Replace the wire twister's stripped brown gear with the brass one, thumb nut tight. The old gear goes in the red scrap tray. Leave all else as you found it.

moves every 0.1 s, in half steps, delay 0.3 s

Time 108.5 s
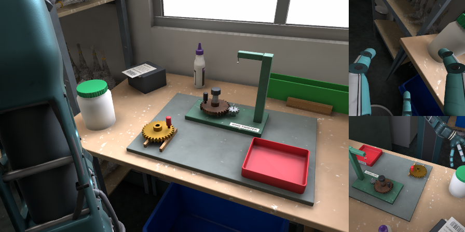C533 R412619391475553581596504527148t500416653i573542653m427542653e468572291

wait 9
R500496500
R504482504494502502500t500506500i495497500m505497500
R508464510488504502500t500512500i490494500m510494500
R511436518480508501500t500511500i490494500m510494500
R515414523474510503500t500509500i491495500m509495500
R521402527470512505500t500506500i491495500m509495500
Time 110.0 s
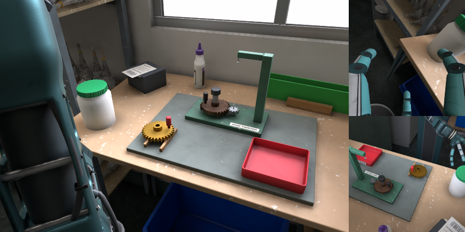C533 R413613392476558578597507525134t500425653i565538653m435538653e468572291

R525400529466514505500t500505500i491495500m509495500
R529400531466516503500t500505500i491495500m509495500
R539406533470520503500t500507500i491495500m509495500
R557422534476526503500t500508500i491495500m509495500
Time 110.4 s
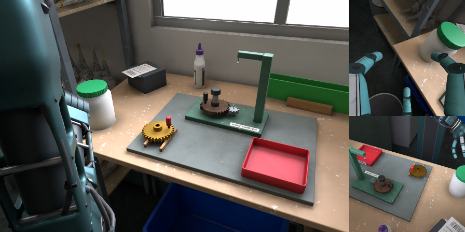C533 R418593398481573565598514513112t500433653i554531653m446531653e462575300

R573440537482530503500t500508500i490494500m510494500
R585464535490534502500t500508500i490494500m510494500
R593486535498536500500t500508500i490494500m510494500
R597500534504536498500t500508500i489494500m511494500
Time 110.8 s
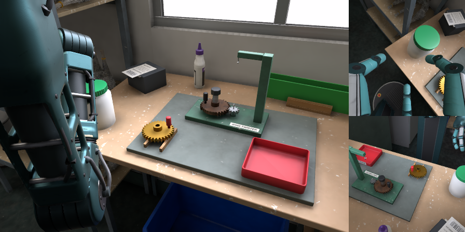C533 R431578405490582556598517492089t500442653i543525653m456525653e457577320

R599508534506536498500t500509500i495497500m505497500
R599512532506536496500t500512500i495497500m505497500
R597512534506536496500t500512500i497498500m503498500
R597512534508536496500t500503499i494496498m506496498
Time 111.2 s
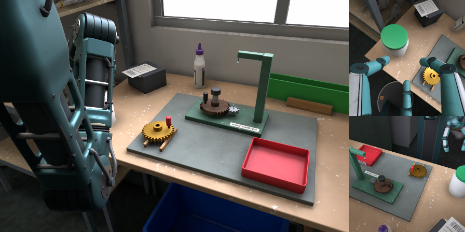C533 R449578411504582558594517470068t500452653i534519653m466519653e458576323

R597512534508536498500t500514496i480488493m520488493
R595512532506536498500t500502499i498499499m502499499
R587510531504534498500t500513497i490494496m510494496
R567508525504526496500t500497502i510506503m490506503
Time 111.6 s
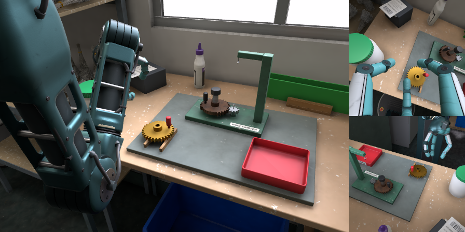C533 R473581419522579558581518444039t500467651i521512650m479512650e460576324

R545504516504516498500
R524502507502508498500
hold
R500500500
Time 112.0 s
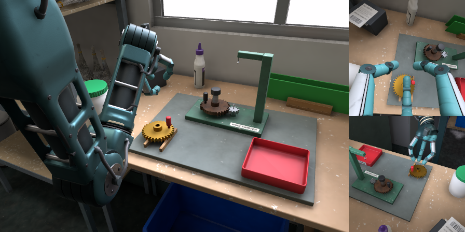C533 R486582424532577555571519433046t500467652i526515651m474515651e462576327

hold
R500500500500502500500
R508502504498506504500
R520502509494510508500
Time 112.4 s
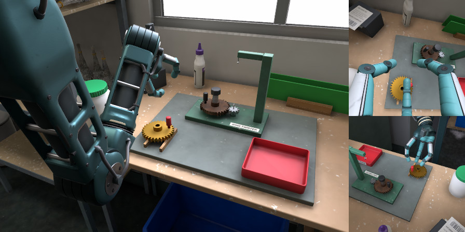C533 R487582424533577555571519432053t500465653i530517652m470517652e462576327

R534504513488514512500
R543506518483520515500
R551508520481524519500
R553508520481526519500
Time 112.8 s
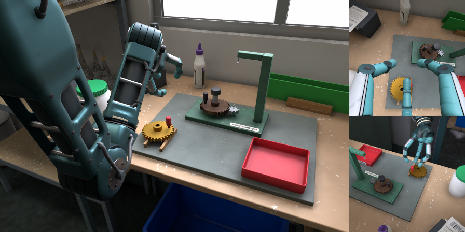C533 R491583425533581549565519426053t500465653i530517652m470517652e464575332

R553508520481526519500
R555508520481526519500
R555506522481524519500
R555508522481526519500
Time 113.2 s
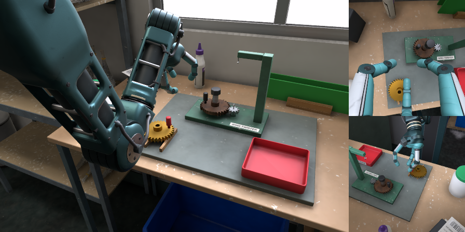C533 R504585429527592529545515412053t500465653i530517652m470517652e471571345

R553508520481526519500
R553508520481526519500
R553506520481524517500
R551506518483522517500
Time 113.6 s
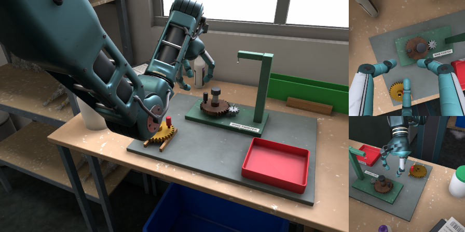C533 R514587433518597514528508404053t500465653i530517652m470517652e480563357

R538506513487518514500
R526504509492512508500
R512502504496506504500
hold
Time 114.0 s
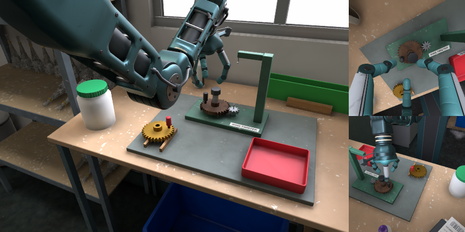C533 R523589436506600499512499401053t500465653i530517652m470517652e489553366

hold
R500500500
R502502500
R508510496500496500500
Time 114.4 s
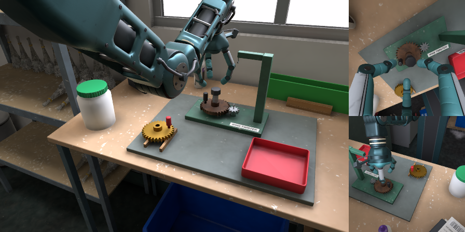C533 R525589437504600497509497400053t500465653i530517652m470517652e490551368

R512520492500492500500
R512528492500492500500
R508532494500494500500
R504530496
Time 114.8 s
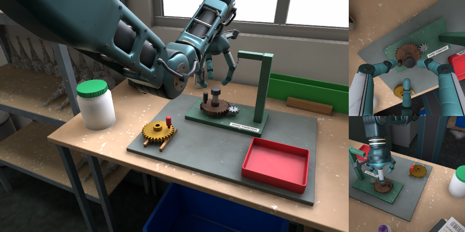C533 R527592436505600497513497401053t500465653i530517652m470517652e491551367

R500526498
R500514500
hold
R500500500
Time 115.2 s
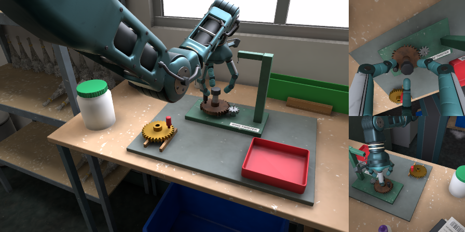C533 R528597435504600497515497401053t500465653i530517652m470517652e491552366

R500500500
Rt500503500i498499500m502499500
Rt500509500i493496500m507496500
Rt500512500i490494500m510494500
Rt500512500i490494500m510494500
Rt500504499i496498499m504498499
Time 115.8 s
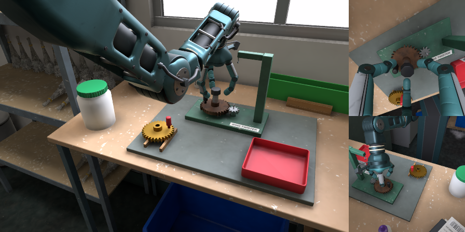C533 R528598435505600498515497401051t500467653i529517652m471517652e491552366

Rt500514494i483490492m517490492
Rt500524487i471483481m528484482
Rt500526485i469482478m530483479
R500498500500494500500t500522488i472484482m526485483
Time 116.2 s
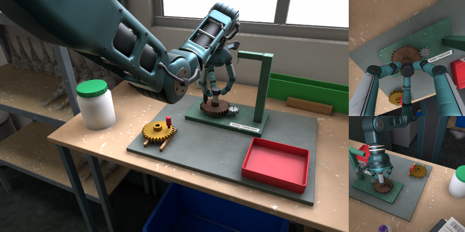C533 R528598435505600498515497401030t500478652i521512652m480511652e491552366

R500498500498468500500t500523487i470483480m527484481
R500498498498440502500t500522488i471483481m527485482
R500498498498424502500t500525486i469482478m529483479
R500498500496426502500t500528484i466480474m532481475
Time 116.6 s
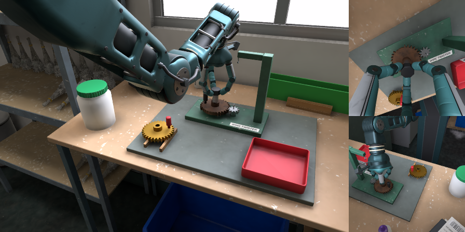C533 R528598435505600497519497402025t500480651i519511651m482510651e492551366

R500496500498452502500t500530481i463478470m535480471
hold
Rt500525486i468481477m530483478
Rt500521489i473484482m526485483
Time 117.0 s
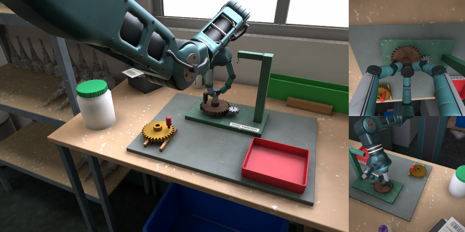C533 R528598435505600497564495423024t500480651i519511651m483510651e497544370

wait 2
R500496500
R500494500
hold
Rt500523488i471483480m528484481
Rt500526485i467481476m531482477
Rt500529483i464479472m534480473
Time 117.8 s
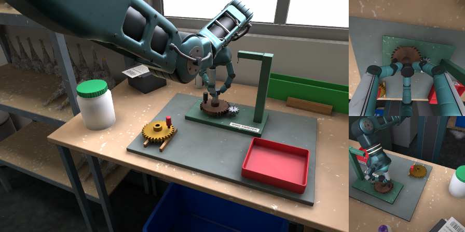C533 R528598435504600498566496425025t500480651i519511651m482510651e498544370

Rt500515493i480488489m519489489
Rt500499500i500500501m500500501
Ri501500500m499500500
Rt500499500i501501500m499501500
Rt500499499i501501499m499501499
Rt500498499i502501499m499501499
Rt500497500i503502500m497501499
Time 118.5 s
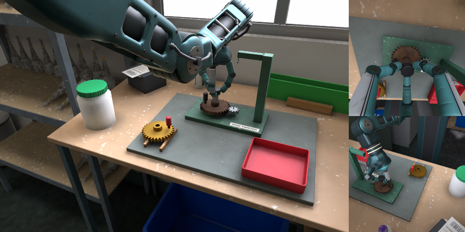C533 R528597435504600498566496425030t500478652i521512652m480512652e498544370

Ri502501500
Rt500497500m498501500
Rt500497501i501501501m498501501
R494500492t500497501m498501501
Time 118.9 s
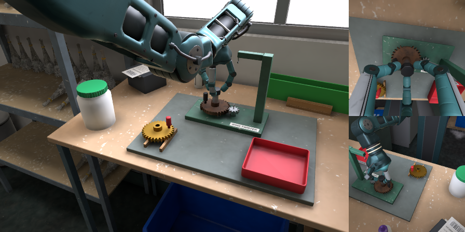C533 R528597435504600498566496425035t500475651i523513652m478513651e498544370

R487500481i502501501m498501501
R486498487
R492500508t500499500
R491500524i498499499
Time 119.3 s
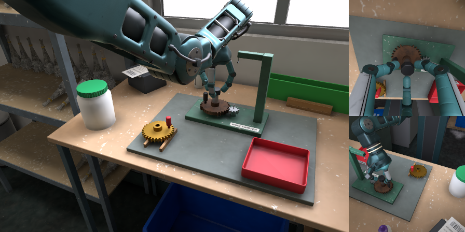C533 R526597434504600498566496425040t500472652i525514653m476514652e497546369

R485500529
R475500525
R467500517i496498498
R481500519i495497498
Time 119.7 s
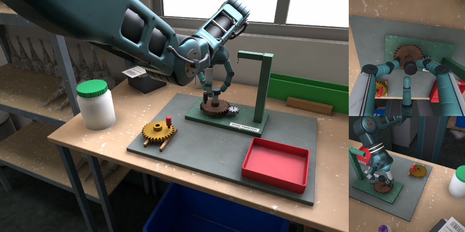C533 R525597436504600498566495425043t500471652i528516653m475514652e496544371

R515498533i493496498
R533496525i496498499
R524498497i500500501
R513502474i502501501
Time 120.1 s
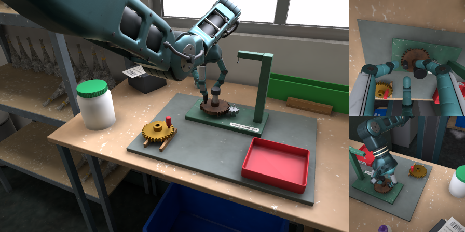C533 R522597442504600498566495425041t500471652i525514652m475514652e496540375

R517500469
R529500473m498501501
R539500483
R526502489
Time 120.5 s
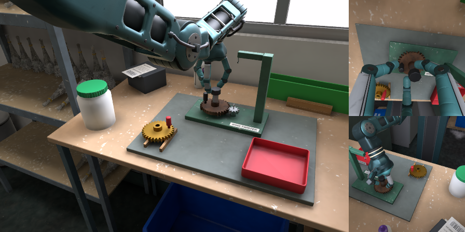C533 R525597439504600498566496425041t500471652i525514652m475514652e498541373

R498504488
R480504489
R482502493
hold
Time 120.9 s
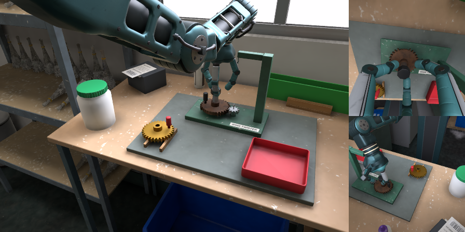C533 R529597436504600498566496425042t500471652i525515652m474515653e499541371

hold
hold
hold
hold
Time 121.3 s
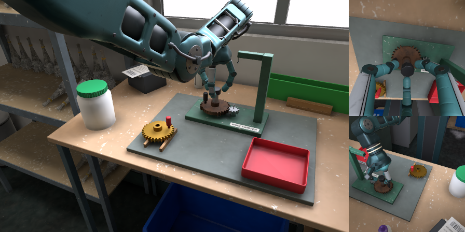C533 R528597435504600498566496425042t500471652i525515652m474515653e498544370

R500502502
hold
R500502500
hold
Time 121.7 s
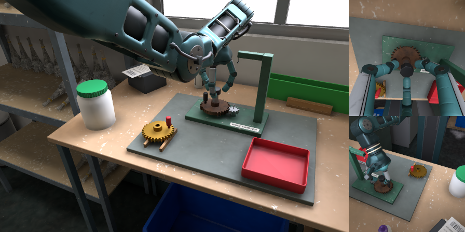C533 R528597435504600498566496425042t500471652i525515652m474515653e498543370

hold
R490500488
R483498479
R486498495
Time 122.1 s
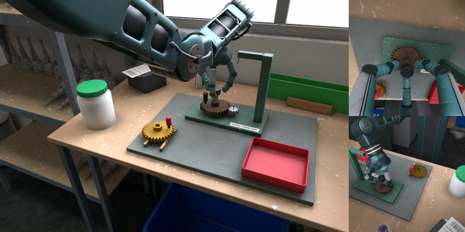C533 R528598435504600498566496425042t500471652i525515652m474515653e498543370

R491498518
R489500528
R481500529i497498499
R471500521
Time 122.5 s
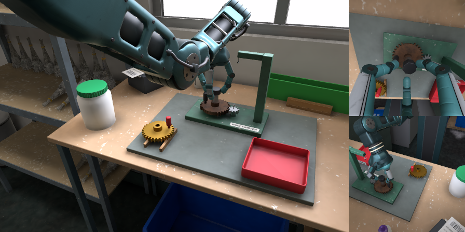C533 R525597435504600498566495425044t500471652i528516653m474515653e496545369

R471500515i496498499
R497498524i495497498
R527498533i494497498
R532496513i499499500
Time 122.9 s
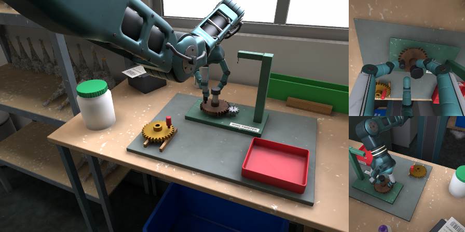C533 R521598440504600498566495425044t500471652i527516653m474515653e494544372

R517500485i501501501
R513502470
R523500471
R533500479500498498500
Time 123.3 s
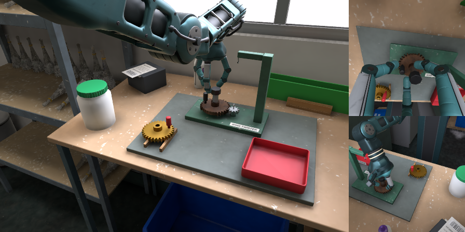C533 R525597442504600498566496425041t500471652i524514652m475514652e497539375

R535502485
R505502478m502499499
R473502469m503498499
R466502487m501499500
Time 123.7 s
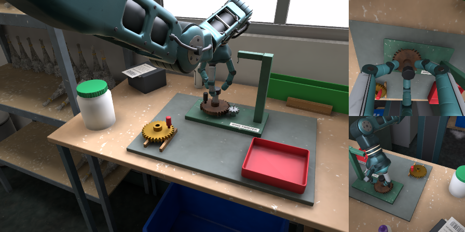C533 R530597437504600498566495425043t500471652i525514653m473516653e500540372

R479498513
R485498527
R481500529
R473502521
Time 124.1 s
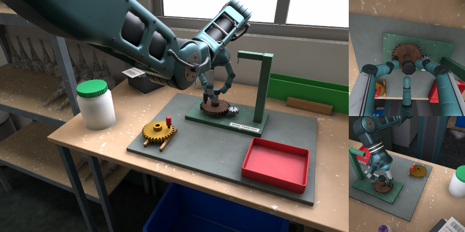C533 R526597434505600498566495425043t500471652i527516653m475515653e496545370

R473500515i496498498
R499498524i495497498
R529496531i495497498
R532496511i499500500
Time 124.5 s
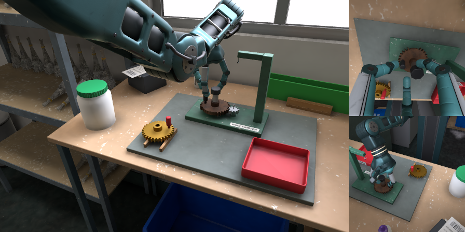C533 R521598439505600498566495425044t500471652i528516653m475515653e494544372

R519500485
R515502471i502501501
R523500471
R535502477
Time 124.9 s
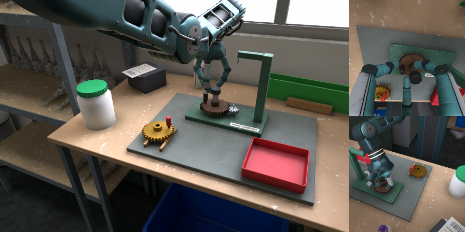C533 R525597441504600498566495425040t500471652i524514652m475514652e497539375

R537502485500500500500
R507504478m502499499
R471504471
R464502487
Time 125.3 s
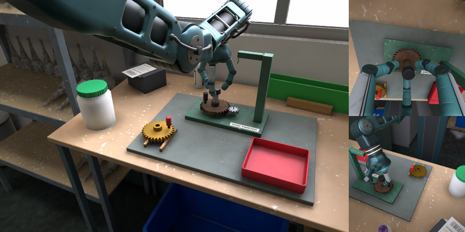C533 R530597436504600498566495425043t500471652i525515652m473515653e500539373

R479498513
R487498526
R481500527i497499499
R473500521
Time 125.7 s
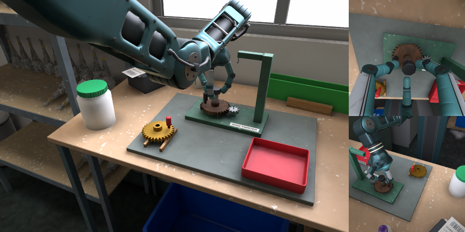C533 R526597435505600497566495425043t500471652i528516653m475515652e496545370

R471500515i495497498
R497498524
R529496533i495497498
R532496513i499500500
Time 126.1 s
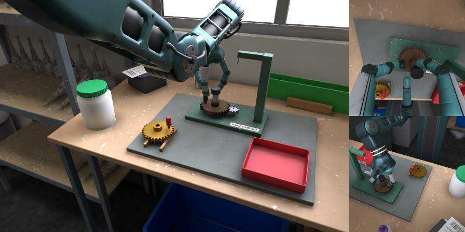C533 R521598440504600497566495425043t500471652i527515652m475515652e494544372

R519500483i501501501
R515502471
R523500469m498501501
R535500477m498501501
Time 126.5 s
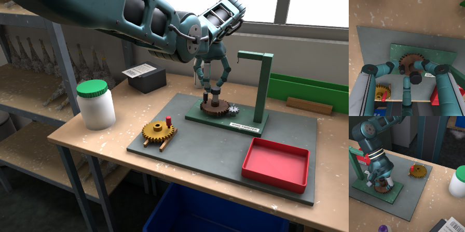C533 R525597442504600497566495425040t500471652i524514652m477514651e497538375

R537502485m500500501
R507502478
R473504469m502499500
R464502487
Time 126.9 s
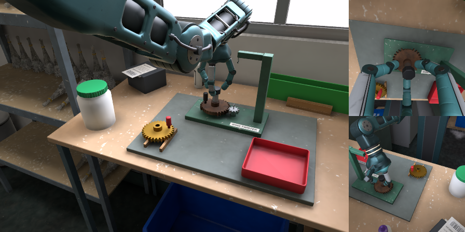C533 R530597437504600498566495425043t500471652i525514652m472516653e500539373

R479498513
R487498528
R481500529
R473500521
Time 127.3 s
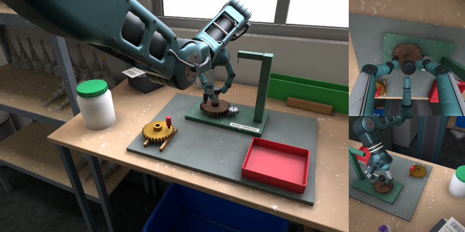C533 R526597434505600498566495425044t500471652i528516653m474515653e496545370

R471500515i496497498
R497498524i495497498
R527496533i494497498
R532496513i499499500
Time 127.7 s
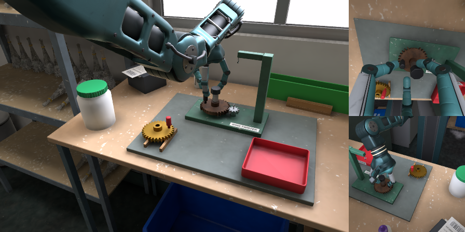C533 R521597440504600497566495425044t500471652i527516653m474515653e494544372

R519500485
R515502471i502501501
R523500469
R533500477
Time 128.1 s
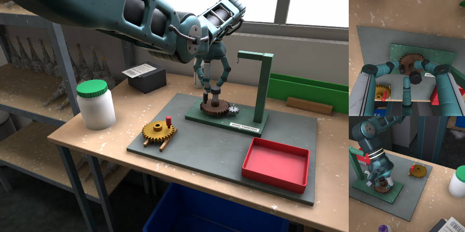C533 R525597441504600497566495425040t500471652i524514652m475514652e497538375

R536502487
R514504491m502499499
R488504488
R478502491
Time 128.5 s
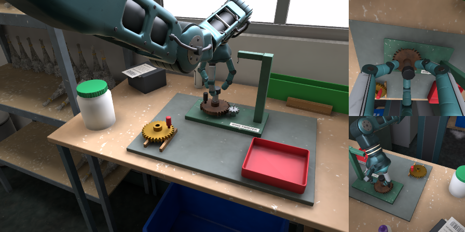C533 R530597437504600497566495425043t500471652i525515652m473516653e500539373

hold
hold
hold
R494502488
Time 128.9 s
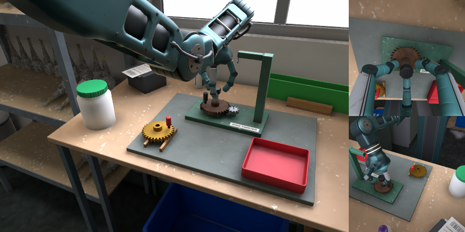C533 R528597436505600498566495425042t500471652i525515652m475515652e498543371

R485500479
R486500495
R491498518
R489498530
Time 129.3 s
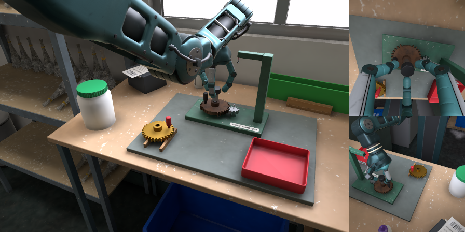C533 R526597433504600498566495425042t500471652i525515653m475515652e496546369

R481500529i497499499
R471500521
R471500515i496498498
R499498524i495497498
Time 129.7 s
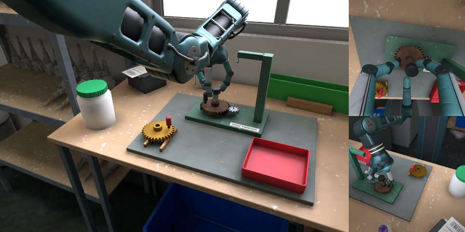C533 R524597437504600497566495425044t500471652i528516653m475515652e496544372

R529498533
R532496513i499499500
R517500485i501500501
R513502470
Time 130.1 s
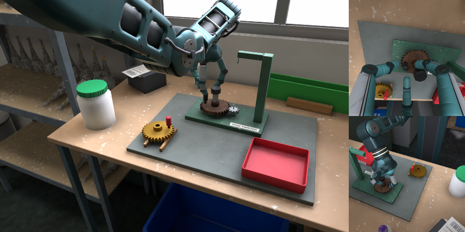C533 R523597443505600497566495425041t500471652i524514651m475515652e497538376

R523500469m498501501
R537500475
R537500483
R507502478
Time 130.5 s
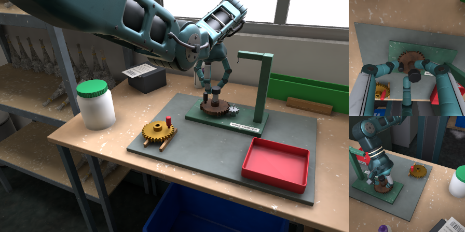C533 R527597438504600497566495425043t500471652i525515652m473515652e498540373

R471504471
R464504487
R479498513
R487496528
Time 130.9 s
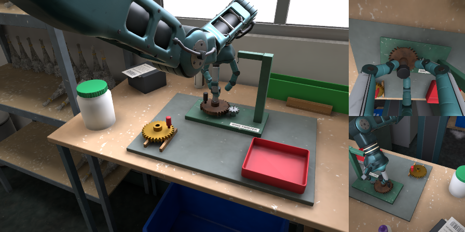C533 R528597434504600498566495425042t500471652i525515652m474515653e497545369

R481498529
R473500521
R471500515i496497498
R497498524i495497498
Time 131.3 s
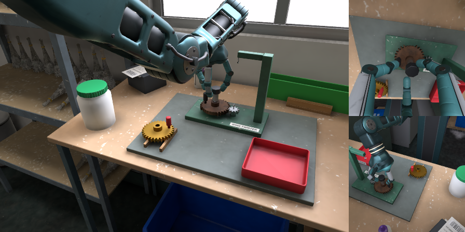C533 R524597437504600497566495425045t500471652i528516653m474515653e496544371

R529496533
R532496511i499499500
R519500483i501501501
R515504471
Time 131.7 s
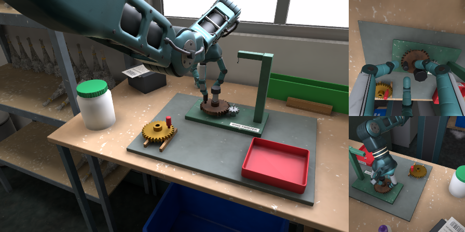C533 R523597443505600497566495425041t500471652i524514652m474515653e497538376

R523500471
R533500479
R536502487
R516504489m502499500
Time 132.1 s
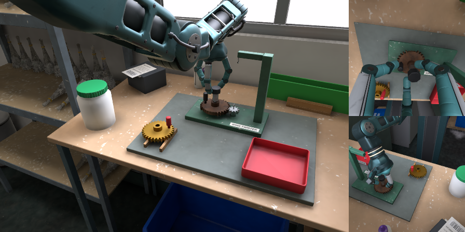C533 R527596438504600497566495425043t500471652i525515653m473515653e498540373

R488504488
R478504491
hold
R496498498
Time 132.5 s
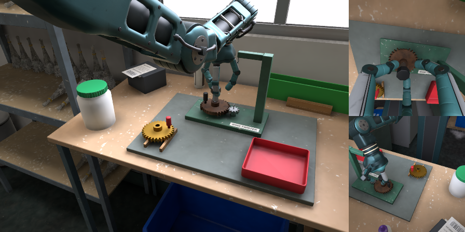C533 R530597436504600498566495425042t500471652i525515653m474515653e499542371

hold
hold
R492500488
R483498479
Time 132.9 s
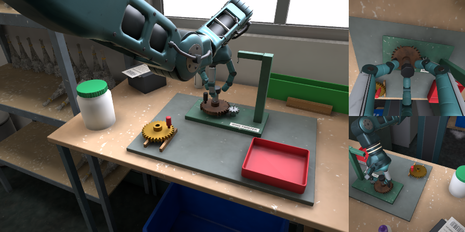C533 R528597435505600498566495425042t500471652i525515653m475515653e498543371

R486498495
R491498518
R489500530i498499499
R481500529i497498499
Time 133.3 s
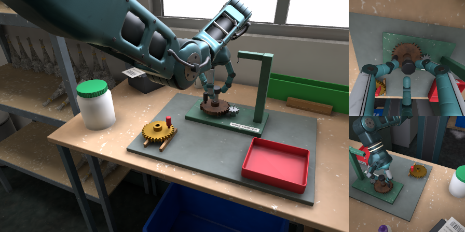C533 R526597433505600498566495425043t500471652i527516653m475515653e496546369

R471500521
R473500513i497498499
R501498522
R533498531
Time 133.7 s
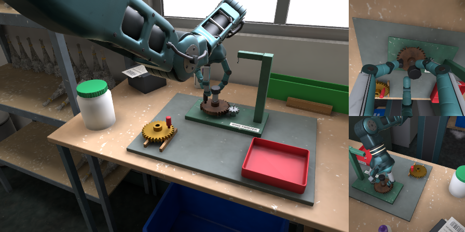C533 R522597439504600497566495425042t500471652i526515653m475515653e495544372

R534496513i501500500
R517500485
R511502472
R519500473
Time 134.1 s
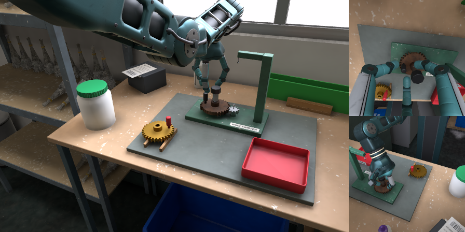C533 R525596442504600497566495425041t500471652i524514652m475514653e498537376

R529500481
R529502487
R499502480
R469502469
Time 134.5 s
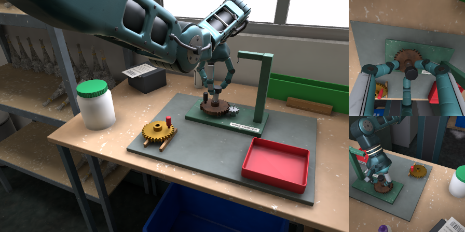C533 R529596437505600498566495425042t500471652i525514652m474515653e499540373

R467502485
R481498513
R487498528
R483502527
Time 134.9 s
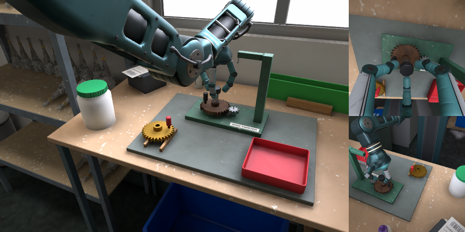C533 R526597433505600498566495425042t500471652i525515652m475515653e496546369

R475502519
R473500513i499499500
R499498522
R531496531
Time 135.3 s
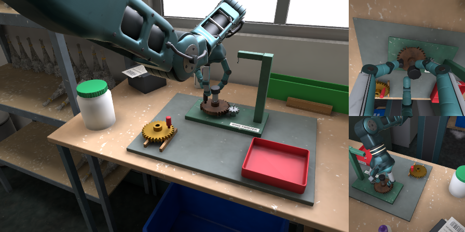C533 R523597439504600497566495425042t500471652i526515652m475515653e495544372

R534496511
R519500485
R513504472
R519502473
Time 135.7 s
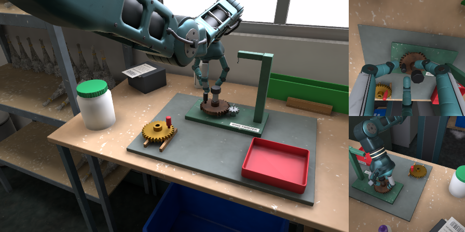C533 R525596442504600497566495425041t500471652i525515652m475514653e498537376

R529502481
R530502489
R508502490
R484504487
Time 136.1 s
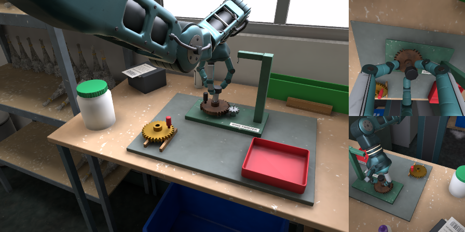C533 R529596437505600498566495425042t500471652i525514652m474515653e499540373

R478502489
hold
hold
hold
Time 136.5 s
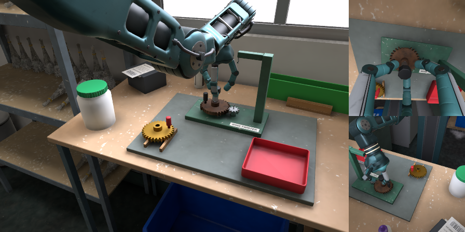C533 R528597435504600498566495425042t500471652i525514652m475515653e498543371

hold
hold
Rt500505500i496497500m505497500
Rt500510500i491495500
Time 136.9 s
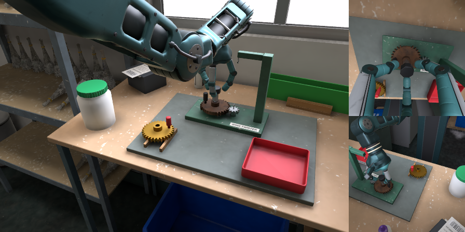C533 R528597435504600498566495425042t500471652i525514652m475515653e498543371

Rt500505500i496498500m505497500
Rt500505500i496498500m505497500
Rt500505498i494496497m507496497
Rt500515493i481489490m518490490
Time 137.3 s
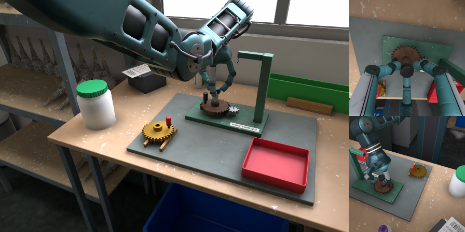C533 R528597435505600498566495425030t500477653i520512653m479512653e498543371

Rt500522488i472484482m528484482
Rt500522488i472484482m527484482
R500500500500488500500t500522488i472484481m528484481
R500498500498466500500t500522488
R500494500498452502500i472483481m528484481
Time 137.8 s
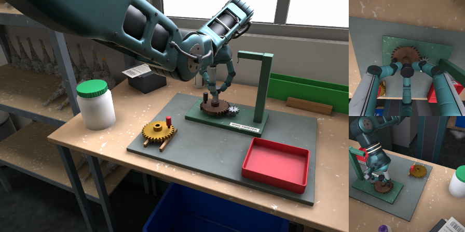C533 R528597435504600498566495425025t500480652i518510652m481511652e498543371

R500494500498446502500
R500496500498458502500
R500496500498480500500t500524487i470482479m530483479
Rt500523487i471483479m529483480
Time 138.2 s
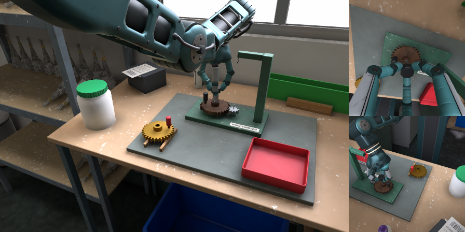C533 R528596435504600498583495444025t500480651i518510652m481511652e501536375

R500498500500500500500t500522488i472483481m528484481
hold
hold
R500486500
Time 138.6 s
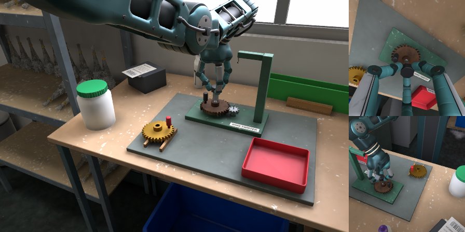C533 R528596435505600497590495457025t500480651i518510652m481511652e502532376

R498472496500502500500
R491472480500510500500
R481482461500520500500t500524487i470482479m530483479
R474492447500526500500t500527484i467480475m533481475
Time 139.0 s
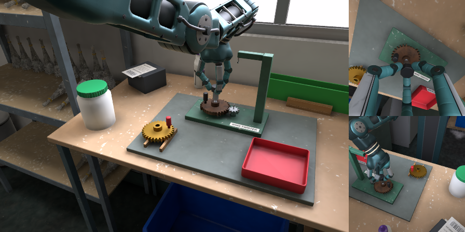C533 R528593435504600498590495457025t500480651i518510652m481511652e502533376

R470498441500528500500t500530482i464478471m536479471
R470500441500528500500t500531481i462478469m538478469
R470504445500528500500
R472516447498528500500
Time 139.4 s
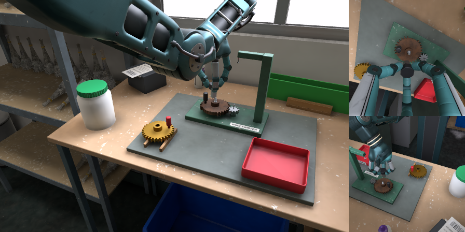C533 R524591427504600497583495444025t500480651i518510651m481511652e496549366

R476532449498524500500
R483552463500516500500
R491564478500508500500
R494558490
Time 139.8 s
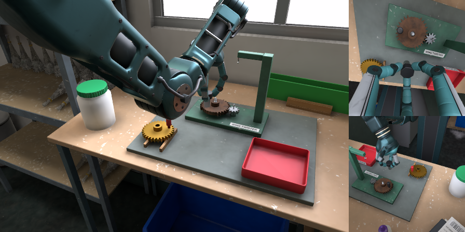C533 R518593415504600496569495428024t500480651i518510651m482511652e489560355

R496544496
R498524498t500528483i466479473m535480473
Rt500523487i471482479m529483480
Rt500522488i472483481m528484481
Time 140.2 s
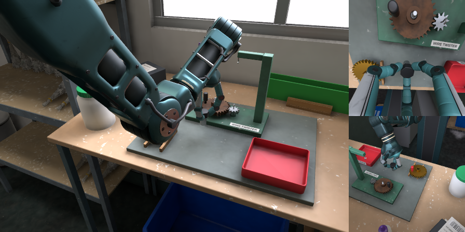C533 R516605411504600496565495425024t500480651i518510651m482511652e485565350

Ri472483481
Ri472483481
hold
hold
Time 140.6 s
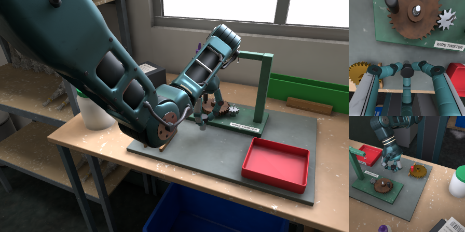C533 R515607410504600496566495425025t500480651i518510652m481511652e485565350

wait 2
R500510500
R500522500
R498528500
R500522500
R500512500
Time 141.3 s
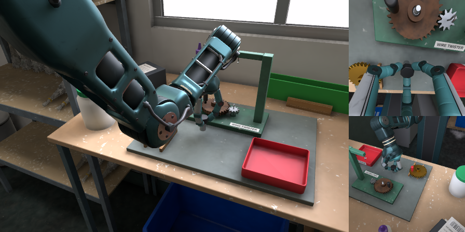C533 R515609410503600496566495425025t500480651i518510652m481511652e485565349

Ri472482480
Ri472482480
Ri472482480
Rt500517492i478486487m522488487
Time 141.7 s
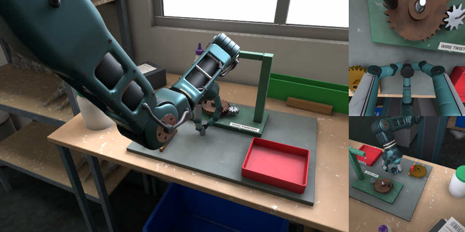C533 R515612410504600496566495425025t500480651i518510652m481511652e484565349

Rt500506498i492495497m508495497
Rt500499500i501500500m499500500
Rt500499500
Rt500499499i501501499m499501499
R500502500t500498499i501501499m499501499
Rt500494500i505503500m496503500
Rt500489501i509505501m491505501
Rt500491501m493504501
hold
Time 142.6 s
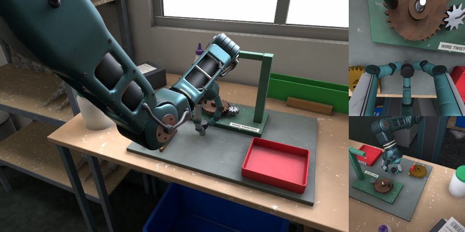C533 R515612410504600496566495425033t500475651i521512651m478513652e484566349

hold
hold
R500496500
R500484500
R500466500
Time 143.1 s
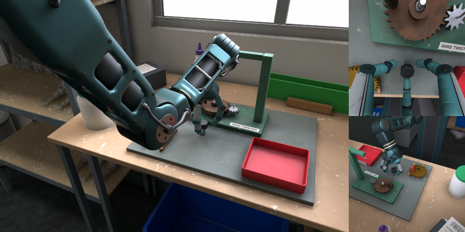C533 R515612410504600496566495425050t500467652i529517653m471517653e484566349

R502442504500502500500
R504428510500506500500
R509436530500514500500
R516456551502524500500
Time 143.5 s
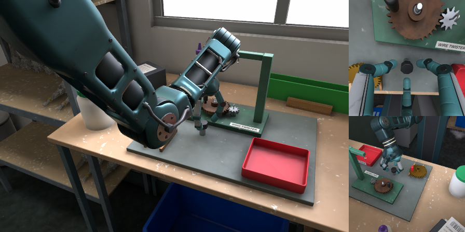C533 R515605410504600496565495424050t500467652i529517653m471517653e485565350

R524480565502532500500
R527496569502534500500
R531502569504532500500
R534502565504528498500
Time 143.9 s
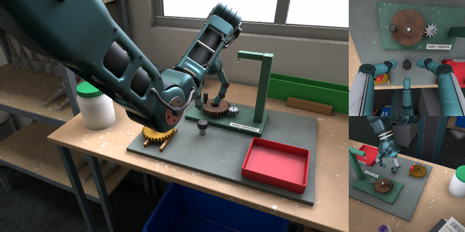C533 R519595420503600496552495415050t500467652i529517653m471517653e489559357

R528502553504522498500
R519502537504516498500
R509502518
R504500506
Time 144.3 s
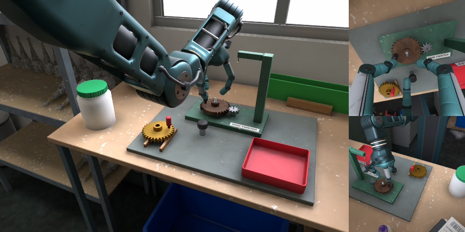C533 R525596433502600497534497406050t500467652i529517653m471517653e492552365

hold
hold
hold
hold
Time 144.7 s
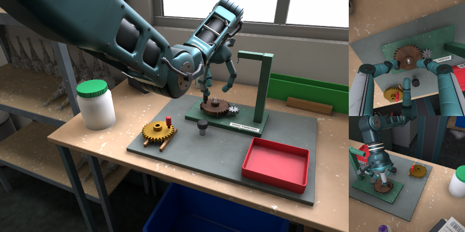C533 R526596436503600499530498405050t500467652i529517653m471517653e493550367

R506512496t500505500i496497500m505497500
R510524494
R506538494t500505500i496497500
R502544498t500508497i490494496m510494496
R500540500t500501500i499499500m501500500
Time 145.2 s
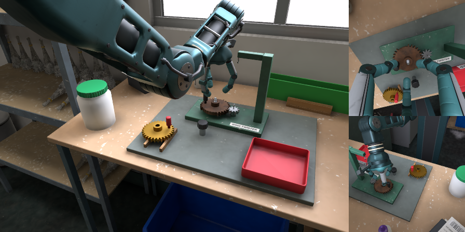C533 R528599435503600499530498405042t500471652i526515653m475514653e493550366

R500530500
R500522500
R498518500
R498510500
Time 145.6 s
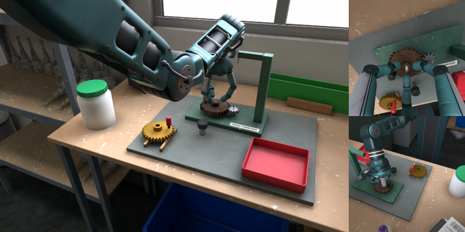C533 R528607435503600498530498405036t500473652i523513652m477513652e493551366

hold
hold
R500504500t500505500i495497500m504497500
Rt500510500i490494500m509495500
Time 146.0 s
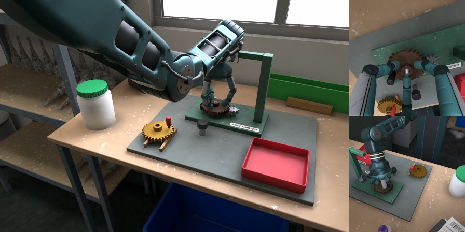C533 R528608435503600499530498405037t500473652i524514652m477513652e493551365

Ri492496500m507496500
Rt500512495i484491492m516491492
Rt500522487i471483478m529483479
Rt500531479i462478466m537479467
R500496500t500529481i463479468m536479469
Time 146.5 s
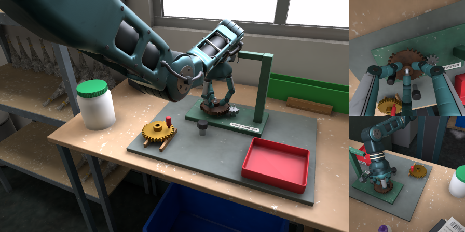C533 R528608435503600499530498405022t500481652i517510653m484509652e493551365

R500484498
R500468500
R500454500
R500446500
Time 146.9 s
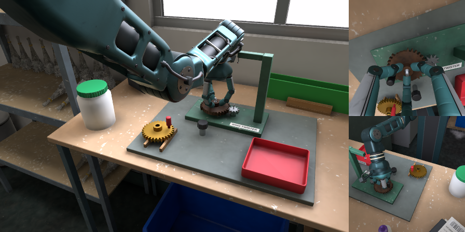C533 R528609435503600498530498405019t500482651i516509651m485509651e493551365

R500438498
R491446484500496500500
R476466455500490500500
R461486426498484500500
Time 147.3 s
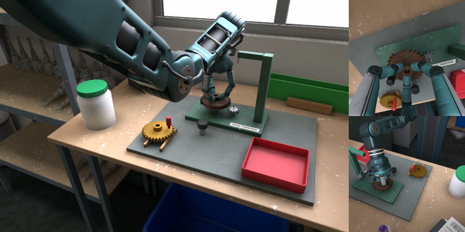C533 R528598435503600499530498405019t500482651i516509651m485509651e493551366

R455492410500480500500
R464496401500480500500
R480498397500484500500
R508500400498490502500
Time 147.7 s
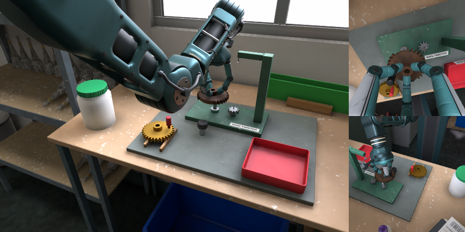C533 R522594425503600499538497408019t500482651i516509651m485509651e489560357

R537500407498498502500
R563500418498504502500
R579500431500510500500
R584498437500512500500
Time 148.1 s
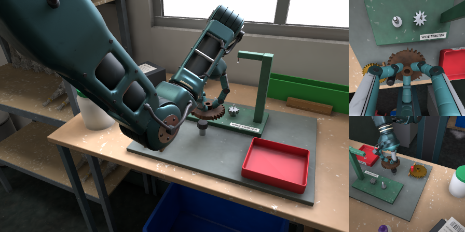C533 R520595403503600499547498412019t500482651i516509651m485509651e486567344

R586498439500514500500
R586498439498514500500
R586498439498514498500
R578508445500512498500
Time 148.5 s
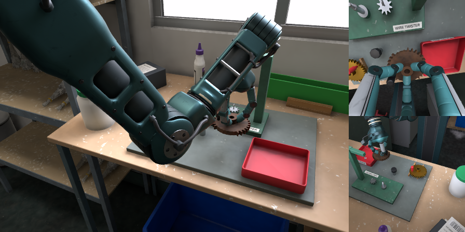C533 R539595387503600499539498408019t500482651i516509651m485509651e494565339

R564526454500510500500
R541546468500506500500
R519558481
R504560490
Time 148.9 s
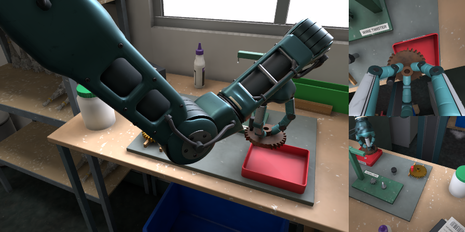C533 R556599375502600499531498405019t500482651i516509651m485509651e502562335

R498548496
R498534498
R500524498
R500512498
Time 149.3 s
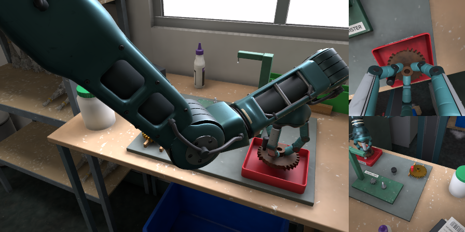C533 R558611373502600499530498405019t500482651i516509651m485509651e501563333

hold
hold
hold
hold
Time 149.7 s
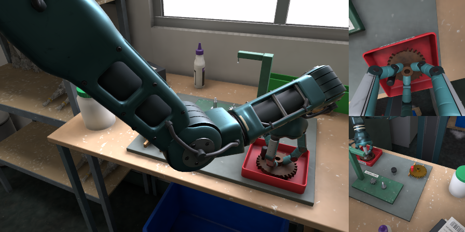C533 R559615372503600499530498405019t500483650i516509651m485509651e501563333

R498502500t500515492i479488487m520488488
Rt500499500i499500500m501500500
Ri501500500m499500500
Rt500499500i501501500m499501500
Rt500499500i501501500m499501500
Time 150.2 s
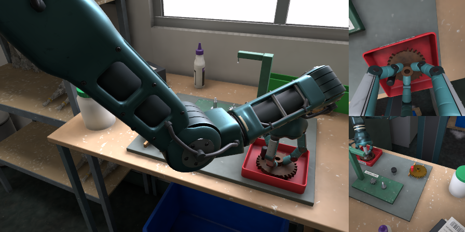C533 R559615372503600499530498405021t500481651i517510652m484509651e501563333

Rt500498500i501501500m498501500
Rt500490501i509505500m491505501
Rt500485501i512507500m487507501
Rt500484501i511507500m486508501
Rt500486501i505503500m488507501
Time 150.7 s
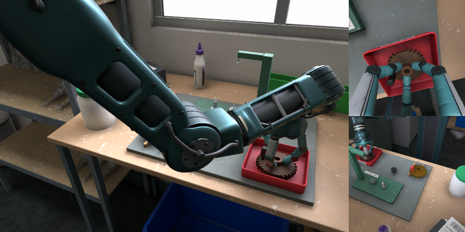C533 R558615372503600499530498405032t500476651i522513652m479512651e501563333

Rt500491501i500500501m491505501
Rt500498501i498499500m500500501
Rt500514497i484491494m517490495
Rt500528491i470483484m532481485
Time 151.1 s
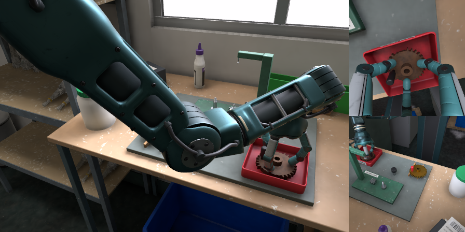C533 R558615372503600499530498405056t500462652i530517652m469518652e501563333

Rt500537483i463479474m539477474
R500502500t500522490i475485484m526485484
R500490500t500481508i513508506m487508506
R500470500t500477509i516509506m484509506
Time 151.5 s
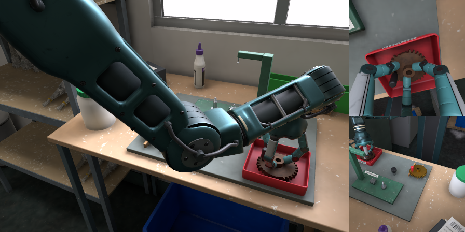C533 R558615372503600499530498405020t500484645i517510647m483510647e501563333

R500446500t500475508i517510505m483510505
R500424500t500493502i507504502m493504502
R482426509500502500500t500503500i499500500m501499500
R451446526500506500500t500506499i496498499m504498499
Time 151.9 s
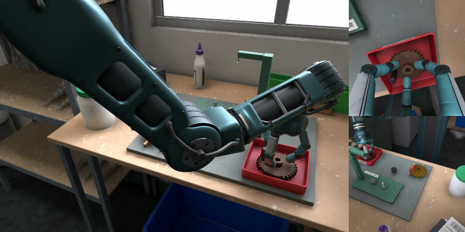C533 R558607372503600499530498405058t500461654i532518653m468518653e501563333

R420472539498508500500t500504499
R402492546498510500500
R398502550500512502500
R398506548500512502500
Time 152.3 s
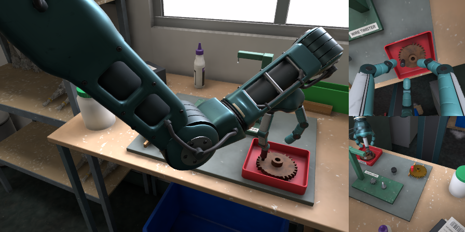C533 R547597378504600498526497403050t500467653i529517653m471517653e497565335

R400504548500510500500
R400504548502510500500
R400504548502512502500
R400506548500512502500
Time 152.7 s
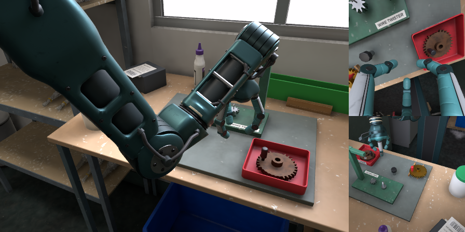C533 R525598389503600498518497402050t500467653i529517653m471517653e483570336

R398506550500510500500
R398504550500510500500
R402504548502510500500
R404504546502510502500
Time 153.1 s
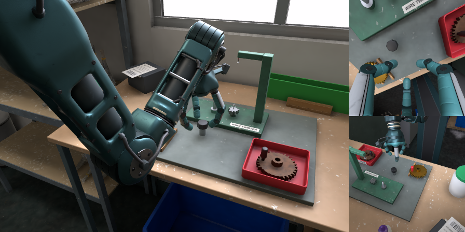C533 R506599398503600497510497401050t500467653i529517653m471517653e472573336

R418504539502510502500
R441502530500508500500
R463502519500504500500
hold
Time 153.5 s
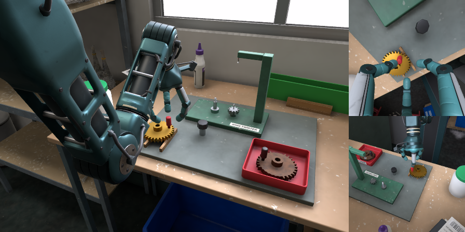C533 R486600408503600498503498400050t500467653i529517653m471517653e465574337

hold
hold
hold
R500512500t500503500i497498500m503498500
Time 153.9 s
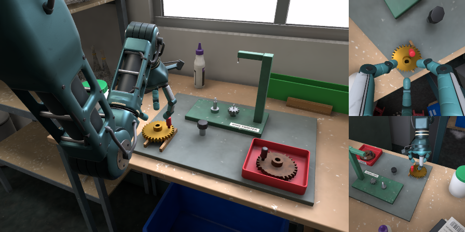C533 R482600410503600498501497400050t500467653i529517653m471517653e464574338

R500526500t500505500i495497500m505497500
R500538500t500502500i498499500m502499500
R500542500t500509497i489494496m511494496
R500536498t500501500i499499500m502499500
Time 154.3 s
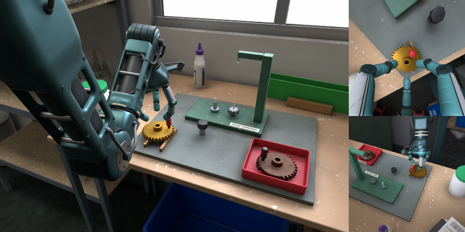C533 R482603410503600498501498400044t500470653i527515653m473515653e464574337

R500526500t500507498i491495497m509495497
R500520500t500497502i503502502m497502502
R500516500t500498501
R500510500
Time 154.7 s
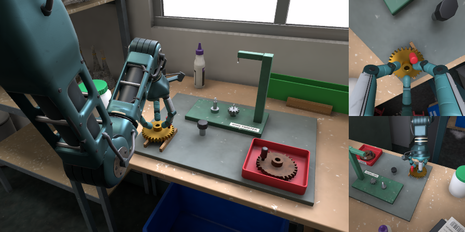C533 R482611410503600498501497400029t500476651i519511651m481511651e463575334

Rt500498500
Rt500497500m498501500
Rt500497501m497502501
Rt500501501i497498500m501499501
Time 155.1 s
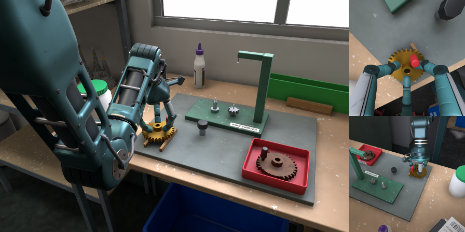C533 R482612410503600498501498400035t500474652i523513653m478513652e463575333

Rt500507501i492496500m506496501
Ri495497499m504497500
Rt500513494i483490491m517490491
Rt500524486i469482478m530483479
Rt500530480i461478467m537479468
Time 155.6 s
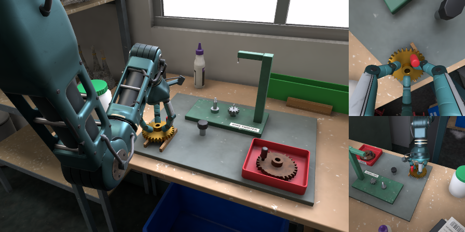C533 R482612410502600498501498400025t500480652i519511653m482510652e463575333

R500498500t500528482i463478469m536479470
R500484500m535480471
R500466500
R504438504
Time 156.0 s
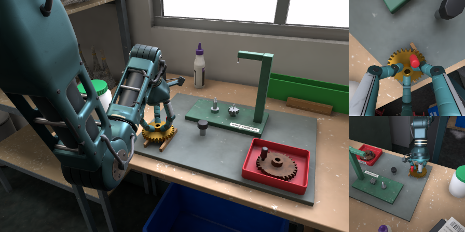C533 R482613410502600497501497400019t500483650i516509651m485509650e463575333

R510418506500498500500
R529420517500496500500
R551436530500494500500
R570462543500490500500
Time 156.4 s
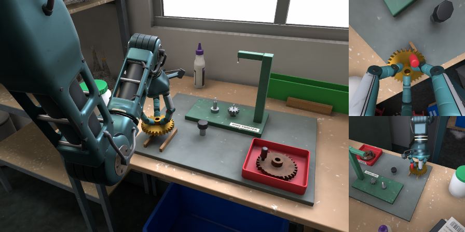C533 R483600411502600498502498400019t500483650i516509651m485509650e464574338

R582484549500488500500
R586494551500488500500
R584496551502488500500
R584496549502488498500
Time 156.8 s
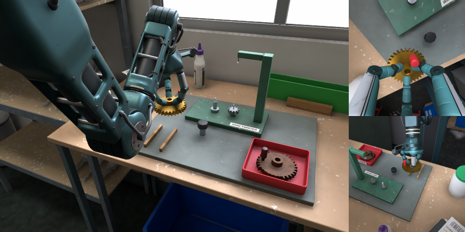C533 R496594419502600497508497400019t500483650i516509651m485509650e473568350

R584496547502488498500
R580496547502488500500
R572498543502490500500
R557504526500494498500
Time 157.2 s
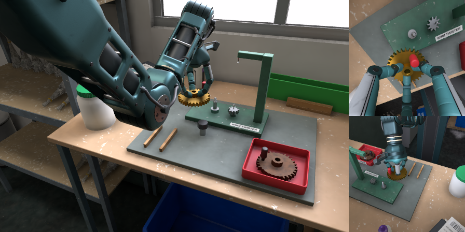C533 R514594429503600498517497401019t500483650i516509651m485509650e484559360

R538508507
R514506499
R502498498
hold
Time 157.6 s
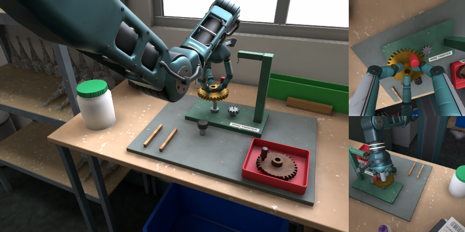C533 R527596436503600497522497402019t500483650i516509651m485509650e492551366

hold
hold
hold
hold
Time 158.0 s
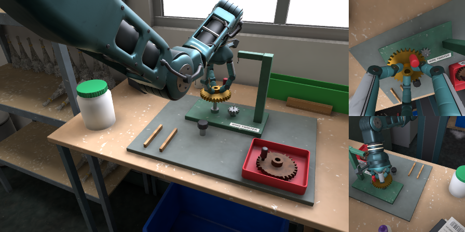C533 R528597435503600498522497402019t500483650i516509651m485509650e493551366

R498494496
hold
hold
hold
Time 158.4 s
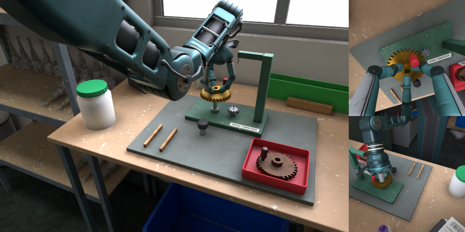C533 R528597435503600498522497402019t500483650i516509651m485509650e493551366

hold
R500500500
R500502500502502500500
R498504498502504500500
R498506498500504500500
R500508498
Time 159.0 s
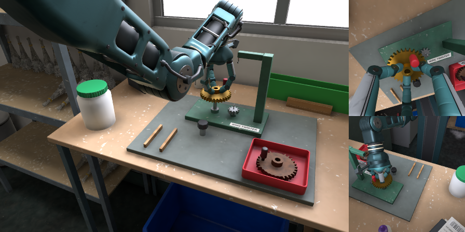C533 R528597435503600498521498402019t500483650i516509651m485509650e492551366

R500506500
R500506500t500527483i463478468
R498506498
R498506498
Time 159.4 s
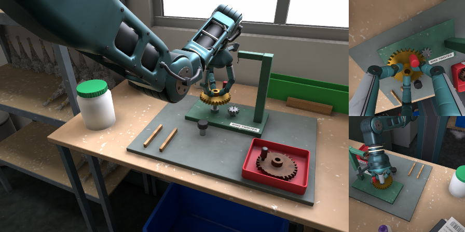C533 R528600435503600498520498402019t500483650i516509651m485509650e492552365

R500506498
R500506500
R500506500
R498506500
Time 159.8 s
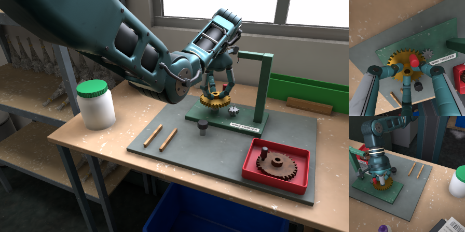C533 R528602435503600498520498402019t500483650i516509651m485509650e492552365

R498506498
R498506498
R498506498
R500506500
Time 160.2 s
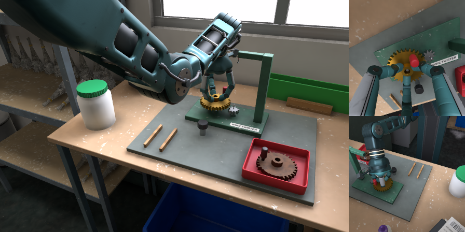C533 R528604435503600498520498402019t500483650i516509651m485509650e492552365

R500508500
R500506500
R498506498
R498504498
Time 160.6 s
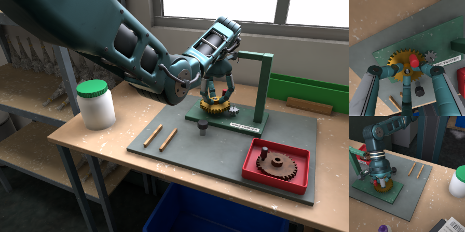C533 R528607435503600498520497402019t500483650i516509651m485509650e492552365

hold
R500498500
R500498500500502500500
hold
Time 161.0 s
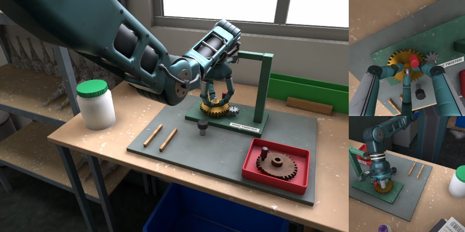C533 R528609435503600498520498402019t500483650i516509651m485509650e492553365

hold
R498502498t500517492i475485484m523487485
Rt500503499i495497498m505497498
Rt500499500i501500500m499500500
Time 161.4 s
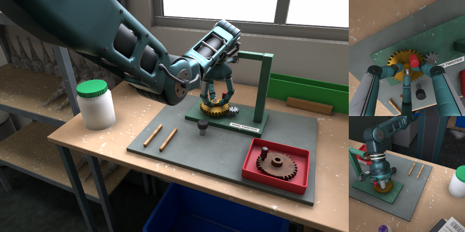C533 R528609435503600498519498402019t500483650i516509651m485509650e492553365

Rt500499500
Rt500498499i501500499m499501499
R500502500t500498500i501501500m498501500
Rt500491501i507504500m492505501
Rt500485502i512507501m487507502
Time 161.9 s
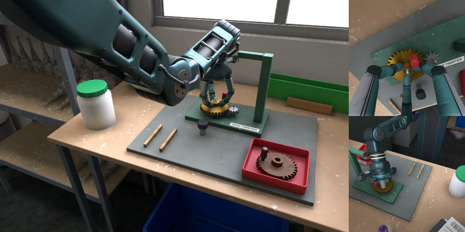C533 R527609435503600498519498402024t500480650i519511651m483510651e491553365

Rt500483502m486508502
Rt500485502i505503501m487507502
Rt500489501m490506501
Rt500497501i499499500m498501501
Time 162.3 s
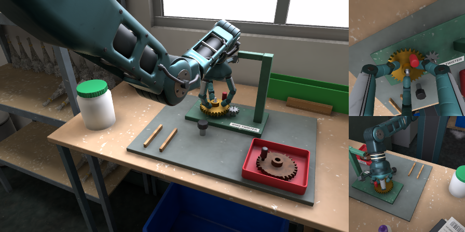C533 R528608435503600498519498402050t500466652i529517652m472516652e492553365

Rt500512497i487492495m514492496
Rt500526492i473484486m530483487
Rt500533487i466481479m537479479
Rt500494503i511506504m490506504
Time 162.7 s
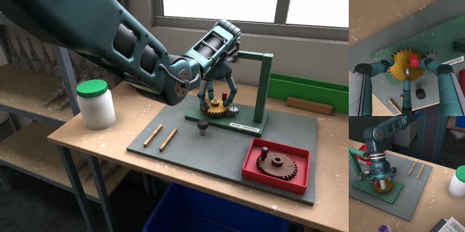C533 R527609435503600498519498402042t500466651i523513650m475514651e492553365

Rt500484506i516509506m483510507
Rt500482506i519511506m481511507
Ri509505503m490506503
Ri501500500
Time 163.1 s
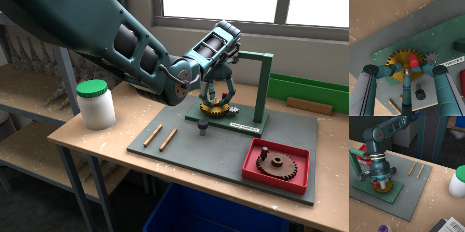C533 R528608435503600499519498402044t500470651i527515652m475515652e492553365

R500500500i497498499m496502501
R500482500
R500460498500498500500
R498440496500496500500t500503499m502499499
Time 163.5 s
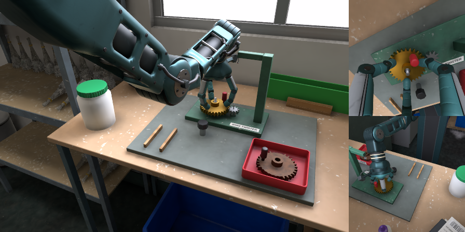C533 R527608435503600498519498402056t500463653i531518653m469518653e492553365

R493440486498492500500t500504499m503498499
R481464467498478500500
R472492451498468502500
R470504445496464502500
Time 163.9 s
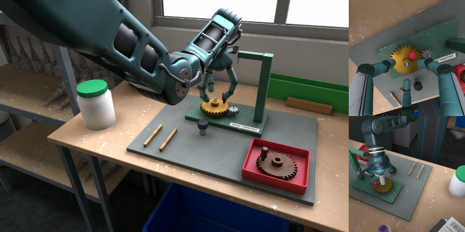C533 R527598434503600498522498402054t500464653i530517652m469518653e492552365

R474502447496462502500
R476502449496462502500
R478506451496464502500
R480516449496464502500
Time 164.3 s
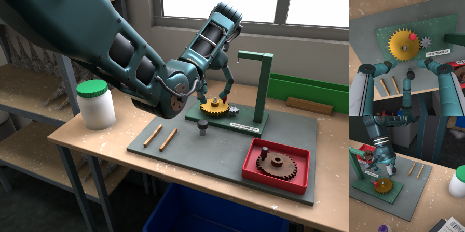C533 R521597423503600497546496411052t500466652i530517652m470517653e490558359

R482524453498470502500
R485532465498484502500
R491530480
R496518492
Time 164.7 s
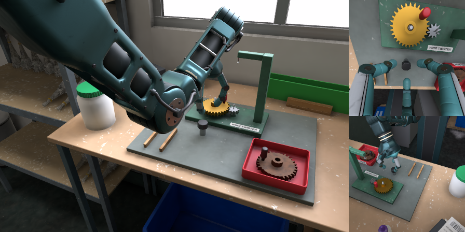C533 R516600412503600497568496427052t500466652i530517652m470517653e487562353

hold
hold
R500500500
R500504500
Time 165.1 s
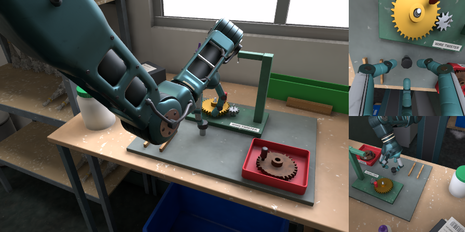C533 R515604410503600496568495427052t500466652i530517652m470517653e486564351

R500512500
R500522500
R500528500
R500530500500498500500
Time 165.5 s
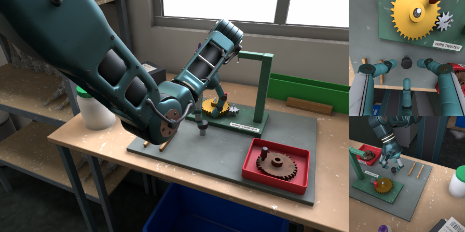C533 R515605410503600496568495427052t500466652i530517652m470517653e486564350

R500528502
R500522500
hold
hold
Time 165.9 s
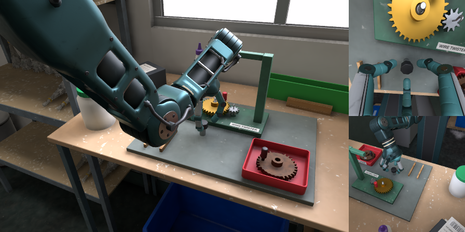C533 R515611410503600496569495428052t500466652i530517652m470517653e485565350

hold
Rt500505500i496498500m504498500
Rt500510500i492495500m509495500
Rt500512500i490494500m511494500
Rt500511500i490494500m510494500
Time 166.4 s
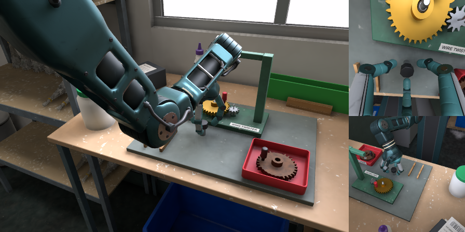C533 R515612410503600496569495428052t500466652i530517652m470517653e485565349

Rt500507498i491495497m509495497
Rt500518492i478487488m522487487
Rt500528483i466480475m535480474
Rt500530481i464479472m536479471
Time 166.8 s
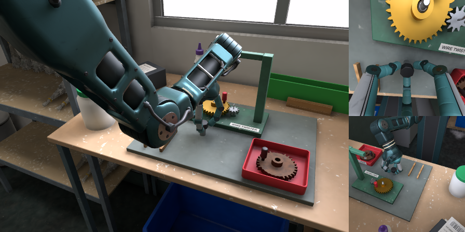C533 R515612410503600496569495428028t500478653i520511653m480511653e485565349

R500494500i464479471
R500476500t500530481i463479470m537479470
R500454502i463478469
R500430502m537479469
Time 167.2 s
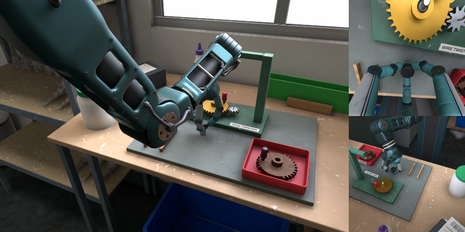C533 R515612410503600496569495428024t500481651i519511652m482510651e485565349

R502418506500496500500
R509420520500488500500
R519440537498480500500
R524470551498472500500
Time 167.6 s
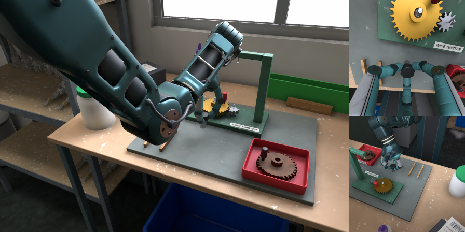C533 R516598411503600496570495428024t500481651i518511651m482510651e487563352

R528494557500468500500
R528502557500466500500
R528500557500466500500
R528500555502468500500
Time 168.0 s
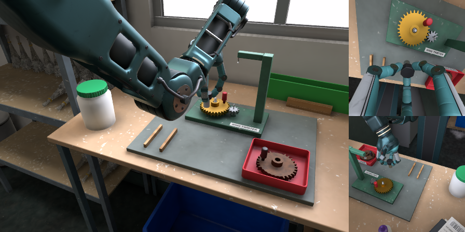C533 R520591420504600496582495443024t500481651i518511651m482510651e494553363

R524504549502472500500
R519512537500480500500
R511516522500488500500
hold
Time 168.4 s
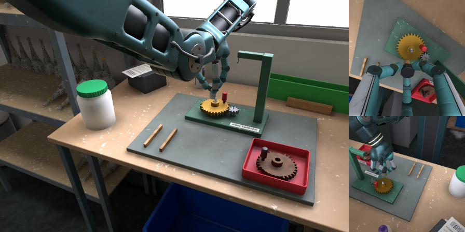C533 R526591432504600497593495463024t500481651i518511651m482510651e501536374

R500504502
hold
hold
R500504500
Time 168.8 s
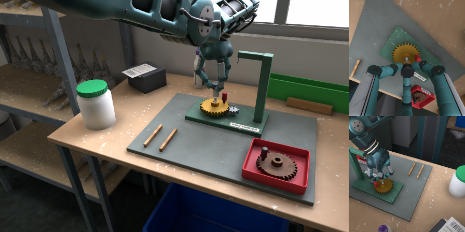C533 R528593435504600497595495469024t500481651i518511651m482510651e503529378

R498510502
R498512502
R498512500
R500512500
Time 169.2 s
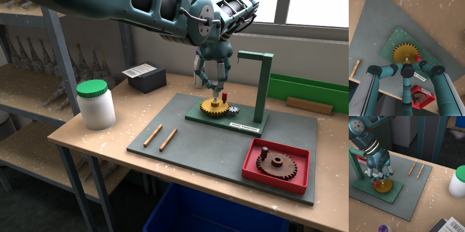C533 R528594435504600497595495468024t500481651i518511651m482510651e503529378

R500510500500502500500
R500506500502518498500
R498502500502536498500
R498500500502548498500
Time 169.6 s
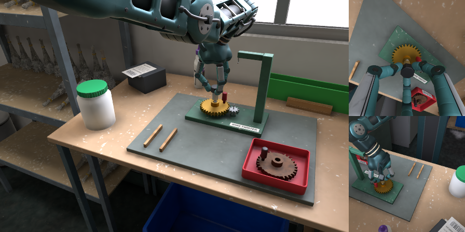C533 R527597435504600497595495468024t500481651i518511651m482510651e503528378

R500502500502550500500
R500502500502548500500
R498500500502544498500
R498500500502528498500
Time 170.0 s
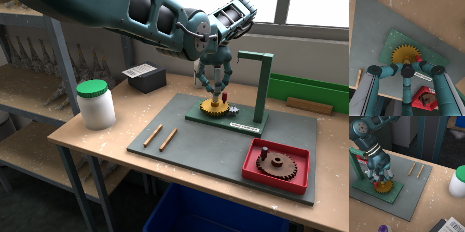C533 R528597435505600497583495444024t500481651i518511651m482510651e500539373

hold
hold
Rt500523487i469483479m530483480
Rt500508497i488493495m511494495
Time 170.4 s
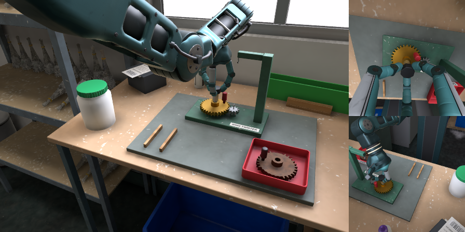C533 R528597435504600498566496425024t500481651i519511651m482510651e498544370

Rt500499500i500500501m500500501
R498502500t500499500i501500500m499500500
Rt500499499i501501499m499501499
Rt500498499i501501499m499501499
Rt500495500i503502499m496503500
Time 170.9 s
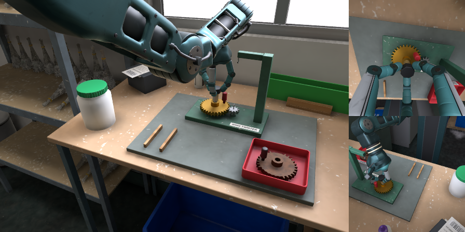C533 R527597435505600498566495425029t500478652i521512653m481511652e497544370

Rt500494501i504502500m495503501
Rt500495501i504503501
Ri502501501
R504498502
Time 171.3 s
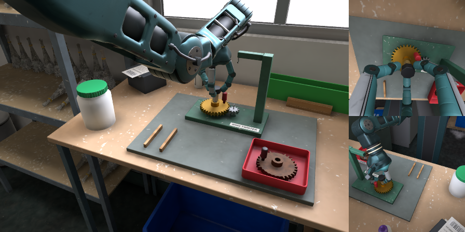C533 R527597435505600498566495425036t500474651i523514652m477513652e497544370

R516494509
R525492517
R507494514
R486498511
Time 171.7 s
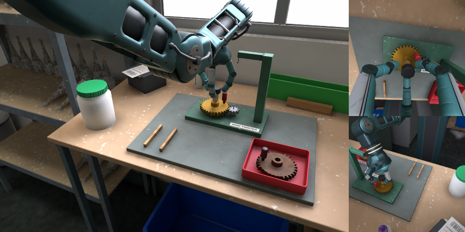C533 R529597436505600498566495425041t500471652i526515653m475515652e498542371

R471500515
R473500523m505497499
R481500529
R489500528m506496498
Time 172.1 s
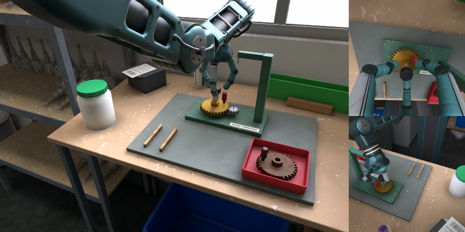C533 R528596438504600498566495425044t500471652i525515653m471517653e498540373

R478500501
R467502473m505497498
R481504467m501500500
R509500480m498501501
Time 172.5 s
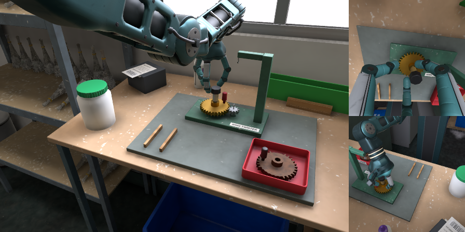C533 R522597442505600498566495425040t500471652i525515653m476514652e496539375

R523500483
R525502475
R515502465
R509500466i497498499
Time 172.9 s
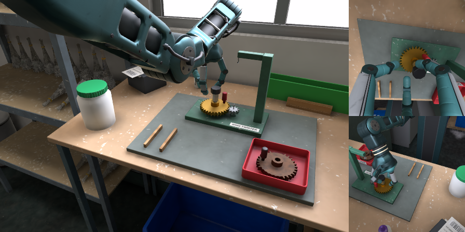C533 R523597438505600498566496425042t500471652i527516653m476514652e495545371

R522498499i496498499
R537498531
R521498533
R489502520i501500500
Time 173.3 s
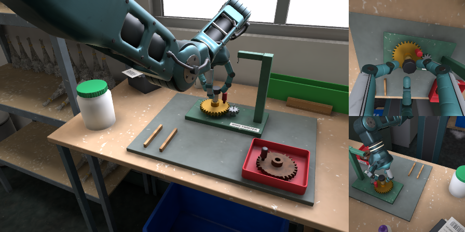C533 R528596435505600498566496425041t500471652i525515653m475514653e497545369

R473500517
R473500521m504498499
R483500529m505497499
R491502528
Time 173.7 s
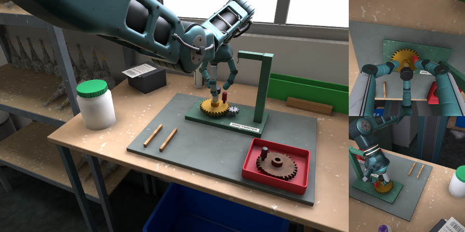C533 R527597438504600497566495425044t500471652i525514652m471517653e498540373

R478502503m506497498
R465502473
R481502467m501499499
R509500480m499501501
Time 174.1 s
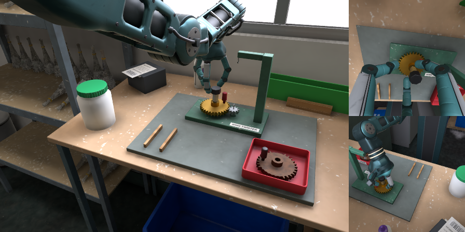C533 R523597442505600498566495425042t500471652i526515652m475515652e496539375

R525500483m498501501
R525502475
R515502467i497498499
R509500466
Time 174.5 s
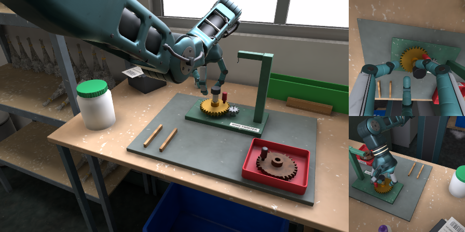C533 R523597438505600498566496425043t500471652i528516653m476514652e495545371

R522498497i496497499
R537498531i495497499
R521498535i498499499
R489502520i501500500
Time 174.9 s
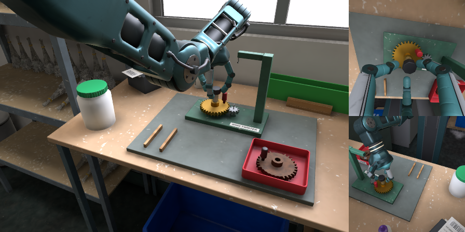C533 R528597434504600498566496425041t500471652i525515652m475514652e497546369

R473502517
R473500521
R483500529m505497499
R491502528m505497499
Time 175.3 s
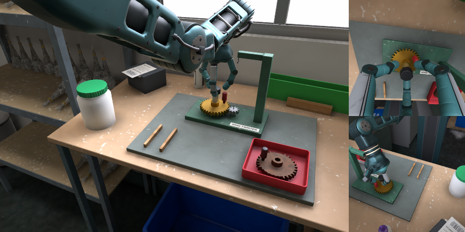C533 R527597439504600498566495425044t500471652i525514652m471517653e498540373

R478502503m505497499
R465502473m505497498
R481502467m501499499
R509500478m499501500
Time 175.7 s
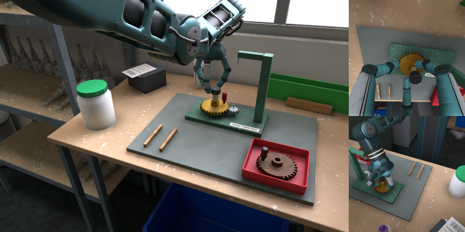C533 R523597442505600498566495425041t500471652i525514652m475515652e496539375

R525500483m498501501
R525502475
R515502467
R509500466i497498499
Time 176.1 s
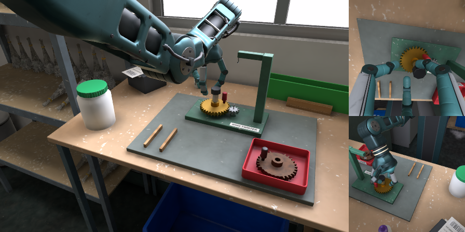C533 R523597438505600498566496425043t500471652i528516653m476514652e495545371

R522500499i496498499
R537500531i495497499
R521498533i498499500
R491500518i501500500
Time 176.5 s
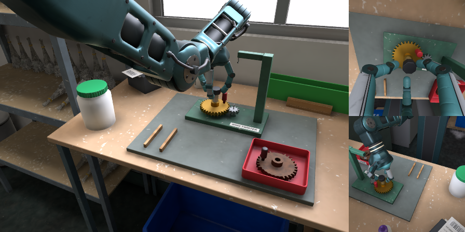C533 R528597435504600498566496425041t500471652i525515652m475514652e497546369

R473500517
R473498523
R483500529m505497499
R489500528
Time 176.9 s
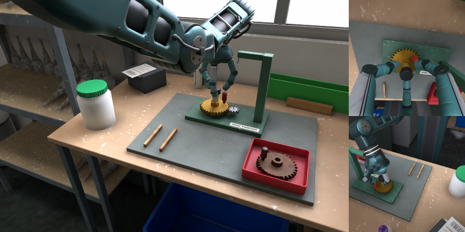C533 R528597438504600497566495425044t500471652i525514652m471517653e498540373

R478502503m506497498
R465502473
R481502467m501500499
R509498478m498501500
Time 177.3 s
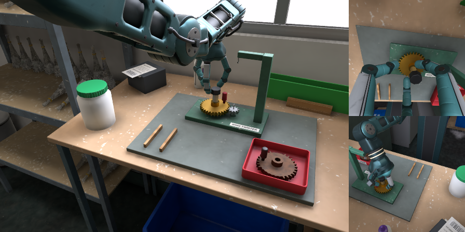C533 R523597443505600498566495425041t500471652i525515652m475514652e496539375

R525500483m498501501
R525502475
R515500467i497498500
R507500464i496498499
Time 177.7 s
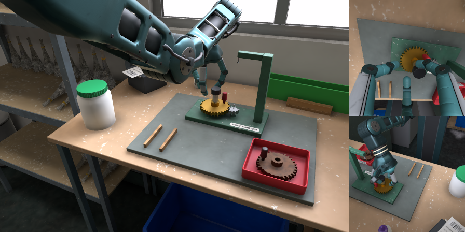C533 R524597438505600498566495425043t500471652i528516653m475514652e495545371

R508500488i495497499
R513500515
R513500521i496498499
Ri499499499
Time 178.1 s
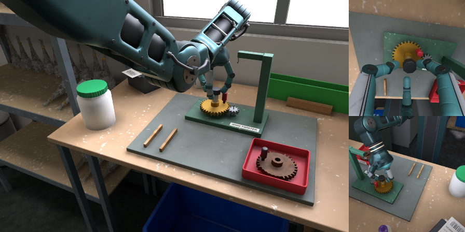C533 R526597432504600498566496425042t500471652i526515653m475515652e496547368

Ri501501500
hold
hold
hold
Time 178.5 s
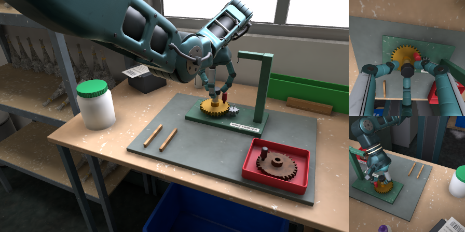C533 R528598435504600498566495425040t500471652i524514652m475515652e498544370

R512498510
R519498519
R505498516
R486500511
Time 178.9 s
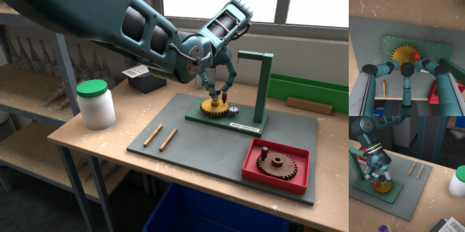C533 R528597436505600498566495425041t500471652i525514652m475515652e498543371

R475500515
R475500521m504498499
R483502527m505497499
R491502524
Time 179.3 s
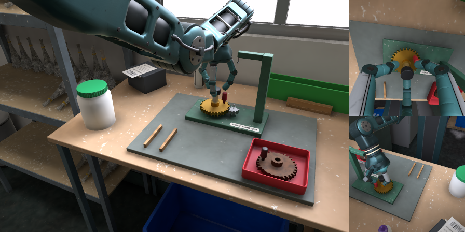C533 R527597439504600498566495425043t500471652i525514652m472516653e498540373

R480500499m505497498
R469502475
R483502471m501500500
R509500480m498501501
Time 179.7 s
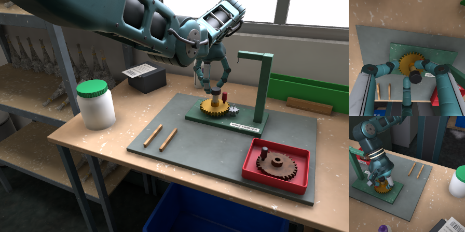C533 R523597442505600498566495425041t500471652i525514652m475514652e496540375

R523500483
R523502475
R513500468
R507500468
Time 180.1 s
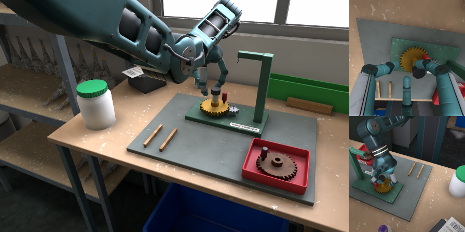C533 R523597438505600498566495425043t500471652i527516653m475514652e495545371

R508502488i496498499
R516502511498496500500
R513502517498472500500i496498499
R508500508498444502500i499499500
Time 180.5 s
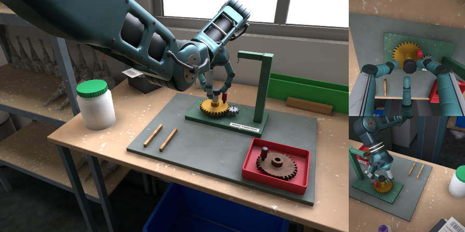C533 R526597433505600498566496425043t500471652i527516653m475514652e496547368

R504500502496432502500i501500500
R502498500496436502500
R498498498498458502500
hold
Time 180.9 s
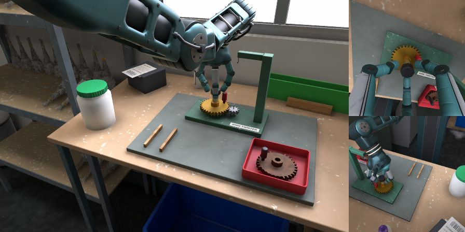C533 R528598435505600498587495451041t500471652i524514652m475514652e501535375

hold
R500500500500500500500
hold
Rt500501500i499499500m502499500
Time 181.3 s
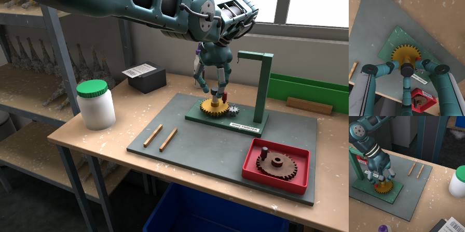C533 R528598435504600498595495468041t500471652i525515652m475514652e504527379

Rt500507500i494496500m507496500
Rt500506500i495497500m505497500
Rt500508497i490494496m510494495
Rt500500501i499500500m501499500
Rt500502500i496498499m505497499
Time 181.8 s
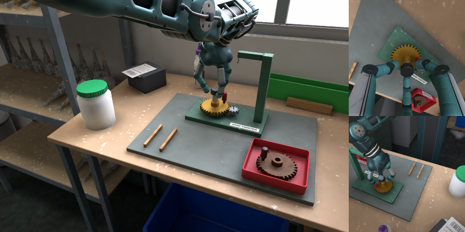C533 R528598435504600498595495468031t500476652i521512652m479512653e504527379

Rt500515494i480489490m520488490
Rt500528484i467481476m534480475
R500500500500502500500t500531480i462478469m538478468
R500500500500516498500
R500498500502532498500i463479470
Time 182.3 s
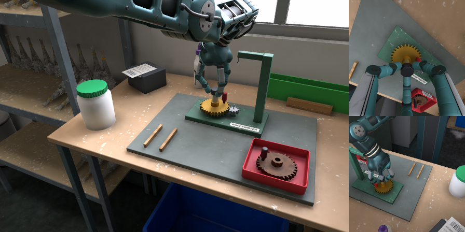C533 R528598435504600498595495468026t500479652i519511652m482510652e504527379

R500498500502540498500m537479469
R500498500502542500500t500529482
R500498500502544500500
R500498500504544498500
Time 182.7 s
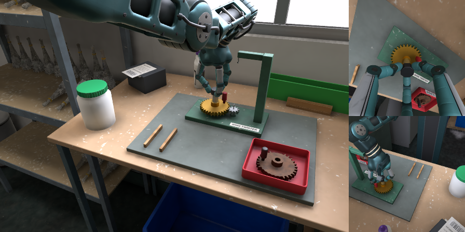C533 R528598435505600497587495451024t500480651i518511651m482510651e501535375

R500498500504542498500
R500498500502542498500
R500498500502542498500
R500498500502542498500
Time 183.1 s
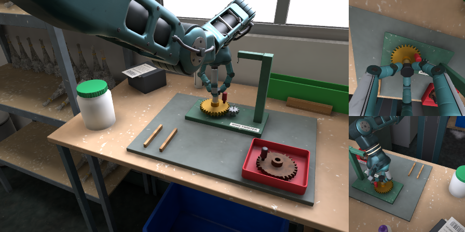C533 R528598435504600498570495429024t500480651i518511651m483510651e498544370

R500498500502542498500
R500498500502542498500
R500498500502542498500
R500498500504542498500
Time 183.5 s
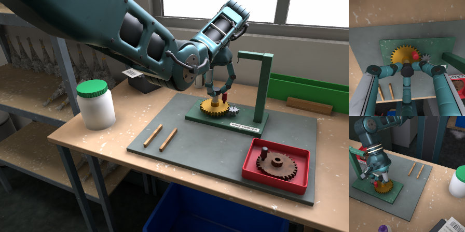C533 R528598435504600497541496409024t500480651i518511651m483510651e494549367

R500498500504542498500
R500498500502540498500
R500500500500500500500
hold
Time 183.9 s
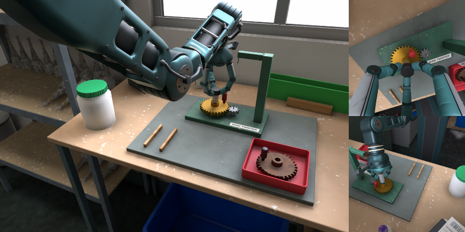C533 R528598435504600498515497401024t500480651i518511651m483510651e491553365

hold
hold
hold
Rm536479471
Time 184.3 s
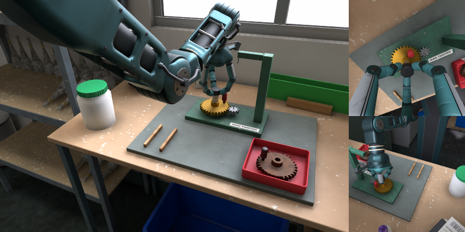C533 R528598435504600498513497401024t500480651i518511651m483510651e491552365

R500500500500508500500
R500500500500512500500
R500500500502514498500
R498500500502514498500
hold
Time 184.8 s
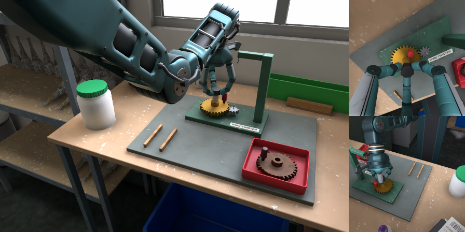C533 R528598435503600497510497401024t500480651i518510651m482510651e491552365

hold
Rt500523487i470483479m529483480
Rt500508497i489493495m511494495
Rt500499500i500500501m500500501
Rt500499500i501501500m499500500
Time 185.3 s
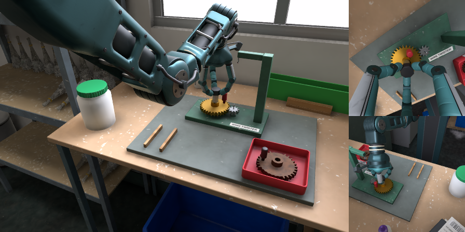C533 R528598435504600498506498400025t500480651i518511651m482510651e490553365

Rt500499499i501501499m499500499
R500502500t500499499i501501499m499501499
Rt500494500i504502500m495503500
Rt500490501i509505500m490506501
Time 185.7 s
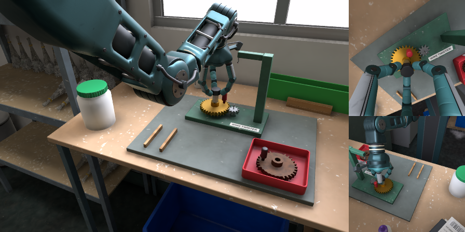C533 R528598435504600498504498400030t500477651i521512652m480511652e490553365

Ri508505501
Rt500495501i505503501m495503501
R500496500
R500482500
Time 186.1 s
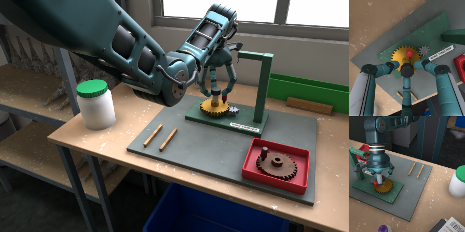C533 R528598435504600498504498400049t500468652i528516652m472516652e490553365

R498466498t500499500
R488458488508498494500
R477458475516494489500
R467466465523492485500
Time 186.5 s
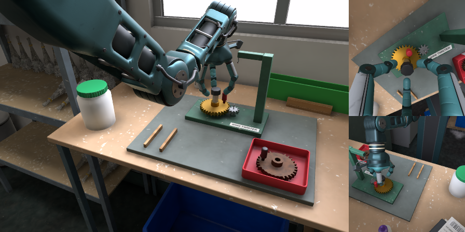C533 R528594435504600498503498400051t500467652i529517653m471517653e490553365

R463472461527490481500
R462478457527490479500
R462478459527490481500
R465480461527490481500
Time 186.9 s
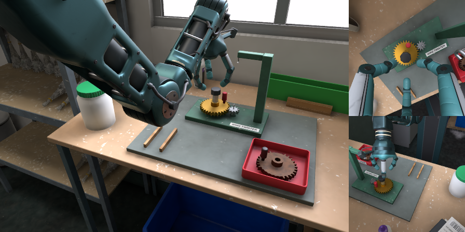C533 R521586428517597517511516402051t500466652i529517653m471517653e483563354

R467482463525490483500
R475486471519494487500
R483490481512496490500
R490496492506498496500
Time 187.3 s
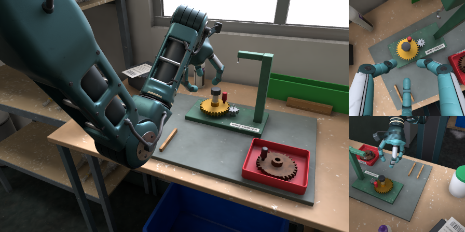C533 R515582421527590535520530407051t500466652i529517653m471517653e473572339

hold
R502502500500500500500
R502500500
hold
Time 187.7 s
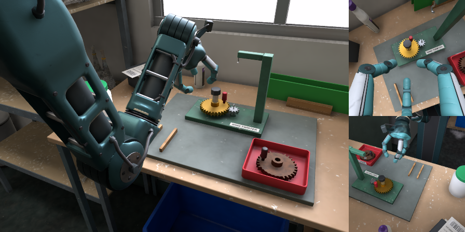C533 R512580419530586541523535409051t500466652i529517653m471517653e469574334

hold
hold
hold
hold
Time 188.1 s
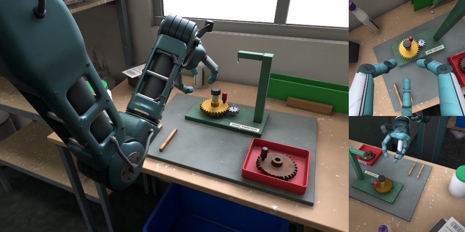C533 R512580419530586541523535409051t500466652i529517653m471517653e469574334

hold
hold
hold
hold
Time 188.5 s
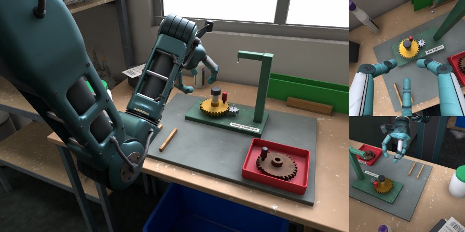C533 R512580419530586541523535409051t500466652i529517653m471517653e469574334

hold
hold
hold
hold
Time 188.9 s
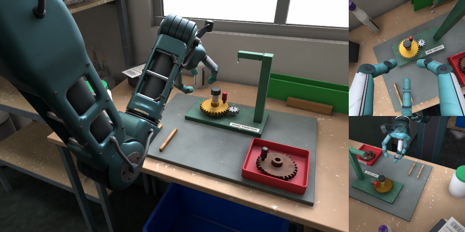C533 R512580419530586541523535409051t500466652i529517653m471517653e469574334

done
